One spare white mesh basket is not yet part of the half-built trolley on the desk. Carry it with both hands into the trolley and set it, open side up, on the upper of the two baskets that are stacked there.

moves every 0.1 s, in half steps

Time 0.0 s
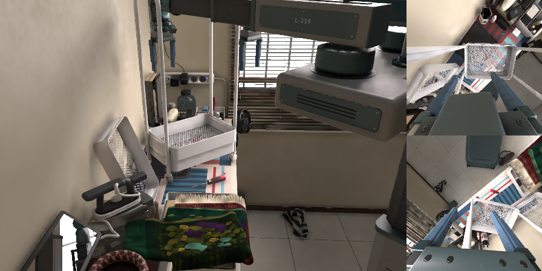C525 R549589599500600500426500433080e569526582 L465589599500600499575500566080e482526580

R502496499500500500462 L502496499500500500470
R495496493500502503500 L507496493501500502500
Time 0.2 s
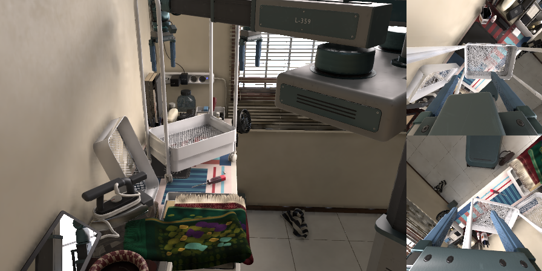C525 R549589599500600500426500433080e569526582 L465589599500600499575500566080e482526580

R484496487497504507500 L514496482502498503500
R468496476496506512500 L533496464502496506500
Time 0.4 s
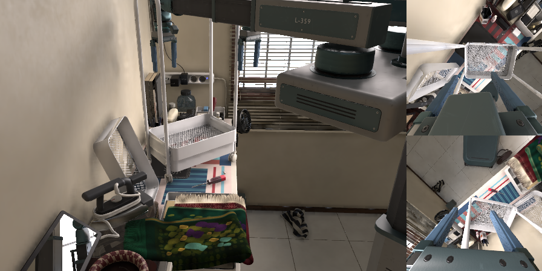C525 R547589597497600499424497435070e569526581 L466589597499600500574501567080e483526578

R450494464493508517500 L553496447503494508500
R437492456492512523500 L567494432504492509500
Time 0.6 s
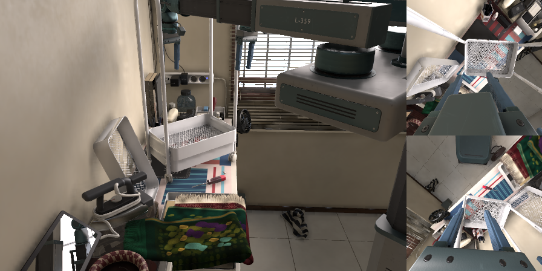C525 R540589593490599497423490437042e568526580 L473589590496600501572502569052e490526573

R429488452490514527500 L572494422505490511500
R421482448489516530500 L560494415506488513500
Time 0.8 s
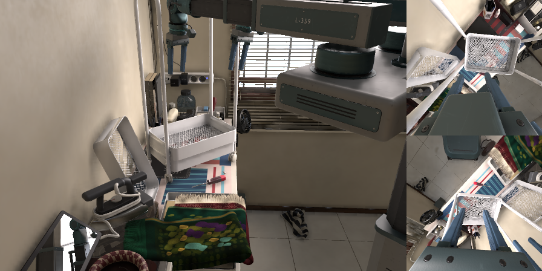C525 R532588588479598494421480442042e567526577 L480589582492600503570504572050e500526563

R411478443489516533500 L541492409507486517500
R404472441487516534500 L508490408509484520500
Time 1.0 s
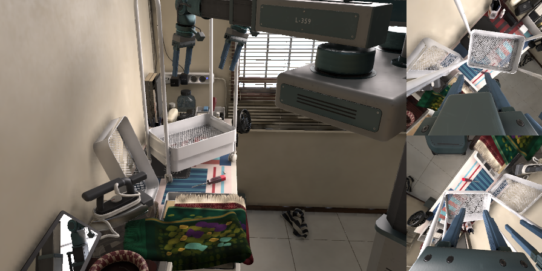C525 R522585582468594492421469448042e565526574 L483588572485599506565506576050e508526553

R401468440487518534500 L481488411511482522500
R399464441487518534500 L457484413511482522500
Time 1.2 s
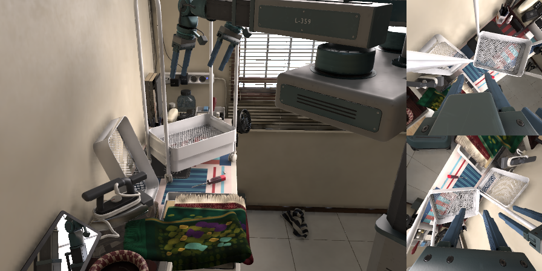C525 R511582576456589491422457455042e562526570 L480587563477597509559507580050e512526542

R401460440487516534500 L447482415510482525500
R404456441487516534500 L442478416510480525500
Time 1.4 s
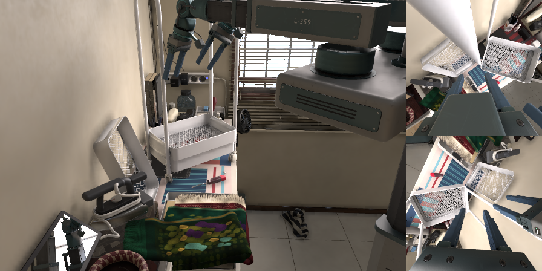C525 R501578570445583490425446462042e559526566 L473585554468594511553509584050e512526533

R407454441489516533500 L442474416510480525500
R406450444489516533500 L441470417510480525500
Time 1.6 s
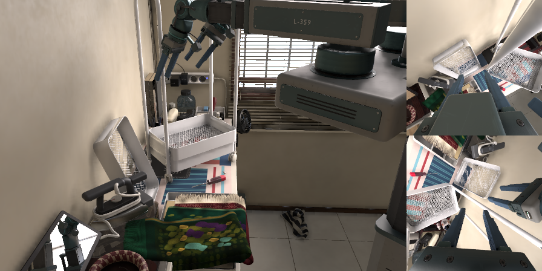C525 R493575566438578490428439467042e555526561 L468584547461591511548509587050e512526524

R406446447489516533500 L442468416511480526500
R406444451487516534500 L445466419511480526500
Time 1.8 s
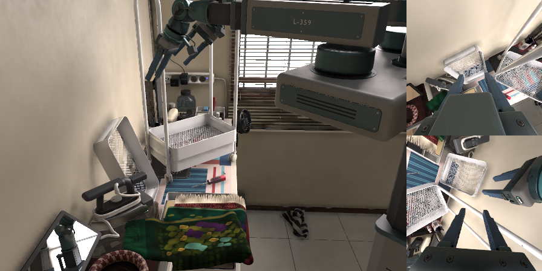C525 R482570561429570491434430473042e551526556 L462581539452587512540510591050e512526516

R404442455488516531500 L448464419511478526500
R403442461488516531500 L449462421511480526500
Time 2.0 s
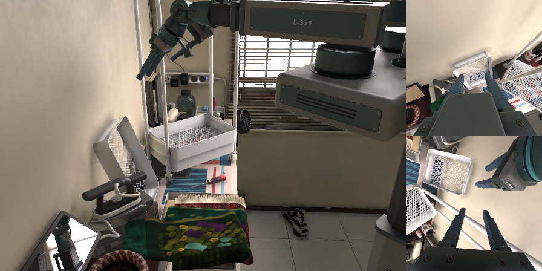C525 R469563555419559493443420482042e546526552 L454576528441580512530508595050e512526509

R404440465489516533500 L450460423511480526500
R404438468490516531500 L453460423510480525500
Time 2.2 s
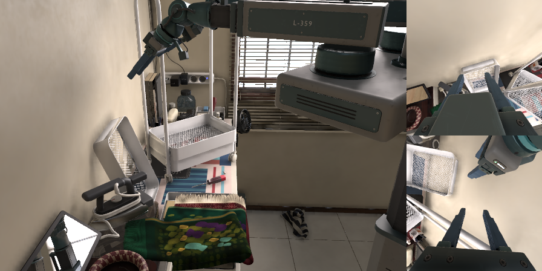C525 R459557552413549496452413488042e540526548 L448573520433574511523506597050e512526503

R405438470489516530500 L454458425510480525500
R409438472488514528500 L455456426509480523500
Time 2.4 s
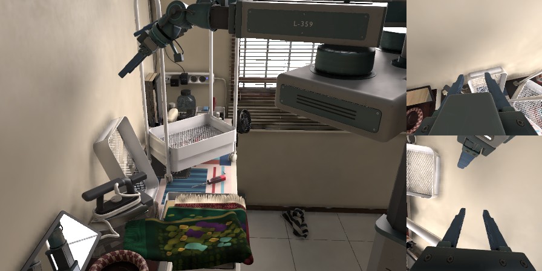C525 R451553549409542499458409493042e533526544 L444570514428569509517505598050e512526498

R415440474490514527500 L459458431509482523500
R434450480493512522500 L469466443508486519500
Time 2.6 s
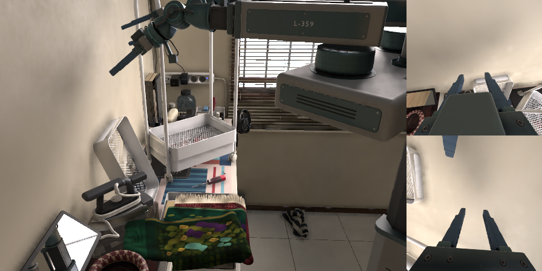C525 R439546546405531503469405499042e525526540 L438565505422562506509502600050e511526493

R460466485496508515500 L482476461505490514500
R483478493497504510500 L492484479
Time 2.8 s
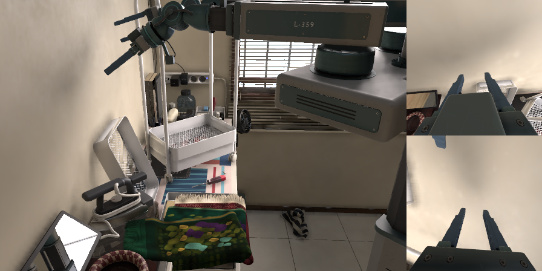C525 R435543545404527505473404501042e521526538 L436563502419559505506500600050e511526490

L500490493
hold
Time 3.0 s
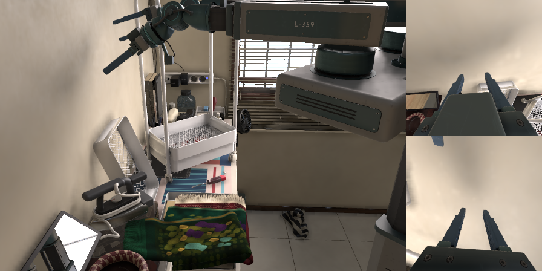C525 R435543545404526505474403502042e521526537 L436563501419558504506500600050e511526490

hold
R503496500
hold
L504496499
R506496501 L506496501
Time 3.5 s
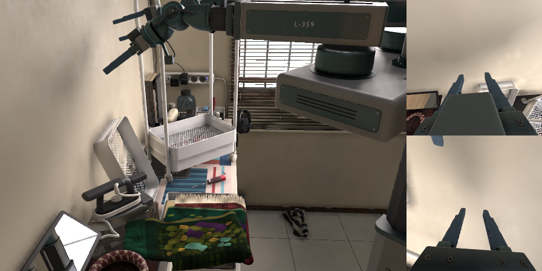C525 R435543545403526505474403502042e521526537 L436563501419558504506501600050e511526490

hold
L506496501
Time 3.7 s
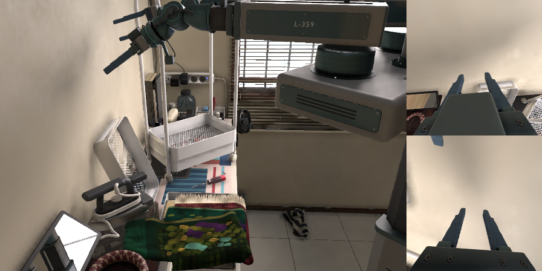C525 R435543545403526505475403502042e521526537 L436563502419558504506501600050e511526490

R504496499
hold
hold
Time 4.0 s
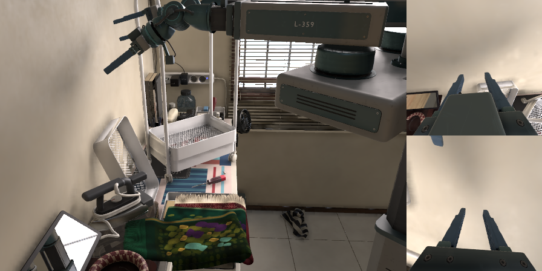C525 R435542545403525505475403502042e521526537 L437563502419558504506501600050e511526490

R504500499 L504498499
R504506499e500510500 L504506499e500510500
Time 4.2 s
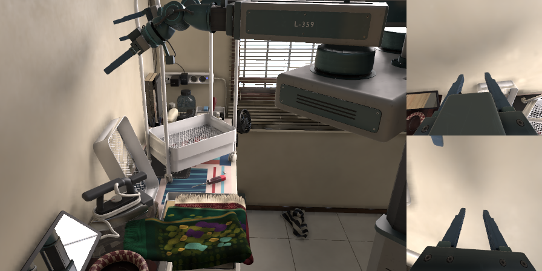C525 R435543545404526505474403502042e521526537 L437563502419558504506501600050e511526490

R503516500e500520500 L502516499501500502500e500520500
R503526500e500530500 L502526499e500530500
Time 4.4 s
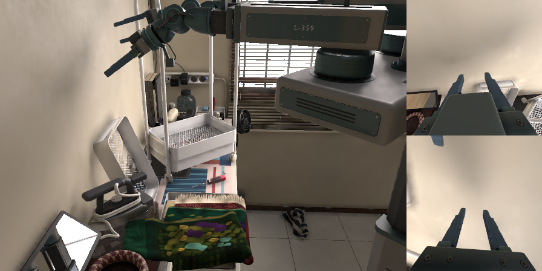C525 R435545545403526505474403502042e521528537 L437566501419558504506500600050e511528490

R503532500e500536500 L503532500e500536500
R504540499e500540500 L504540499e498540501
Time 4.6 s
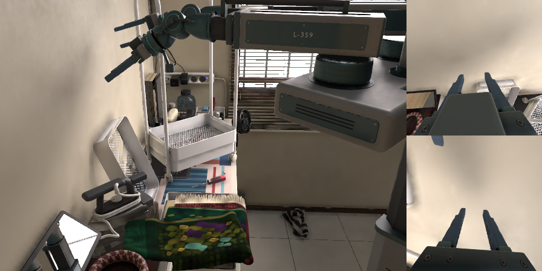C525 R435549545403526505475403502042e521532537 L437570501419558505506500600050e511532490

R504546499e498544501 L504548499e497544502
R503554500e498546501 L503554500e494546502
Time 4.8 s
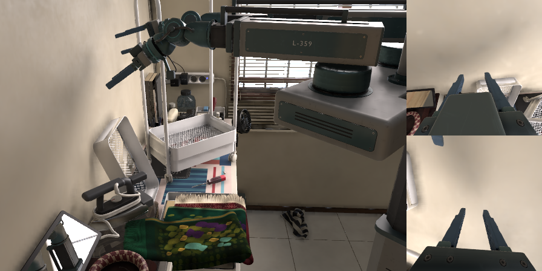C525 R435553545404526505474403502042e521537537 L437574501419558505506500600050e511537490

R503554500e497544502 L503554500e494544502
R503548500e498544501 L503548500e498544501
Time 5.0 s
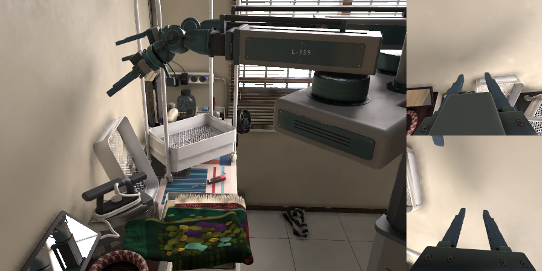C525 R435559545404527505473404502042e521542537 L437579501420559505506500600050e511542490

R504546499e500544500 L504548499e498544501
R504546499e500544500 L504546499e498544501
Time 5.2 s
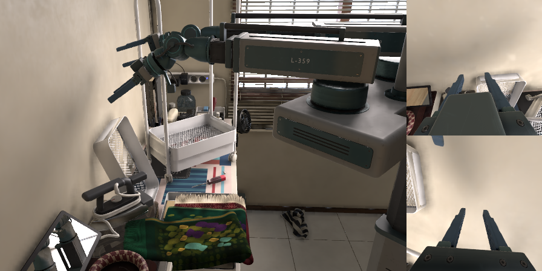C525 R435565545404527505473404502042e521547537 L437586501420559505506500600050e511547490

R504548499e500544500 L503550500e498544501
R503548500e498544501 L503550500e497544502
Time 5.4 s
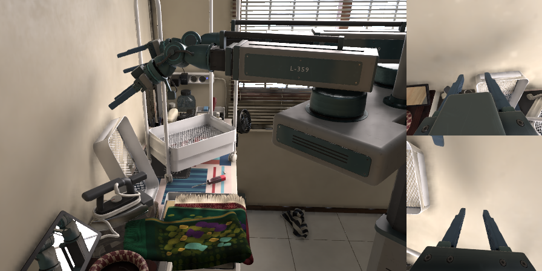C525 R435570545404527505473404502042e521552537 L437591501420560504506500600050e511552490

R503548500e498544501 L503548500e498544501
R503546500e498544501 L503548500e498544501
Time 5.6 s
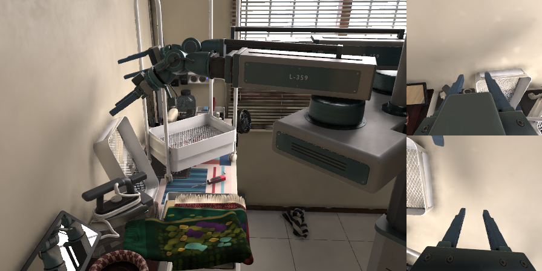C525 R435576545404527505473404502042e521557537 L437596502420559504506500600050e511557490

R504546499e500544500 L503548500e498544501
R504548499e500544500 L503548500e498544501
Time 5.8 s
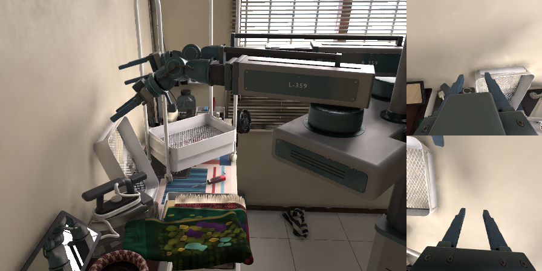C525 R435579545404527505473404502042e521562537 L437599502420559505506500600050e511562490

R503548500e500544500 L504548499e498544501
R502546499e498544501 L504548499e498544501
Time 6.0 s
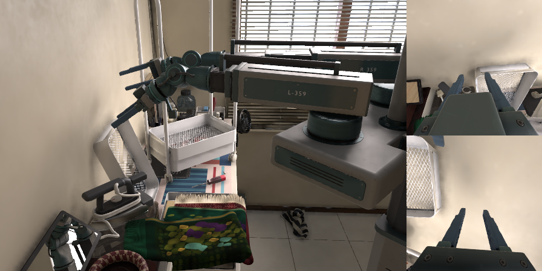C525 R435584545404527505473404502042e521567537 L437604502420559505506500600050e511567490

R503546500e500544500 L502548499e498544501
R504546499e500544500 L502548499e498544501
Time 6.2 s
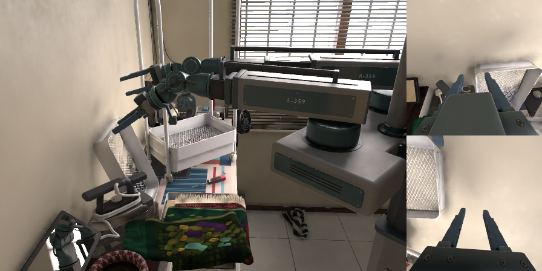C525 R435590545404527505473404502042e521572537 L437611501420559504506500600050e511572490

R504544499e500544500 L503546500e498544501
R503546500e500544500 L503548500e498544501
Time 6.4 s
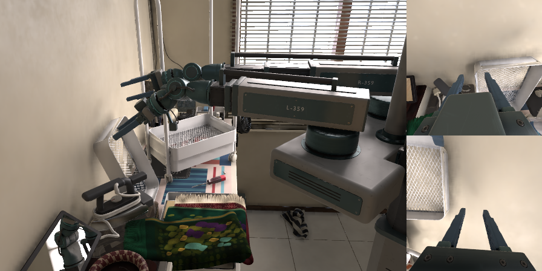C525 R435595545404527505473404502042e521577537 L437615502420559505506500600050e511577490

R503548500e498544501 L503548500e498544501
R503546500e498544501 L504548499e498544501
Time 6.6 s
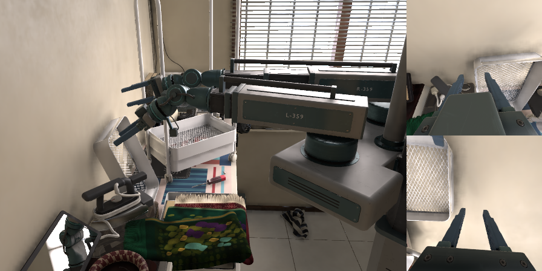C525 R435599545404527505473404502042e521582537 L437619502420559505506500600050e511582490

R503546498e500544500 L504548499e500544500
R503546498e500544500 L503548500e498544501
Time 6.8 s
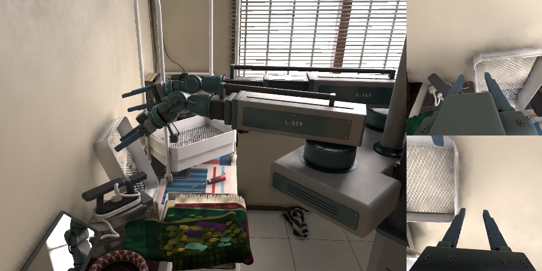C525 R435605545404527505473404502042e521587537 L437626501420559505506500600050e511587490

R503546500e500544500 L502548499e498544501
R503544500e500544503 L502546499e500544500
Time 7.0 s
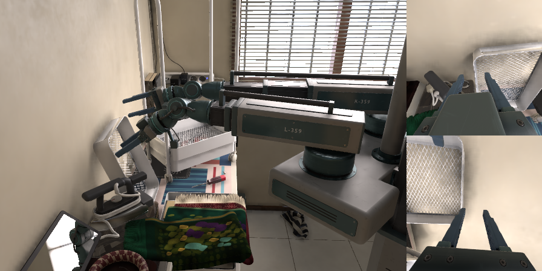C525 R435610545404527505473404502042e521592537 L437631501420559504506500600050e511592490

R503540500e501544502 L503540500e503544500
R503534500e503544500 L503534500e506544501
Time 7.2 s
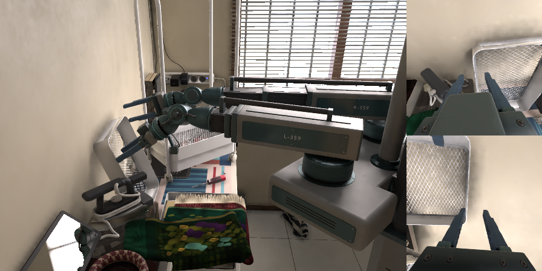C525 R435615545404526505474403502042e521597537 L437635501419558505506500600050e511597490

R503524500e501532502 L503526500e503532500
R503512500e500518500 L503514500e500518500
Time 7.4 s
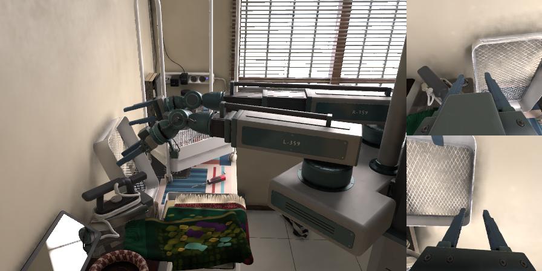C525 R435617545403525505475403502042e521601537 L437637501419558505506500600050e511601490

R504504499e500506500 L504504499e500506500
R504498499
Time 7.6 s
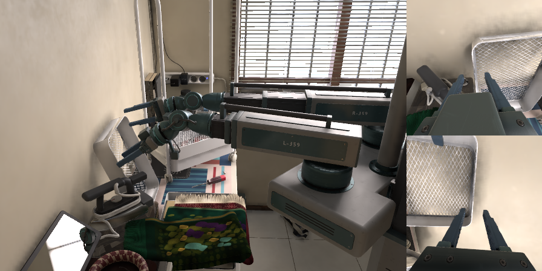C525 R435618545403525505475403502042e521602537 L437638501419558505506500600050e511602490

hold
hold
R497498500 L497498500
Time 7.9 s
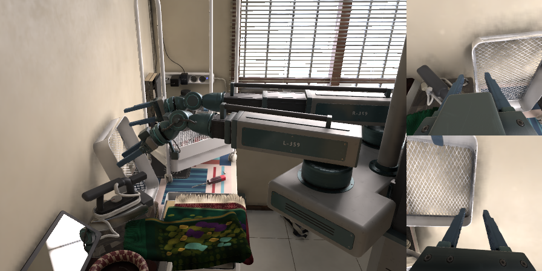C525 R435618545403525505475403502042e521602537 L437638501419558505506500600050e511602490

R493500500500500497500 L491498501
R485504503 L480500502499500498500
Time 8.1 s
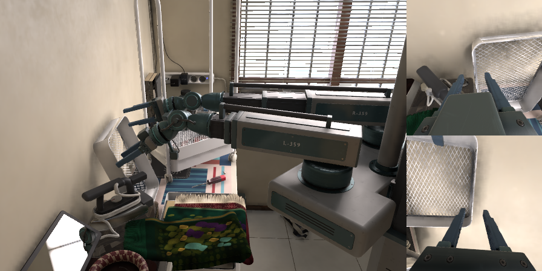C525 R434618545404526505474403502042e520602537 L436638502419558505506500600050e510602490

R479508505499500496500 L472502503500498497500
R470512506500500493500 L462502502500498497500
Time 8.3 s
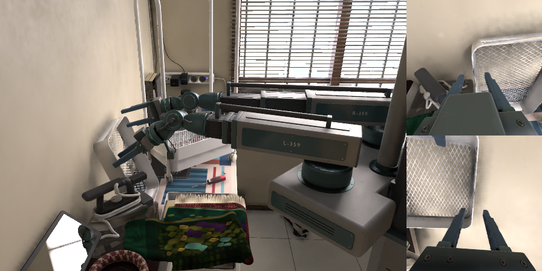C525 R432619546404528505472404502042e517602538 L433639502419559504505500600050e507602491

R463514504500500493500 L457498501
R462512502500500493500 L458496500
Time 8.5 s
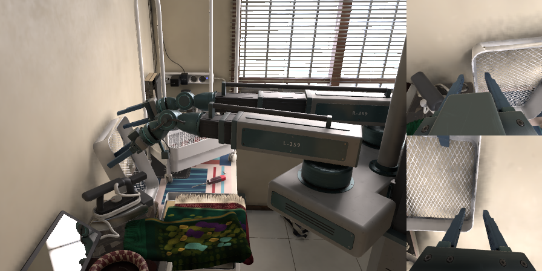C525 R428621546405530505470405502042e513602538 L428639502420559504505500600050e502602491

R470512502500500493500 L467496502
R481508501 L478496501
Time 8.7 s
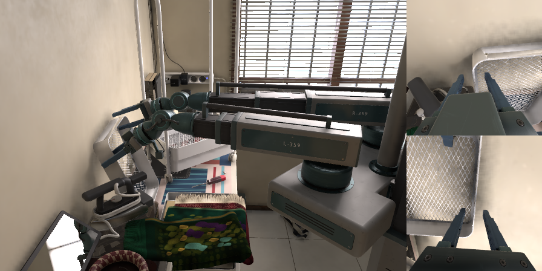C525 R424623547406533505467406502042e508602539 L424639502420559504505500600050e498602492

R490502500500500497500 L488496501
hold
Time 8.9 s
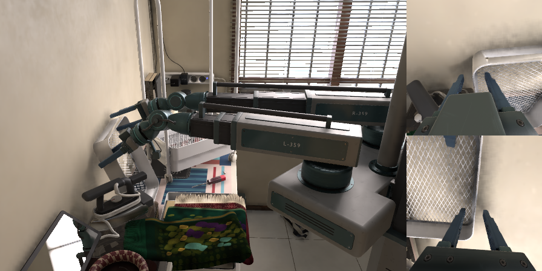C525 R422623547406534505466406502042e506602539 L422639502420560504505500600050e496602492

hold
R503496500 L503496500
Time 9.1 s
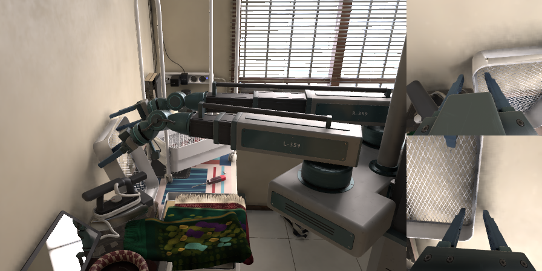C525 R422624546406534505466406502042e506602539 L422639502420559504505500600050e496602492

R503496500500500500460 L503496500500500500460
R503496500500500500460 L503496500500500500460
R503496500500500500460 L503496500500500500460
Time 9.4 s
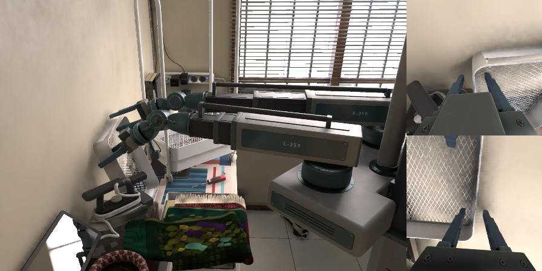C525 R422624547406534505466406502042e506602539 L422639503420560504505500600049e496602492

hold
L502496499500500500460
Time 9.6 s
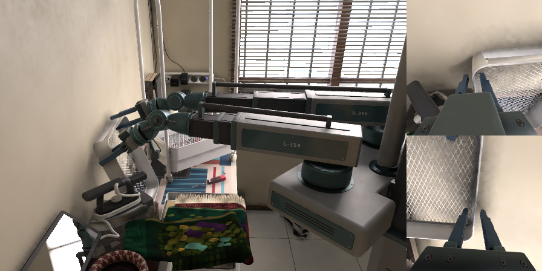C525 R422624547406534505466406502022e506602539 L422639503420560504505500600020e496602492

R504496499500500500471
hold
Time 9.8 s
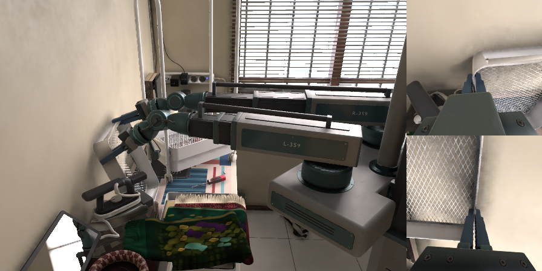C525 R422624547406534505466406502003e506602539 L421639502420560504505500600008e496602492

hold
L504494499
L504494499500500500500
R505494504 L504494502
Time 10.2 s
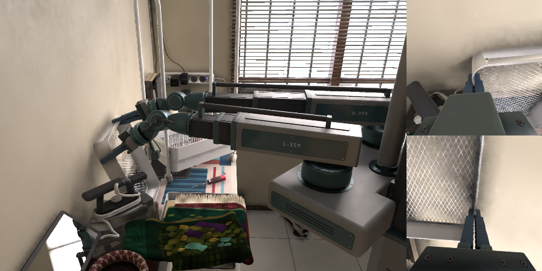C525 R422624546406534505466406501003e506602539 L422639502420559504505500600003e496602492

R509492506500500503500 L507492507500500503500
R513488511 L511490509501500504500
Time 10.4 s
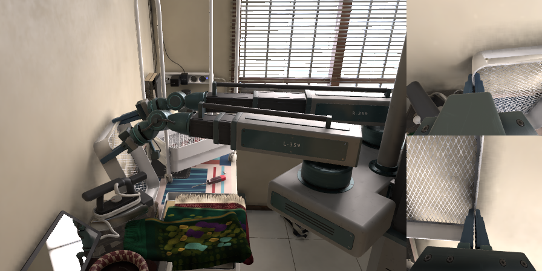C525 R422623547406534505466406501003e507602539 L422639503419559504506500600003e496602492

R515488511500500503500 L513488511
R511490509500500503500 L509490509
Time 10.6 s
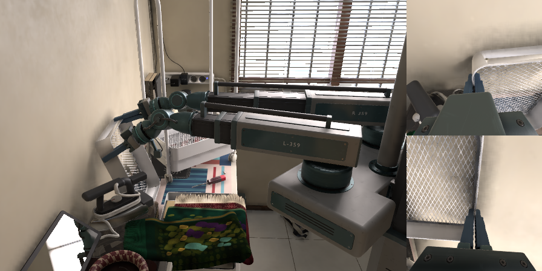C525 R424622548406532505468405501003e508602540 L423638504419558504505500600003e498602493

L505492504501500502500
hold
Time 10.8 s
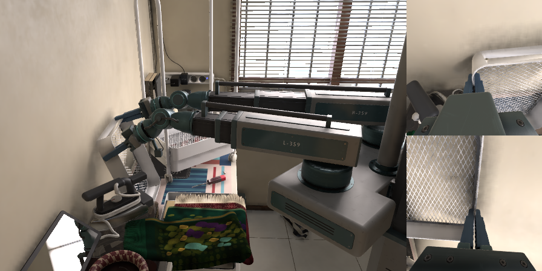C525 R424622549405532505468405501003e509601541 L423638505418558504505500600003e498601494

hold
hold
R503490500 L504490499
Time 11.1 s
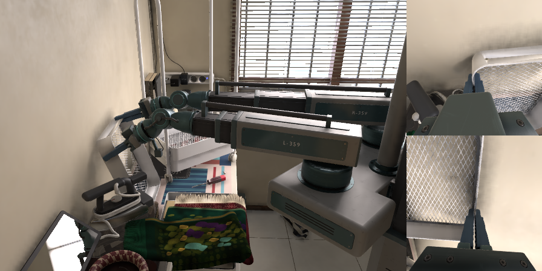C525 R424622549405532505468405501003e509601541 L423638505418557504505500600003e498601494

R503478500e500482500 L504478499e500482500
R503464500e500468500 L504464499e500468500
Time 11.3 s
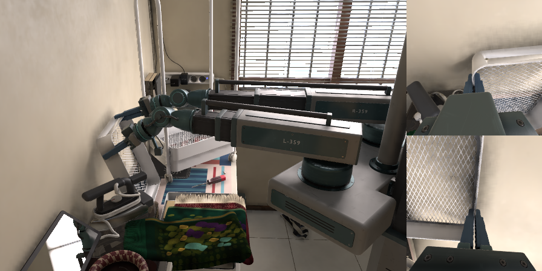C525 R424620549405532505468405501003e509600541 L423636505418557504505500600003e498600494

R503452500e500460500 L503450500e502460499
R504440499e502456499 L503440500e504456499
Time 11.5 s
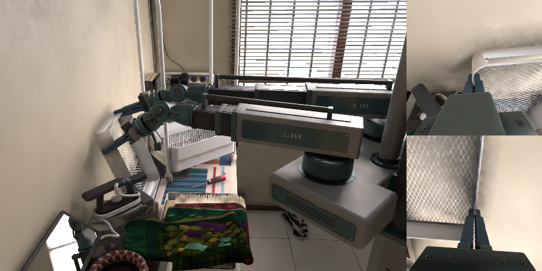C525 R424615549405532505468405501003e509596541 L423630505418557504505500600003e498596494

R504436499e503454498 L504436499e506454498
R504442499e502454499 L504442499e504454499
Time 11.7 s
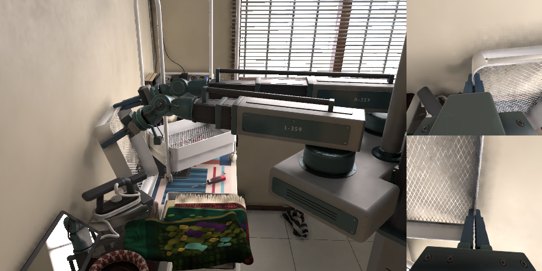C525 R424609549405530505470405500003e509591541 L423625505417556504505500600003e499591493

R503444500498502497500e500456500 L503444500e500456500
R501446502e499456498 L503446500e500456500
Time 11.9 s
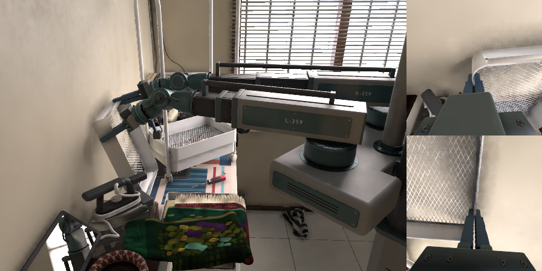C525 R424605549405530505470405501003e509586541 L423621505417556505505500600003e499586494

R503446500e500456500 L504444499e502456499
R503444500e500456500 L504444499e503456500
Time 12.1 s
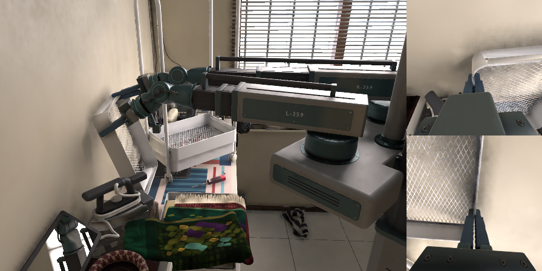C525 R424600549405530505470405501003e509581541 L423616505417556505505500600003e499581494

R503444500e500456500 L504444499e502456499
R503444500e500456500 L504444499e502456499
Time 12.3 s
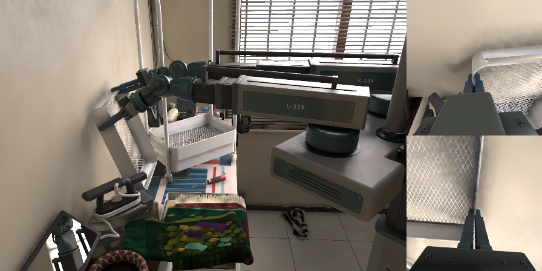C525 R424595549405530505470405501003e509576541 L423611505417556505505500600003e499576494

R503446500e500456500 L504446499e502456499
R503446500e500456500 L504446499e500456500
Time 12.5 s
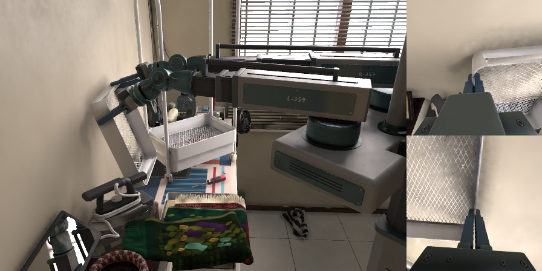C525 R424589549405530505470405501003e509571541 L423605505417556505505500600003e499571493

R503452500e497456500 L504452499e498456501
R503464500e497462500 L504462499e496462501
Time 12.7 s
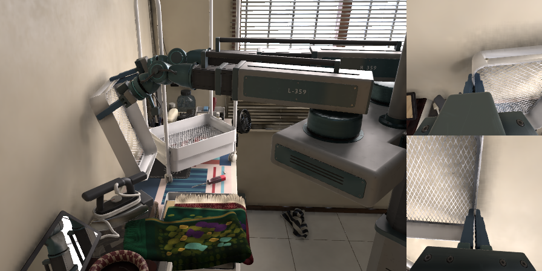C525 R424584549405531505469405501003e509566541 L423600505418557504505500600003e499566493

R503478500e497478500 L504478499e497478500
hold
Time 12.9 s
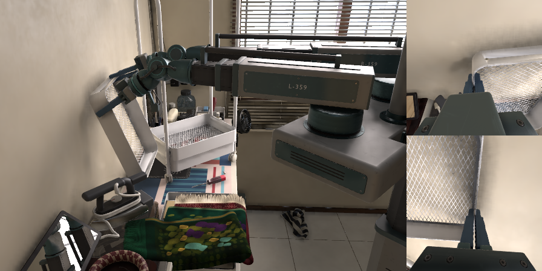C525 R424583549405532505468405501003e509563541 L423599505418558504505500600003e498563494

hold
R509500496499498498500 L514500495500496500500
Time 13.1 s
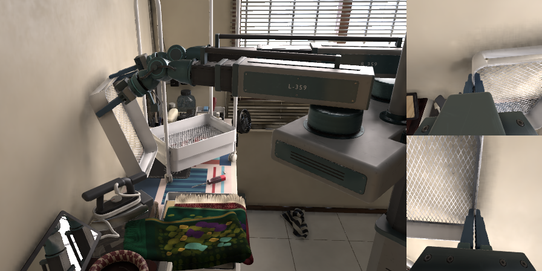C525 R424583549405532505468405501003e509563541 L423599505418558504505500600003e498563494

R517506490497494495500 L530504491499494496500
R532518482497488490500 L556514482500488490500
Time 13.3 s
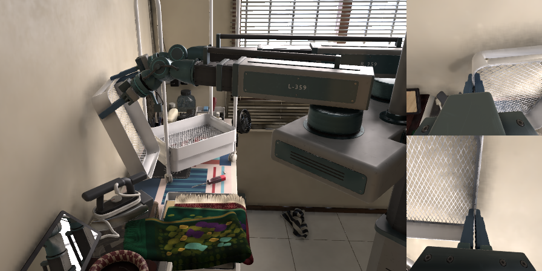C525 R426585547406534502466406500003e510563541 L427601503420560501502500600003e500563494

R543528477496484483500 L577522477498484484500
R552536473498482480500 L593530476498480480500
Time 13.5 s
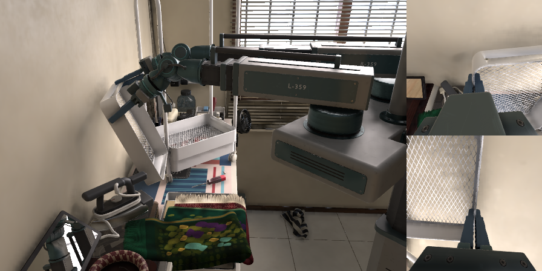C525 R430589545409541495459409499003e512563542 L435604500424565495495501600003e505563494

R559542473497480475500 L603536479500480476500
R565550478499482471500 L607540485500482473500
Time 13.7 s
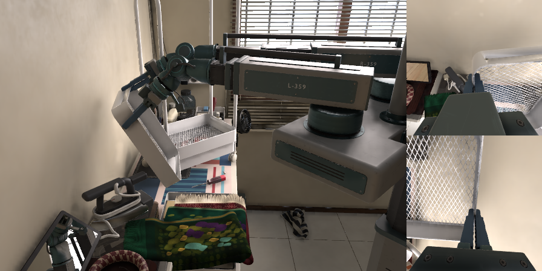C525 R436594542414549488451413496003e515563543 L446608498431571489487503599003e511563495

R567554484500484468500 L607542492502484469500
R566556492500488466500 L600544500503488466500
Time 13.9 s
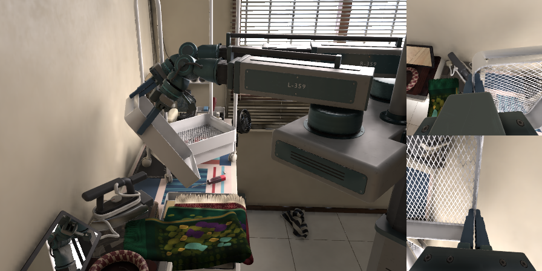C525 R442598540419556484444417493003e518563545 L455611497438577486483504598003e516563495

R563556499502492464500 L593542507503490463500
R558556505502494462500 L583540510503494463500
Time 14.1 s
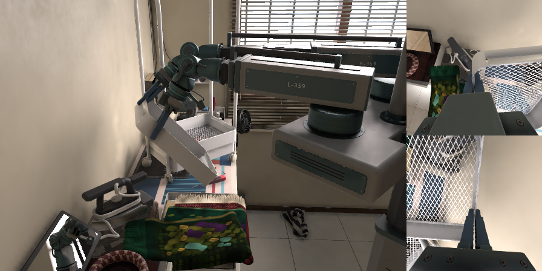C525 R450606540430569481432428490003e519563546 L467617498452586484479507598003e519563496

R552552507502498462500 L573534512505498462500
R545548508504500460500 L561530510505500462500
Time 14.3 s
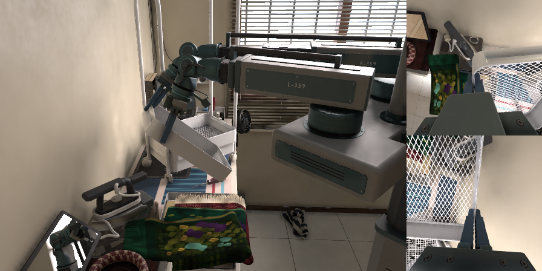C525 R454611541438576481425435489003e518563547 L472620499461591484479508598003e519563497

R541544505504502460500 L553524506505500462500
R536540499505502462500 L547520501505500462500
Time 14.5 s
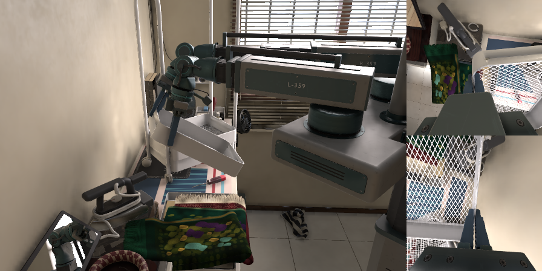C525 R458616541449584481416447488003e515563547 L477623499475596485480510598003e516563497

R533534494505500462500 L543514494505498462500
R528528485505496462500 L542508487506496464500
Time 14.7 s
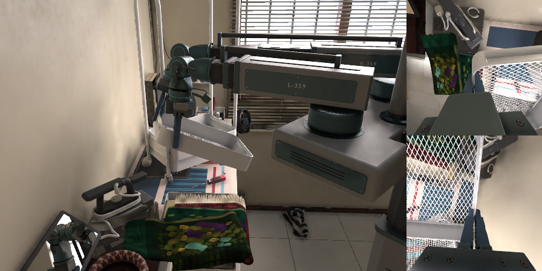C525 R462620540464592482409462487003e511563546 L483625499492599487482512598003e512563497

R525524477506494464500 L542502483506492464500
R522518469506490464500 L544496479507488465500
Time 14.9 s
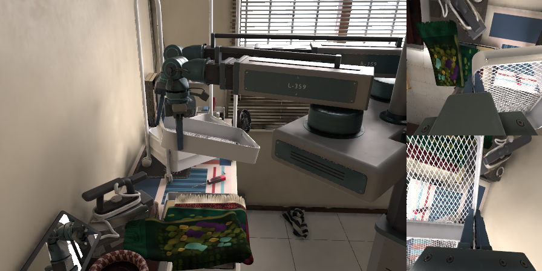C525 R464622538474595482406471484003e505563544 L486625497502599487481513597003e508563495

R522512465507486465500 L543492477507486465500
R516506464508484470500 L541490478508484470500
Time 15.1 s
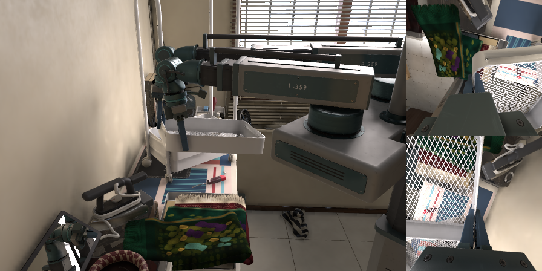C525 R466624534487598483404484479003e499563541 L490625495515598490477514596003e504563492

R513504466510482476540 L538488481508482477500
R509500474508486484540 L528490487506486484500
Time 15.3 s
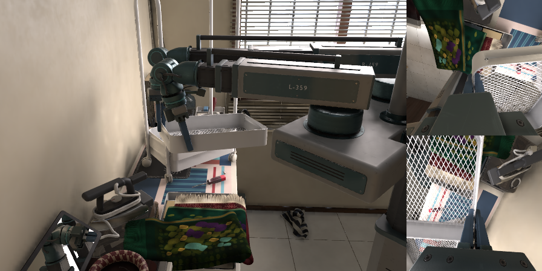C525 R467625530500599485405495470003e494563536 L495623492527596493471515594003e502563489

R507498485506492491540 L520492493504492492500
R505498494504496495540 L510494497503496498500
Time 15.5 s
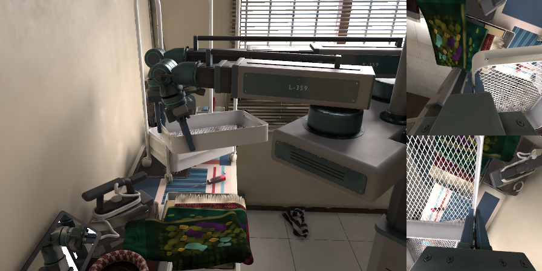C525 R467625528503599486405498468008e492563534 L496623491529595495469515594003e502563488

R504498499502500499540
R503498500502500499540
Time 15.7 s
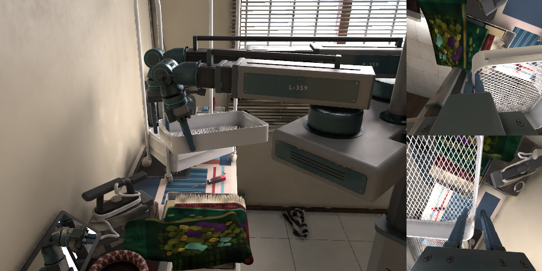C525 R467625528503599486405498468037e491563534 L496623491529596494468515594003e502563487

R503498500500500500538 L504496502
hold
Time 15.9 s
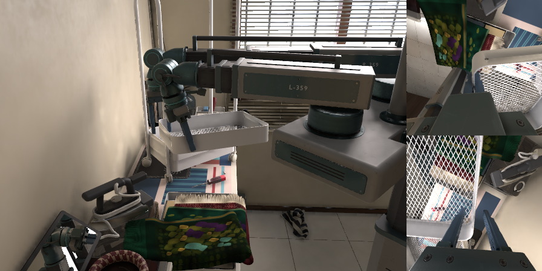C525 R467625528503599486405499468047e491563534 L496623491529596494468515594003e502563487

hold
L503496500503500498500
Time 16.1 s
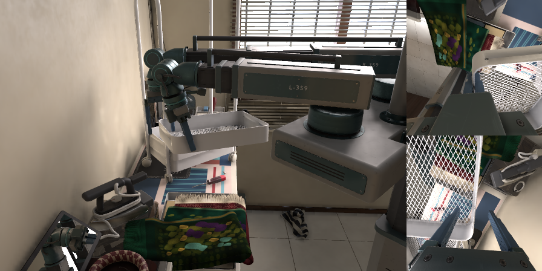C525 R467625528503599486405498468068e491563534 L496623491529596494468515594003e502563487

hold
hold
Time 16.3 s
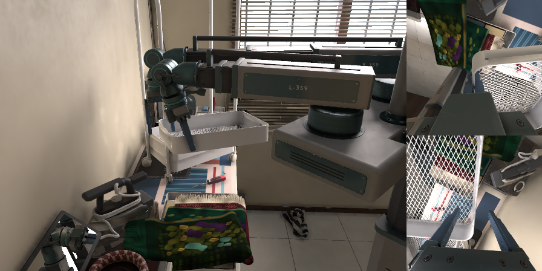C525 R467625528503599486405498468068e491563534 L496623491529596494469515594003e502563487

hold
R505496497498504501500
R509494491494508502500
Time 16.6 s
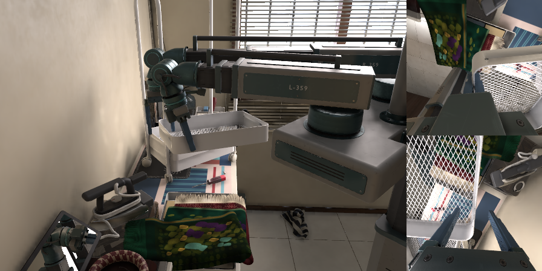C525 R467625528503599486405498469068e491563534 L496623491529596494468515594003e502563487

R516492481487514502500
R522488469480518499500
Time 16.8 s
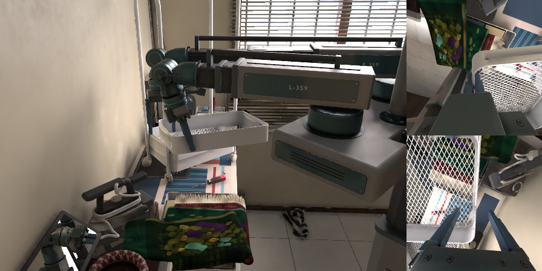C525 R468625526501598481404496474068e493563534 L496623491529596494468515594003e502563488

R528484460476522497500
R529480455473526497500
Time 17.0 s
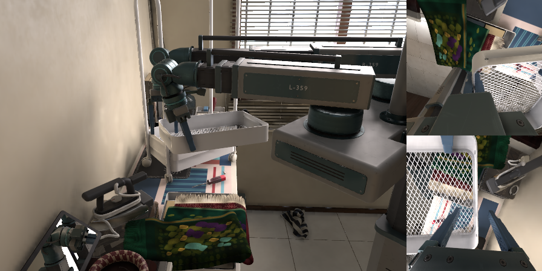C525 R470624523501597475402495479068e496563535 L496623491529596494468515594003e502563488

R528478453473528497500
R524474454474526499500
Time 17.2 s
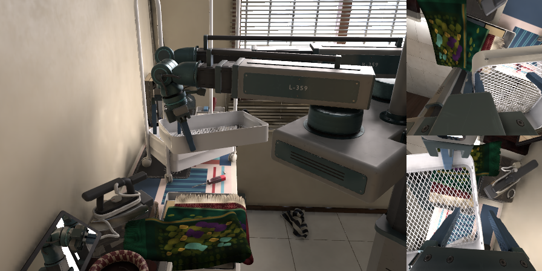C525 R473622517498593464400495493068e500563536 L496623491529596494468515594003e502563488

R520472459473526500500
R517468466472528503500
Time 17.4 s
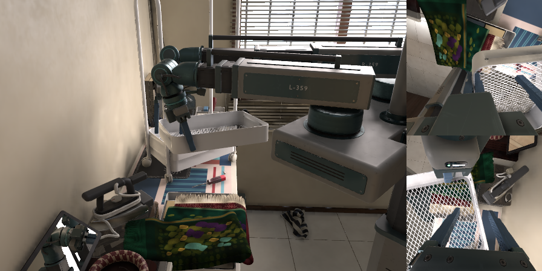C525 R475619512494589455400495503068e504563536 L496623491529596494468515594003e502563488

R516466471472528503500
R519466474474526501500
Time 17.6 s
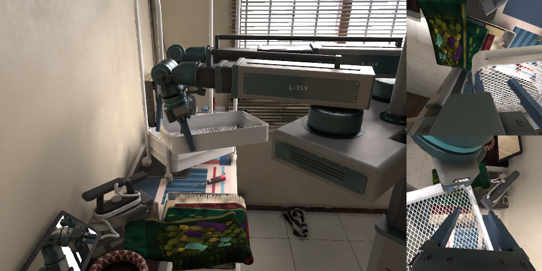C525 R476616509488584448401495514068e510563538 L496623491529596494468515594003e502563488

R523466477474528499500
R531466478476528497500
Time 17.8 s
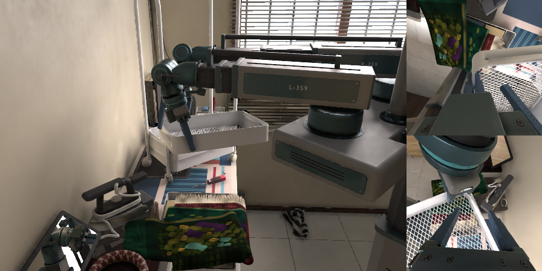C525 R478613507483579442403497524068e515563539 L496623491529596494468515594003e502563487

R544468476477528495500
R556472475479530491500
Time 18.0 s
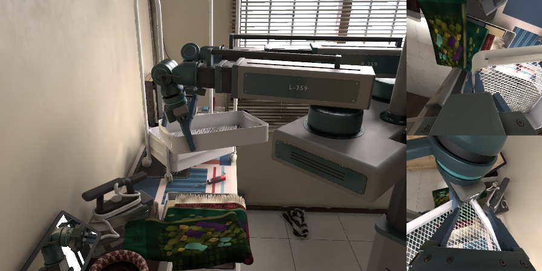C525 R482610504478574437406501534068e522563539 L496623491529596494468515594003e502563488

R572482473484530484500
R585494474491528480500
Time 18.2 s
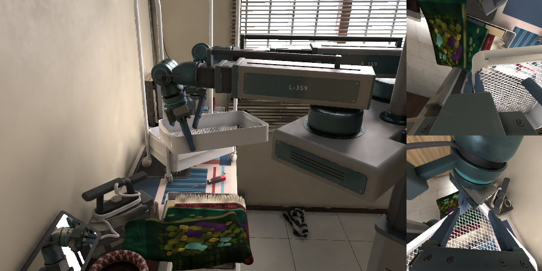C525 R489608501474572435411508544068e531563537 L496623491529596494468515594003e502563488

R594508477498528477500
R598518482505528477500
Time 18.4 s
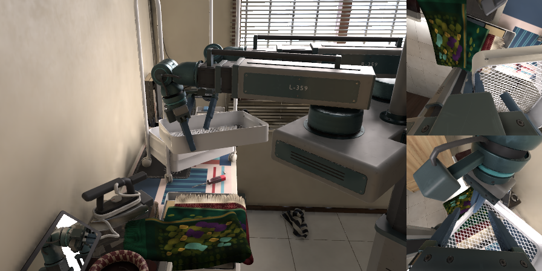C525 R499609499474573437417516553068e541563534 L496623491529596494468515594003e502563488

R595524489511526477500
R589528501517526478500
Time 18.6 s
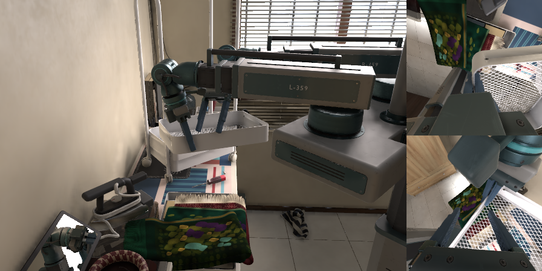C525 R509611497474577442424521562068e551563530 L496623491529596494468515594003e502563488

R579530515519526482500
R570528526521528485500
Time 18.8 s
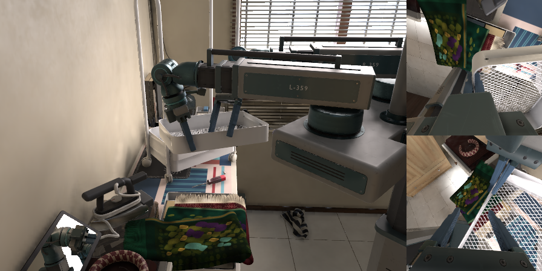C525 R517615498474583450432522570068e559563527 L496623491529596494468515594003e502563488

R563526536522528487500
R556526541522526487500
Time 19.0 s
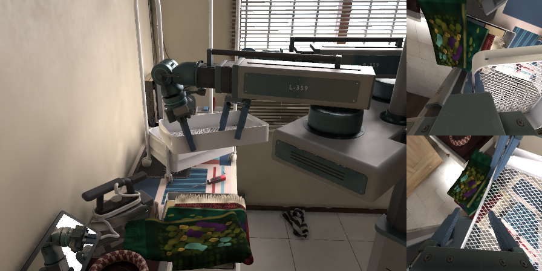C525 R522617501474586457439520577068e566563525 L496623491529596494468515594003e502563488

R553524541523526484500
R553522536523524481500
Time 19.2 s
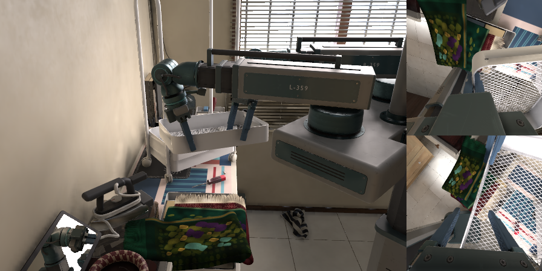C525 R529621506476592469450516585068e570563523 L496623491529596494468515594003e502563488

R556520527520520476500
R556516514516516471500
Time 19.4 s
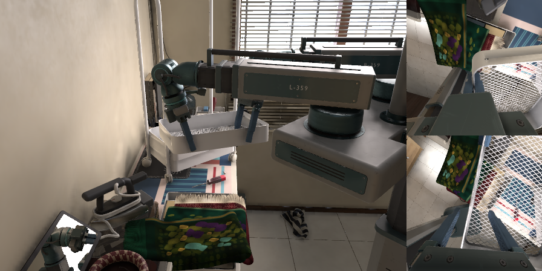C525 R535623509481596477458514590068e572563521 L496623491529596494468515594003e502563488

R554512503512512469500
R549506497509508471460
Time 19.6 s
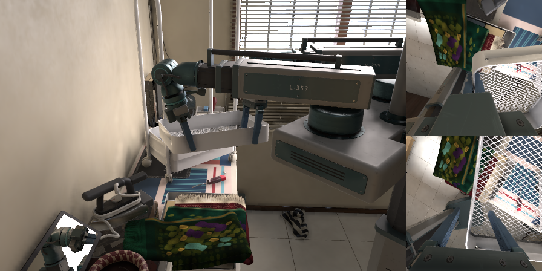C525 R541624509491598482464514592068e572563519 L496623491529596494468515594003e502563488

R537502493507504478460
R525500494505502487460
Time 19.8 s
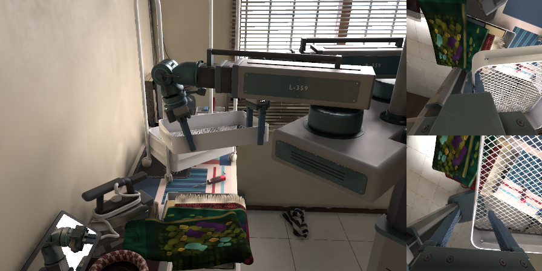C525 R544625509498599484467514593068e571563518 L496623491529596494468515594003e502563488

R513498498
R506498498500500497460
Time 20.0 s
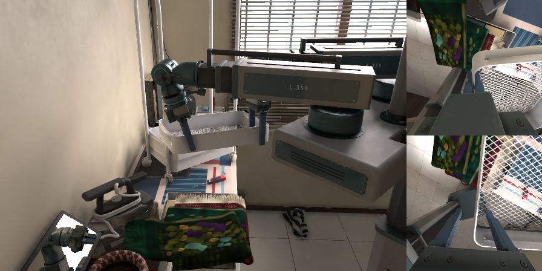C525 R546625508502599486468514594058e571563517 L496623491529596494468515594003e502563488

R503498500499500498460
R502498499500500500463
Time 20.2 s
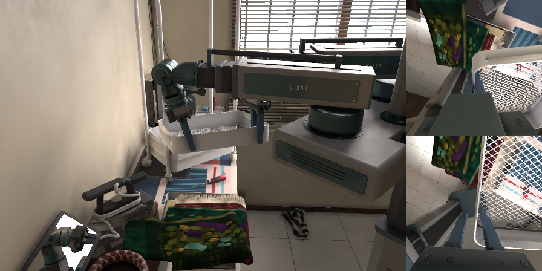C525 R546625508503599485468515594022e570563517 L496623491529596494468515594003e502563488

hold
hold
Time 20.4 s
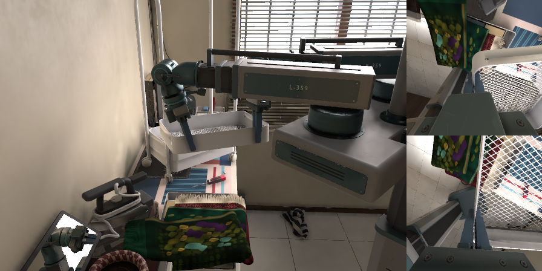C525 R546625508503599486468514594003e570563517 L496623491529596494469515594003e502563488

hold
R506498508498498501500 L506496508
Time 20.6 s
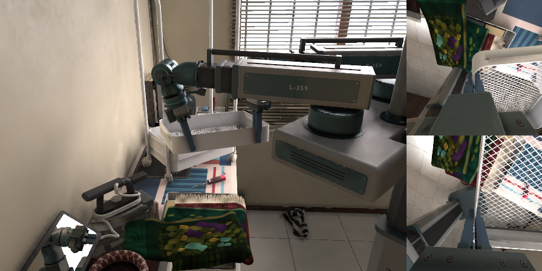C525 R546625508503599486469514594003e570563517 L496623491529596494469515594003e502563488

R509498520498496501500 L512496516503494500500
R516498540499492498500 L521498529501492502500
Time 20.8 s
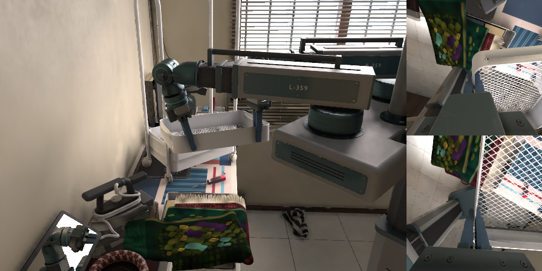C525 R547625510503599485468515593003e571563518 L497623492529595494468516594003e503563489

R522498555499490498500 L528500539500490507500
R527498569499486496500 L535504549496488512500
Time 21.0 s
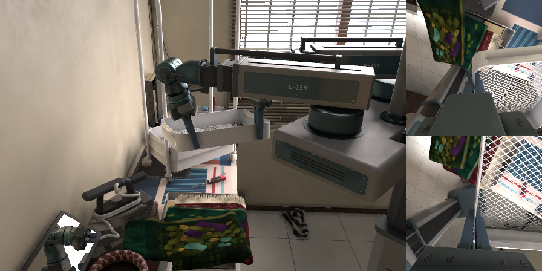C525 R549625516504599485464515592003e573563523 L500623496529595494465516592003e505563491

R526496577499484496500 L535506553493488522500
R526498582501482494500 L535508556491488526500
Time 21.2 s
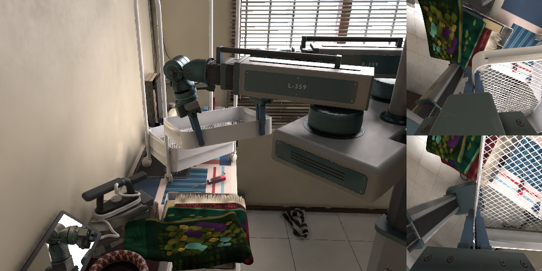C525 R552625524506599485460516590003e574563529 L503623502525596493460517590003e511563496

R525498583502482496500 L537506555490488527500
R524498581500482497500 L538504554490486524500
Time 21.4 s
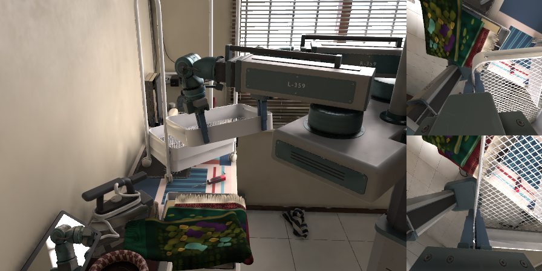C525 R555625533508599485454517587003e575563536 L507624507519598490456518588002e517563501

R524498579500482497500 L541502554493486522500
R522498573502484499500 L540500553496488515500
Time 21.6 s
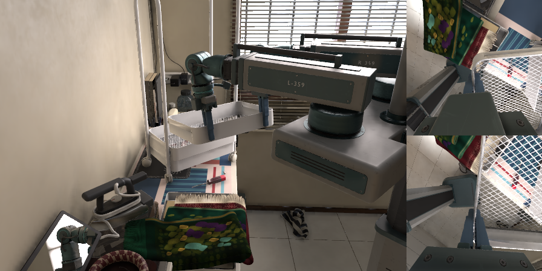C525 R558625542509599486449517585003e576563542 L511625513513598487450518585003e523563506

R522498563500488500500 L538500547500488510500
R515498546500490500500 L530498535500490507500
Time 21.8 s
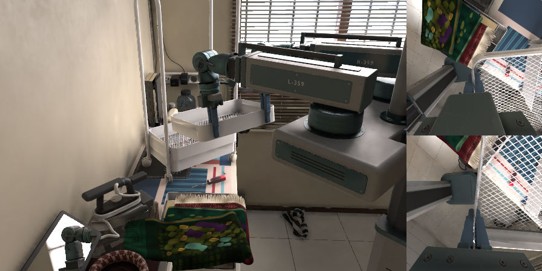C525 R560625549510599487446517582003e578563547 L515625518512598487446518583003e527563510

R509498526 L521498522
R504498509500496500500
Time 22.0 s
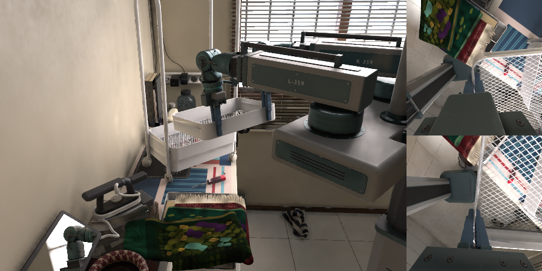C525 R562625552510599487444517581003e579563549 L517625520512598487445518581003e528563512

R500498500 L505500504
hold
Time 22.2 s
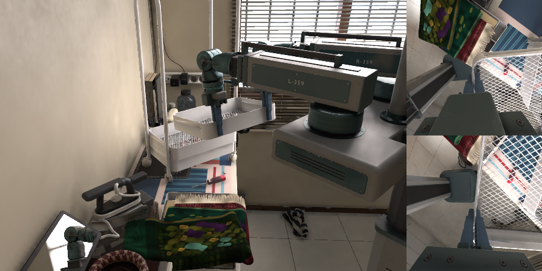C525 R562625553510599487444516581003e579563550 L517625521512598487444517581003e529563512

hold
R494498502 L500500507501498504500
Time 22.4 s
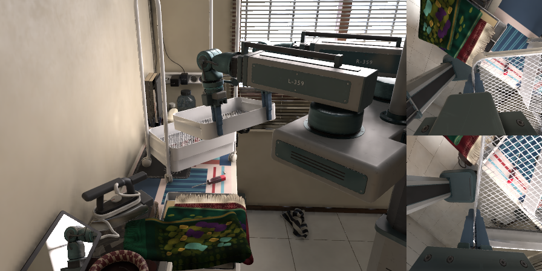C525 R562625553510599487444516581003e579563550 L517625521512598487444517581003e529563512

R490498510 L495498513
R484498516 L490498520
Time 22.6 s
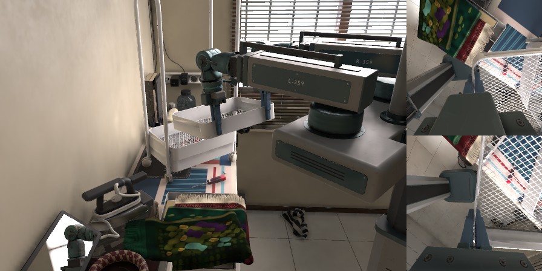C525 R561625555510599487444517581003e578563551 L516625522512598487444518581003e528563513

R481498521 L486498525
R479498522500498500500 L484500526
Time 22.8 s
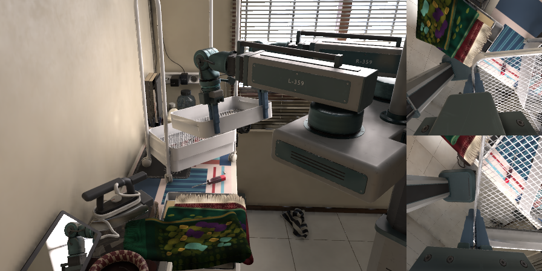C525 R559625557510599487444517581003e576563553 L514625525512598487444518581003e526563516

R479498522 L485500528502500506500
R479498522503498500500 L485500528
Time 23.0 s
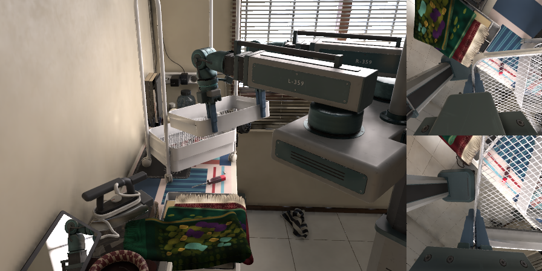C525 R557625560510599487443516581003e574563555 L512625527512598487444517581003e524563518

R477498523 L482500530503500508500
R472498530504498502500 L478500538506500508500
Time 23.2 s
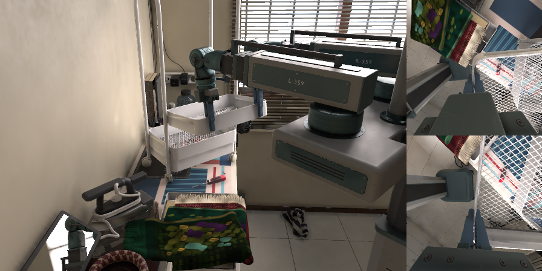C525 R555625563510599488443515581003e572563558 L510625531511599488444516581003e522563520

R466500539505498504500 L471500545507500510500
R460500548506498505500 L465500554507500510500
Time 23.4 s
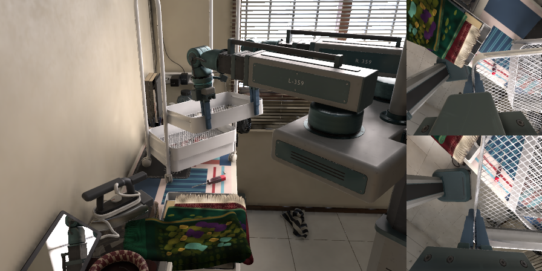C525 R552625568508599490443513581003e570563560 L507625535510599490444514581003e520563523

R455500554506498505500 L461500559508498511500
R453500555509498506500 L461500562511498512500
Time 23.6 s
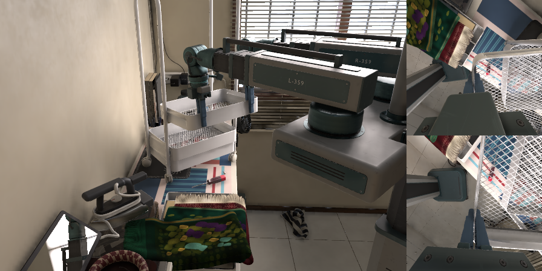C525 R548625573507599492443510581003e566563565 L503625540509599492443511582003e517563528

R455500554509498506500 L461500562511500512500
R455498554507500507500 L461498562509500513500
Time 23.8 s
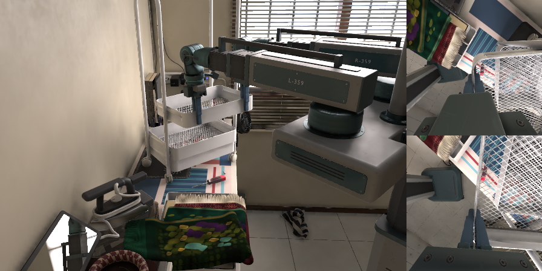C525 R544626579505600496443506582003e563563568 L499626546506600496443507582003e514563532

R455498554506498505500 L461498562508500511500
R456498551505498504500 L463498558507500510500
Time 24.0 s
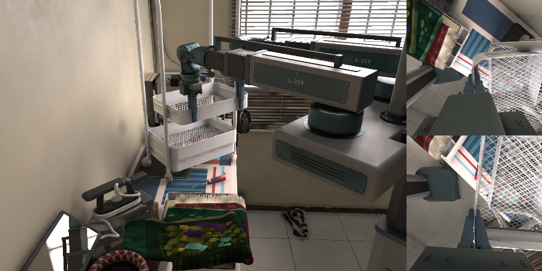C525 R539626587502600499442502582003e560563573 L494626554504600499443503582003e510563536

R459498546505498504500 L465496554506500508500
R467496536 L474496546
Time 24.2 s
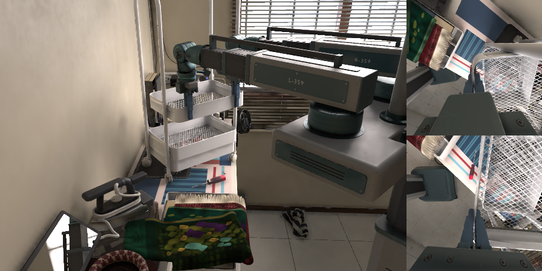C525 R536626591502600500442501582003e556563577 L491626558503600500443502582003e507563541

R474496529 L481496536
R477496523 L485496530502498506500
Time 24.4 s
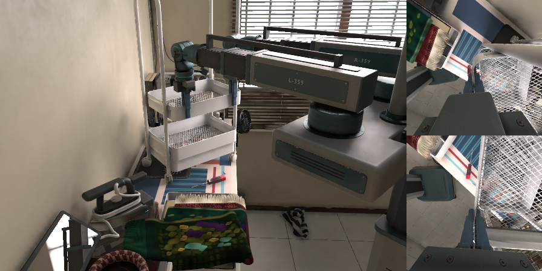C525 R533626595501600500442500582003e554563580 L488626562503600500443501582003e505563544

R480496519 L485496528
R482496516 L487496524
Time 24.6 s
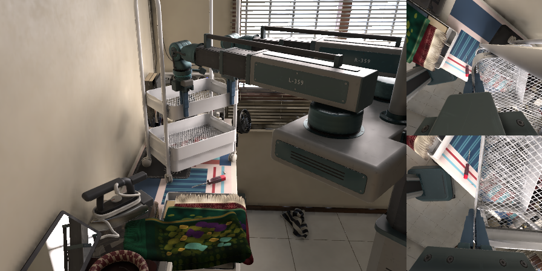C525 R531626598501600501442500582003e552563582 L486626565503600501443501582003e503563547

R485496510 L492496520
R491496504 L496496512
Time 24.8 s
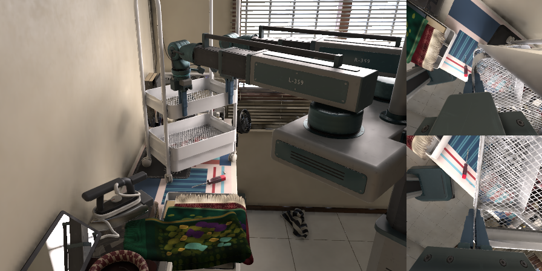C525 R530626600501600501442500582003e551563584 L485626567503600501443501582003e501563548

hold
hold
L504496502
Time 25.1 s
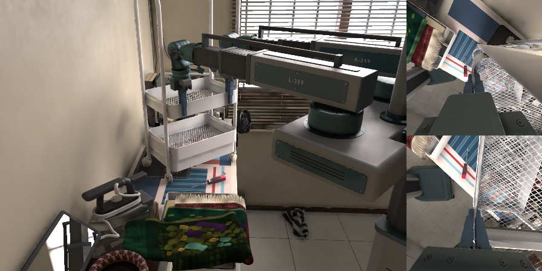C525 R530626600501600501442500582003e550563585 L485626567503600501443501582003e501563549

hold
R497504492e494508499 L504504502e511508502
R497518492e494520499 L504518502e511520502
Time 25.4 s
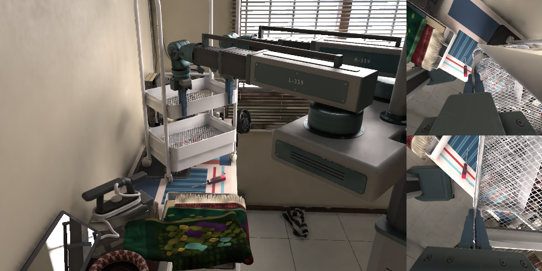C525 R530626600501600501442500582003e550563585 L485626567503600501443501582003e501563549

R495532493e494536499 L504532502e511536502
R497546495e494542499 L502544503e511542502
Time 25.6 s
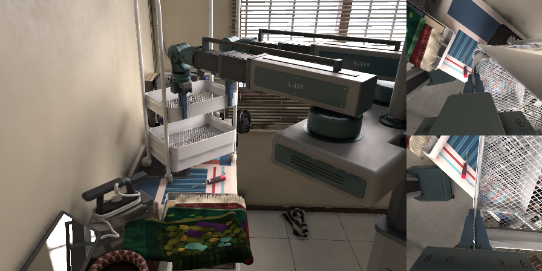C525 R530630600501600501442500582003e550567585 L485630567503600501443501582003e501567549

R497554495e494546499 L502554503e511546502
R498556494e496546498 L504554502e511546502
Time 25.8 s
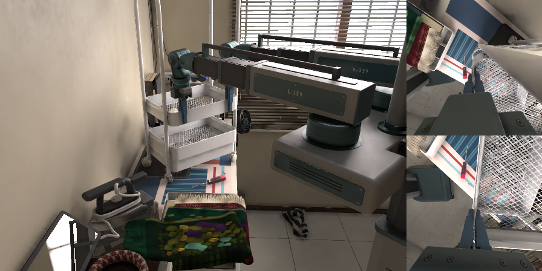C525 R530635600501600501442500582003e550572585 L485635567503600501443501582003e501572549

R497554492e496544498 L504554502e511544502
R497554492e496544498 L504554502e511544502
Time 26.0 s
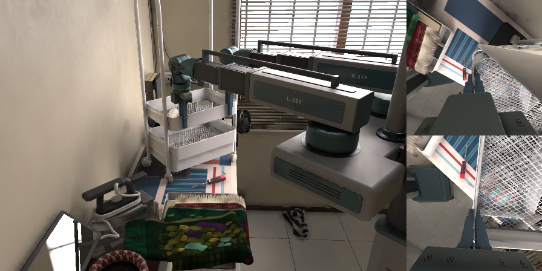C525 R530639600501600501442500582003e550577585 L485639567503600501443501582003e501577549

R495554493e494544499 L502554503e511544502
R497556495e494544499 L504556502e511544502
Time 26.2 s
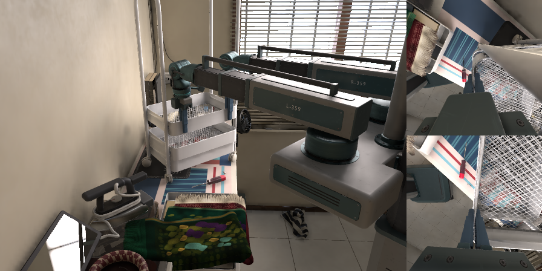C525 R530645600501600501442500582003e550582585 L485645567503600501443501582003e501582549

R497554495e496544498 L504554502e511544502
R498552494e496544498 L504552502e511544502
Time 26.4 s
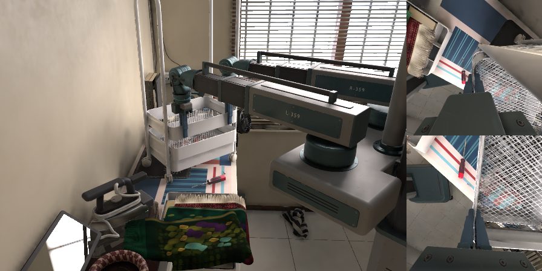C525 R530649600501600501442500582003e550587585 L485649567503600501443501582003e501587549

R497546492e496544498 L502546503e511544502
R497532492e494536499 L502532503e511536502
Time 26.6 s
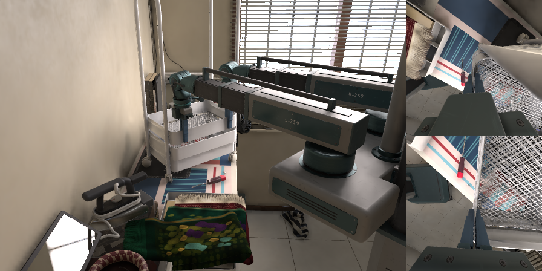C525 R530655600501600501442500582003e550592585 L485655567503600501443501582003e501592549

R495514493e494516499 Le511516502
Re494502499 L504498502
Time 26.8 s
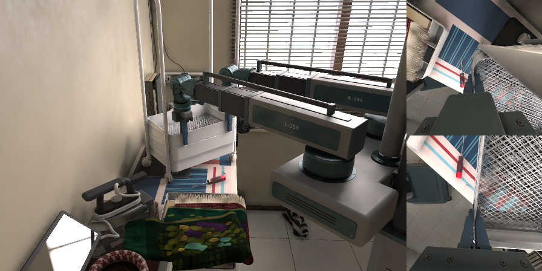C525 R530657600501600501442499582003e551594584 L485657567502600501443500582003e501594548

hold
hold
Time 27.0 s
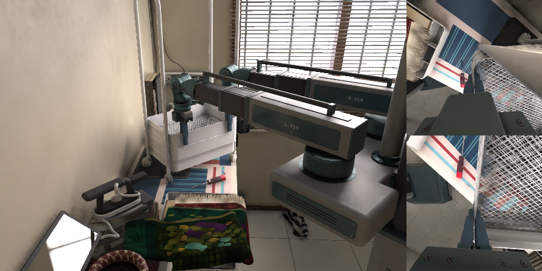C525 R530657600501600501442500582003e550594584 L485657567502600501443501582003e501594549

R497498495499500498540 L504498502501500504540
R498498494499500498540 L504498502501500504540
R497498495499498498540 L504498502501500504540
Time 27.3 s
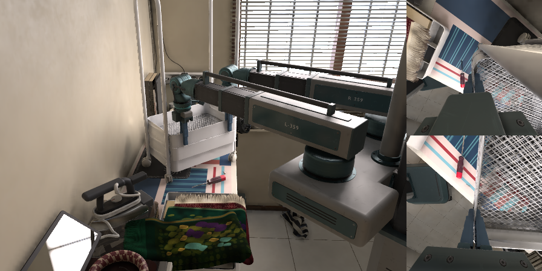C525 R530657599501600501442500582008e550594584 L485657567502600501443500582003e501594549

R498498497499498498540 L501498502501498504540
R502498499500500500527 L500498500501500504540
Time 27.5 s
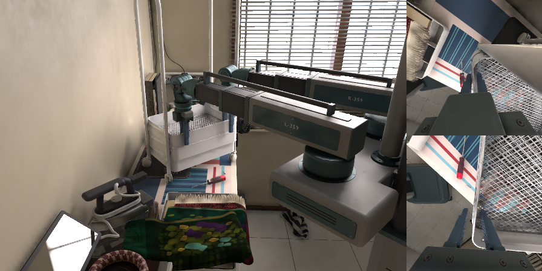C525 R529657599501600501442500581037e550594584 L485657568501600501442500582019e502594549

L502496499500500503531
hold
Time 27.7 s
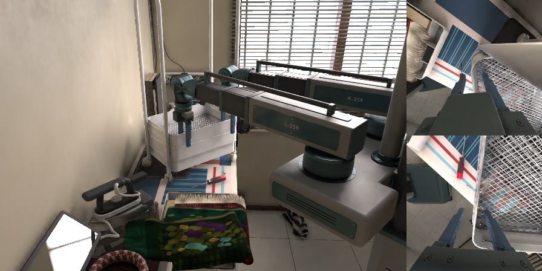C525 R529657599501600501442500581050e550594584 L485657568500600501443499582048e503594549

hold
hold
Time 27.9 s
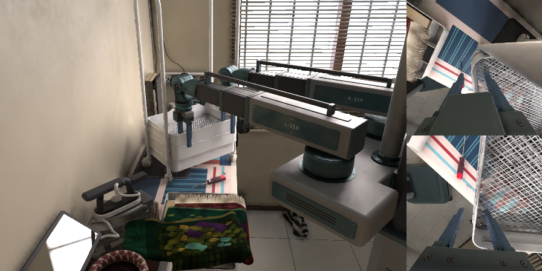C525 R529657599501600501442500581050e550594584 L485657568500600501442500582050e503594549

R501496502502500503500 L500496500504500502500
R500496503507500507530 L500496500509500506531
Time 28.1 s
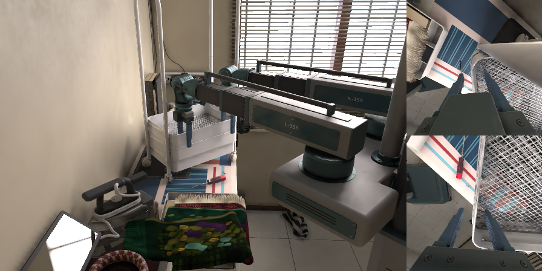C525 R529657599500600501442499581050e550594584 L485657568500600502442498582050e503594549

R500494503515500511500 L498494501515500511500
R498490504523500515500 L498490504522500517500
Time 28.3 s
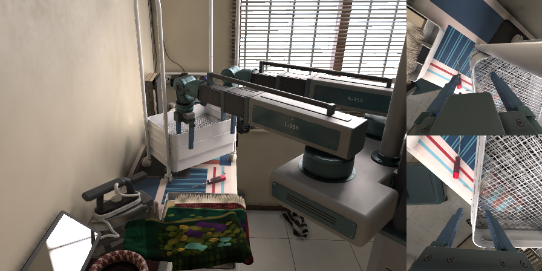C525 R529657600495600509442490581061e552594581 L484657568495599509443490581080e505594546

R496486505527500520500 L496484505527500520500
R496480505528500522500 L496478505531500522500
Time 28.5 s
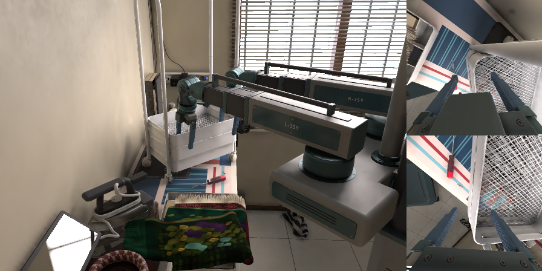C525 R528656601490598516443481580080e556594576 L484656569489598516444481580080e509594541

R497476507531500522500 L496474505531500522500
R497470507531500522500 L496468505531500522500
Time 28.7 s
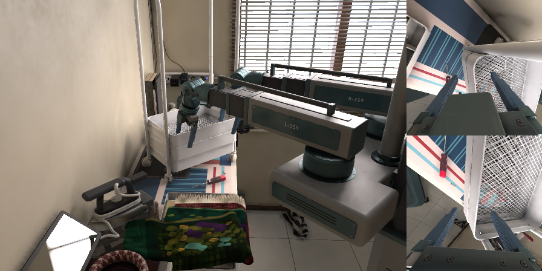C525 R528653602481594529446465576080e561594571 L483653569480593530446464576080e513594535

R500464503532500524500 L500462503531500522500
R504460495531500522500 L505458494531500522500
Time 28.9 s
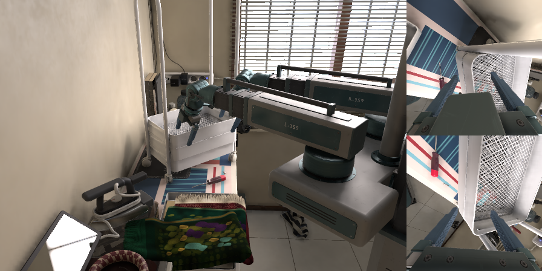C525 R527650602475589537448455573080e565594565 L483650570474589538449455573080e518594529

R522464472526500519500 L522462472526500519500
R537472449516500513500 L537472449518500512500
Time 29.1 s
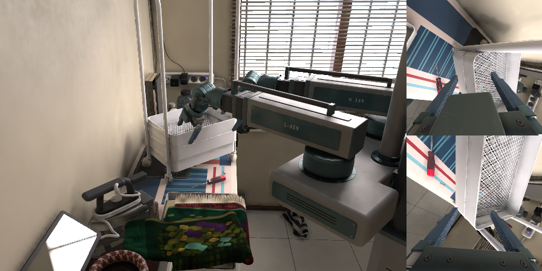C525 R529646599469584546451445568080e571594559 L485646568469583546452444568080e523594522

R546494438503502500500 L546494438501500502500
R548518436487500489500 L548518436487500492500
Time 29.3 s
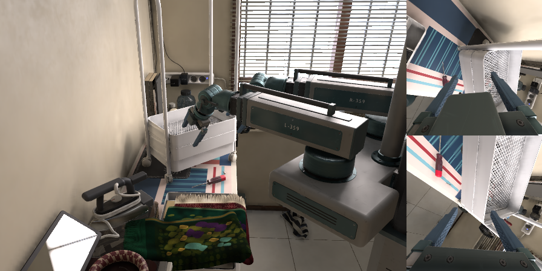C525 R535646591470583547452444568080e577594552 L491646559468583547453444568080e529594514

R546532438476500483500 L545532439476500483500
R546534440471500479500 L543536440472500478500
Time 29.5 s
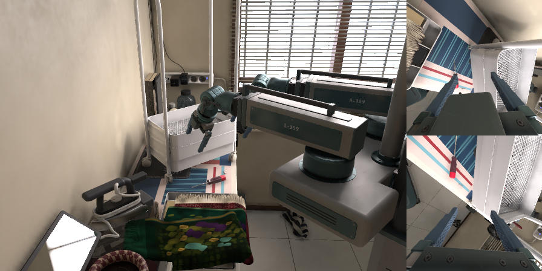C525 R540650584475589538449454573080e579594550 L495649553474589539449453572080e531594512

R541530444471500479500 L541530444472500478500
R537524449474500481500 L537526449474500481500
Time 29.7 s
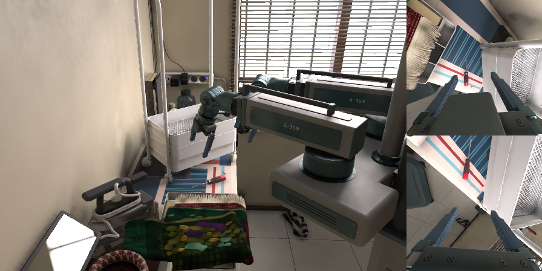C525 R544653579481594529446466577080e579594550 L499653547481594530446465576080e530594512

R529514462481500487500 L529516462481500487500
R520508476487500492500 L520508476487500492500
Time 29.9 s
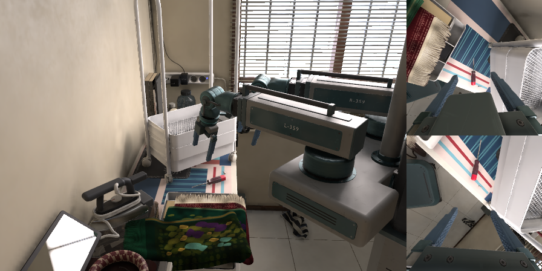C525 R546654575485596523444473578080e579594550 L502654543485596524445472578080e530594512

R509502489 L509502489
R502500496499500498500 L502500496
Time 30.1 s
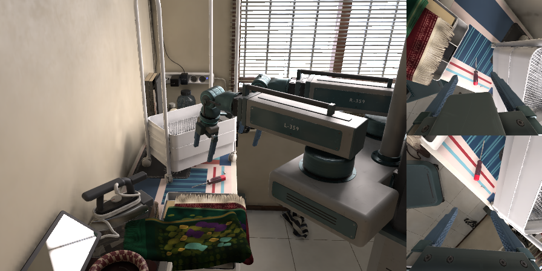C525 R547655574486597521444475579080e579594550 L503654542485596522445473579080e531594512

hold
hold
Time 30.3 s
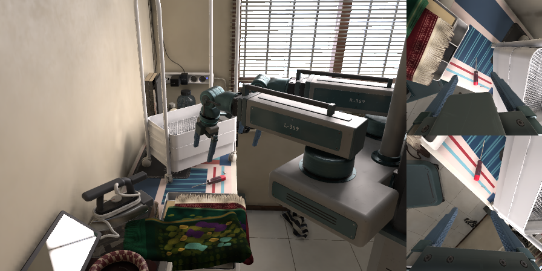C525 R547655574487597521444475579080e578594550 L502655542485596522445474579080e531594512

hold
hold
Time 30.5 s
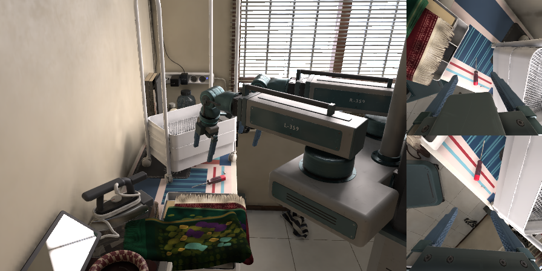C525 R547655574487597521444475579080e578594550 L502655542485596522445474579080e530594512

hold
L502498499500500500500
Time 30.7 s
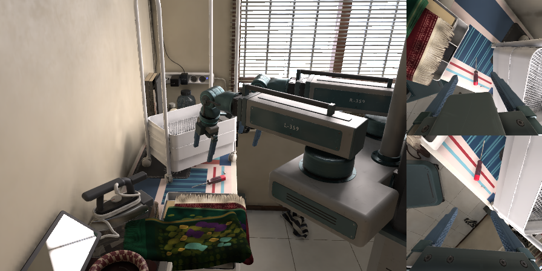C525 R547655574487597521444475579080e578594550 L502655542485596522445474579080e530594512

hold
hold
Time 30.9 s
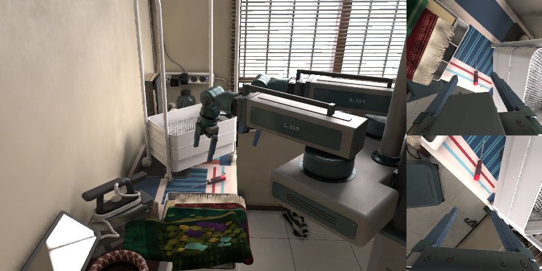C525 R547655574487597521444475579080e578594550 L502655542486597522444474579080e530594512

done
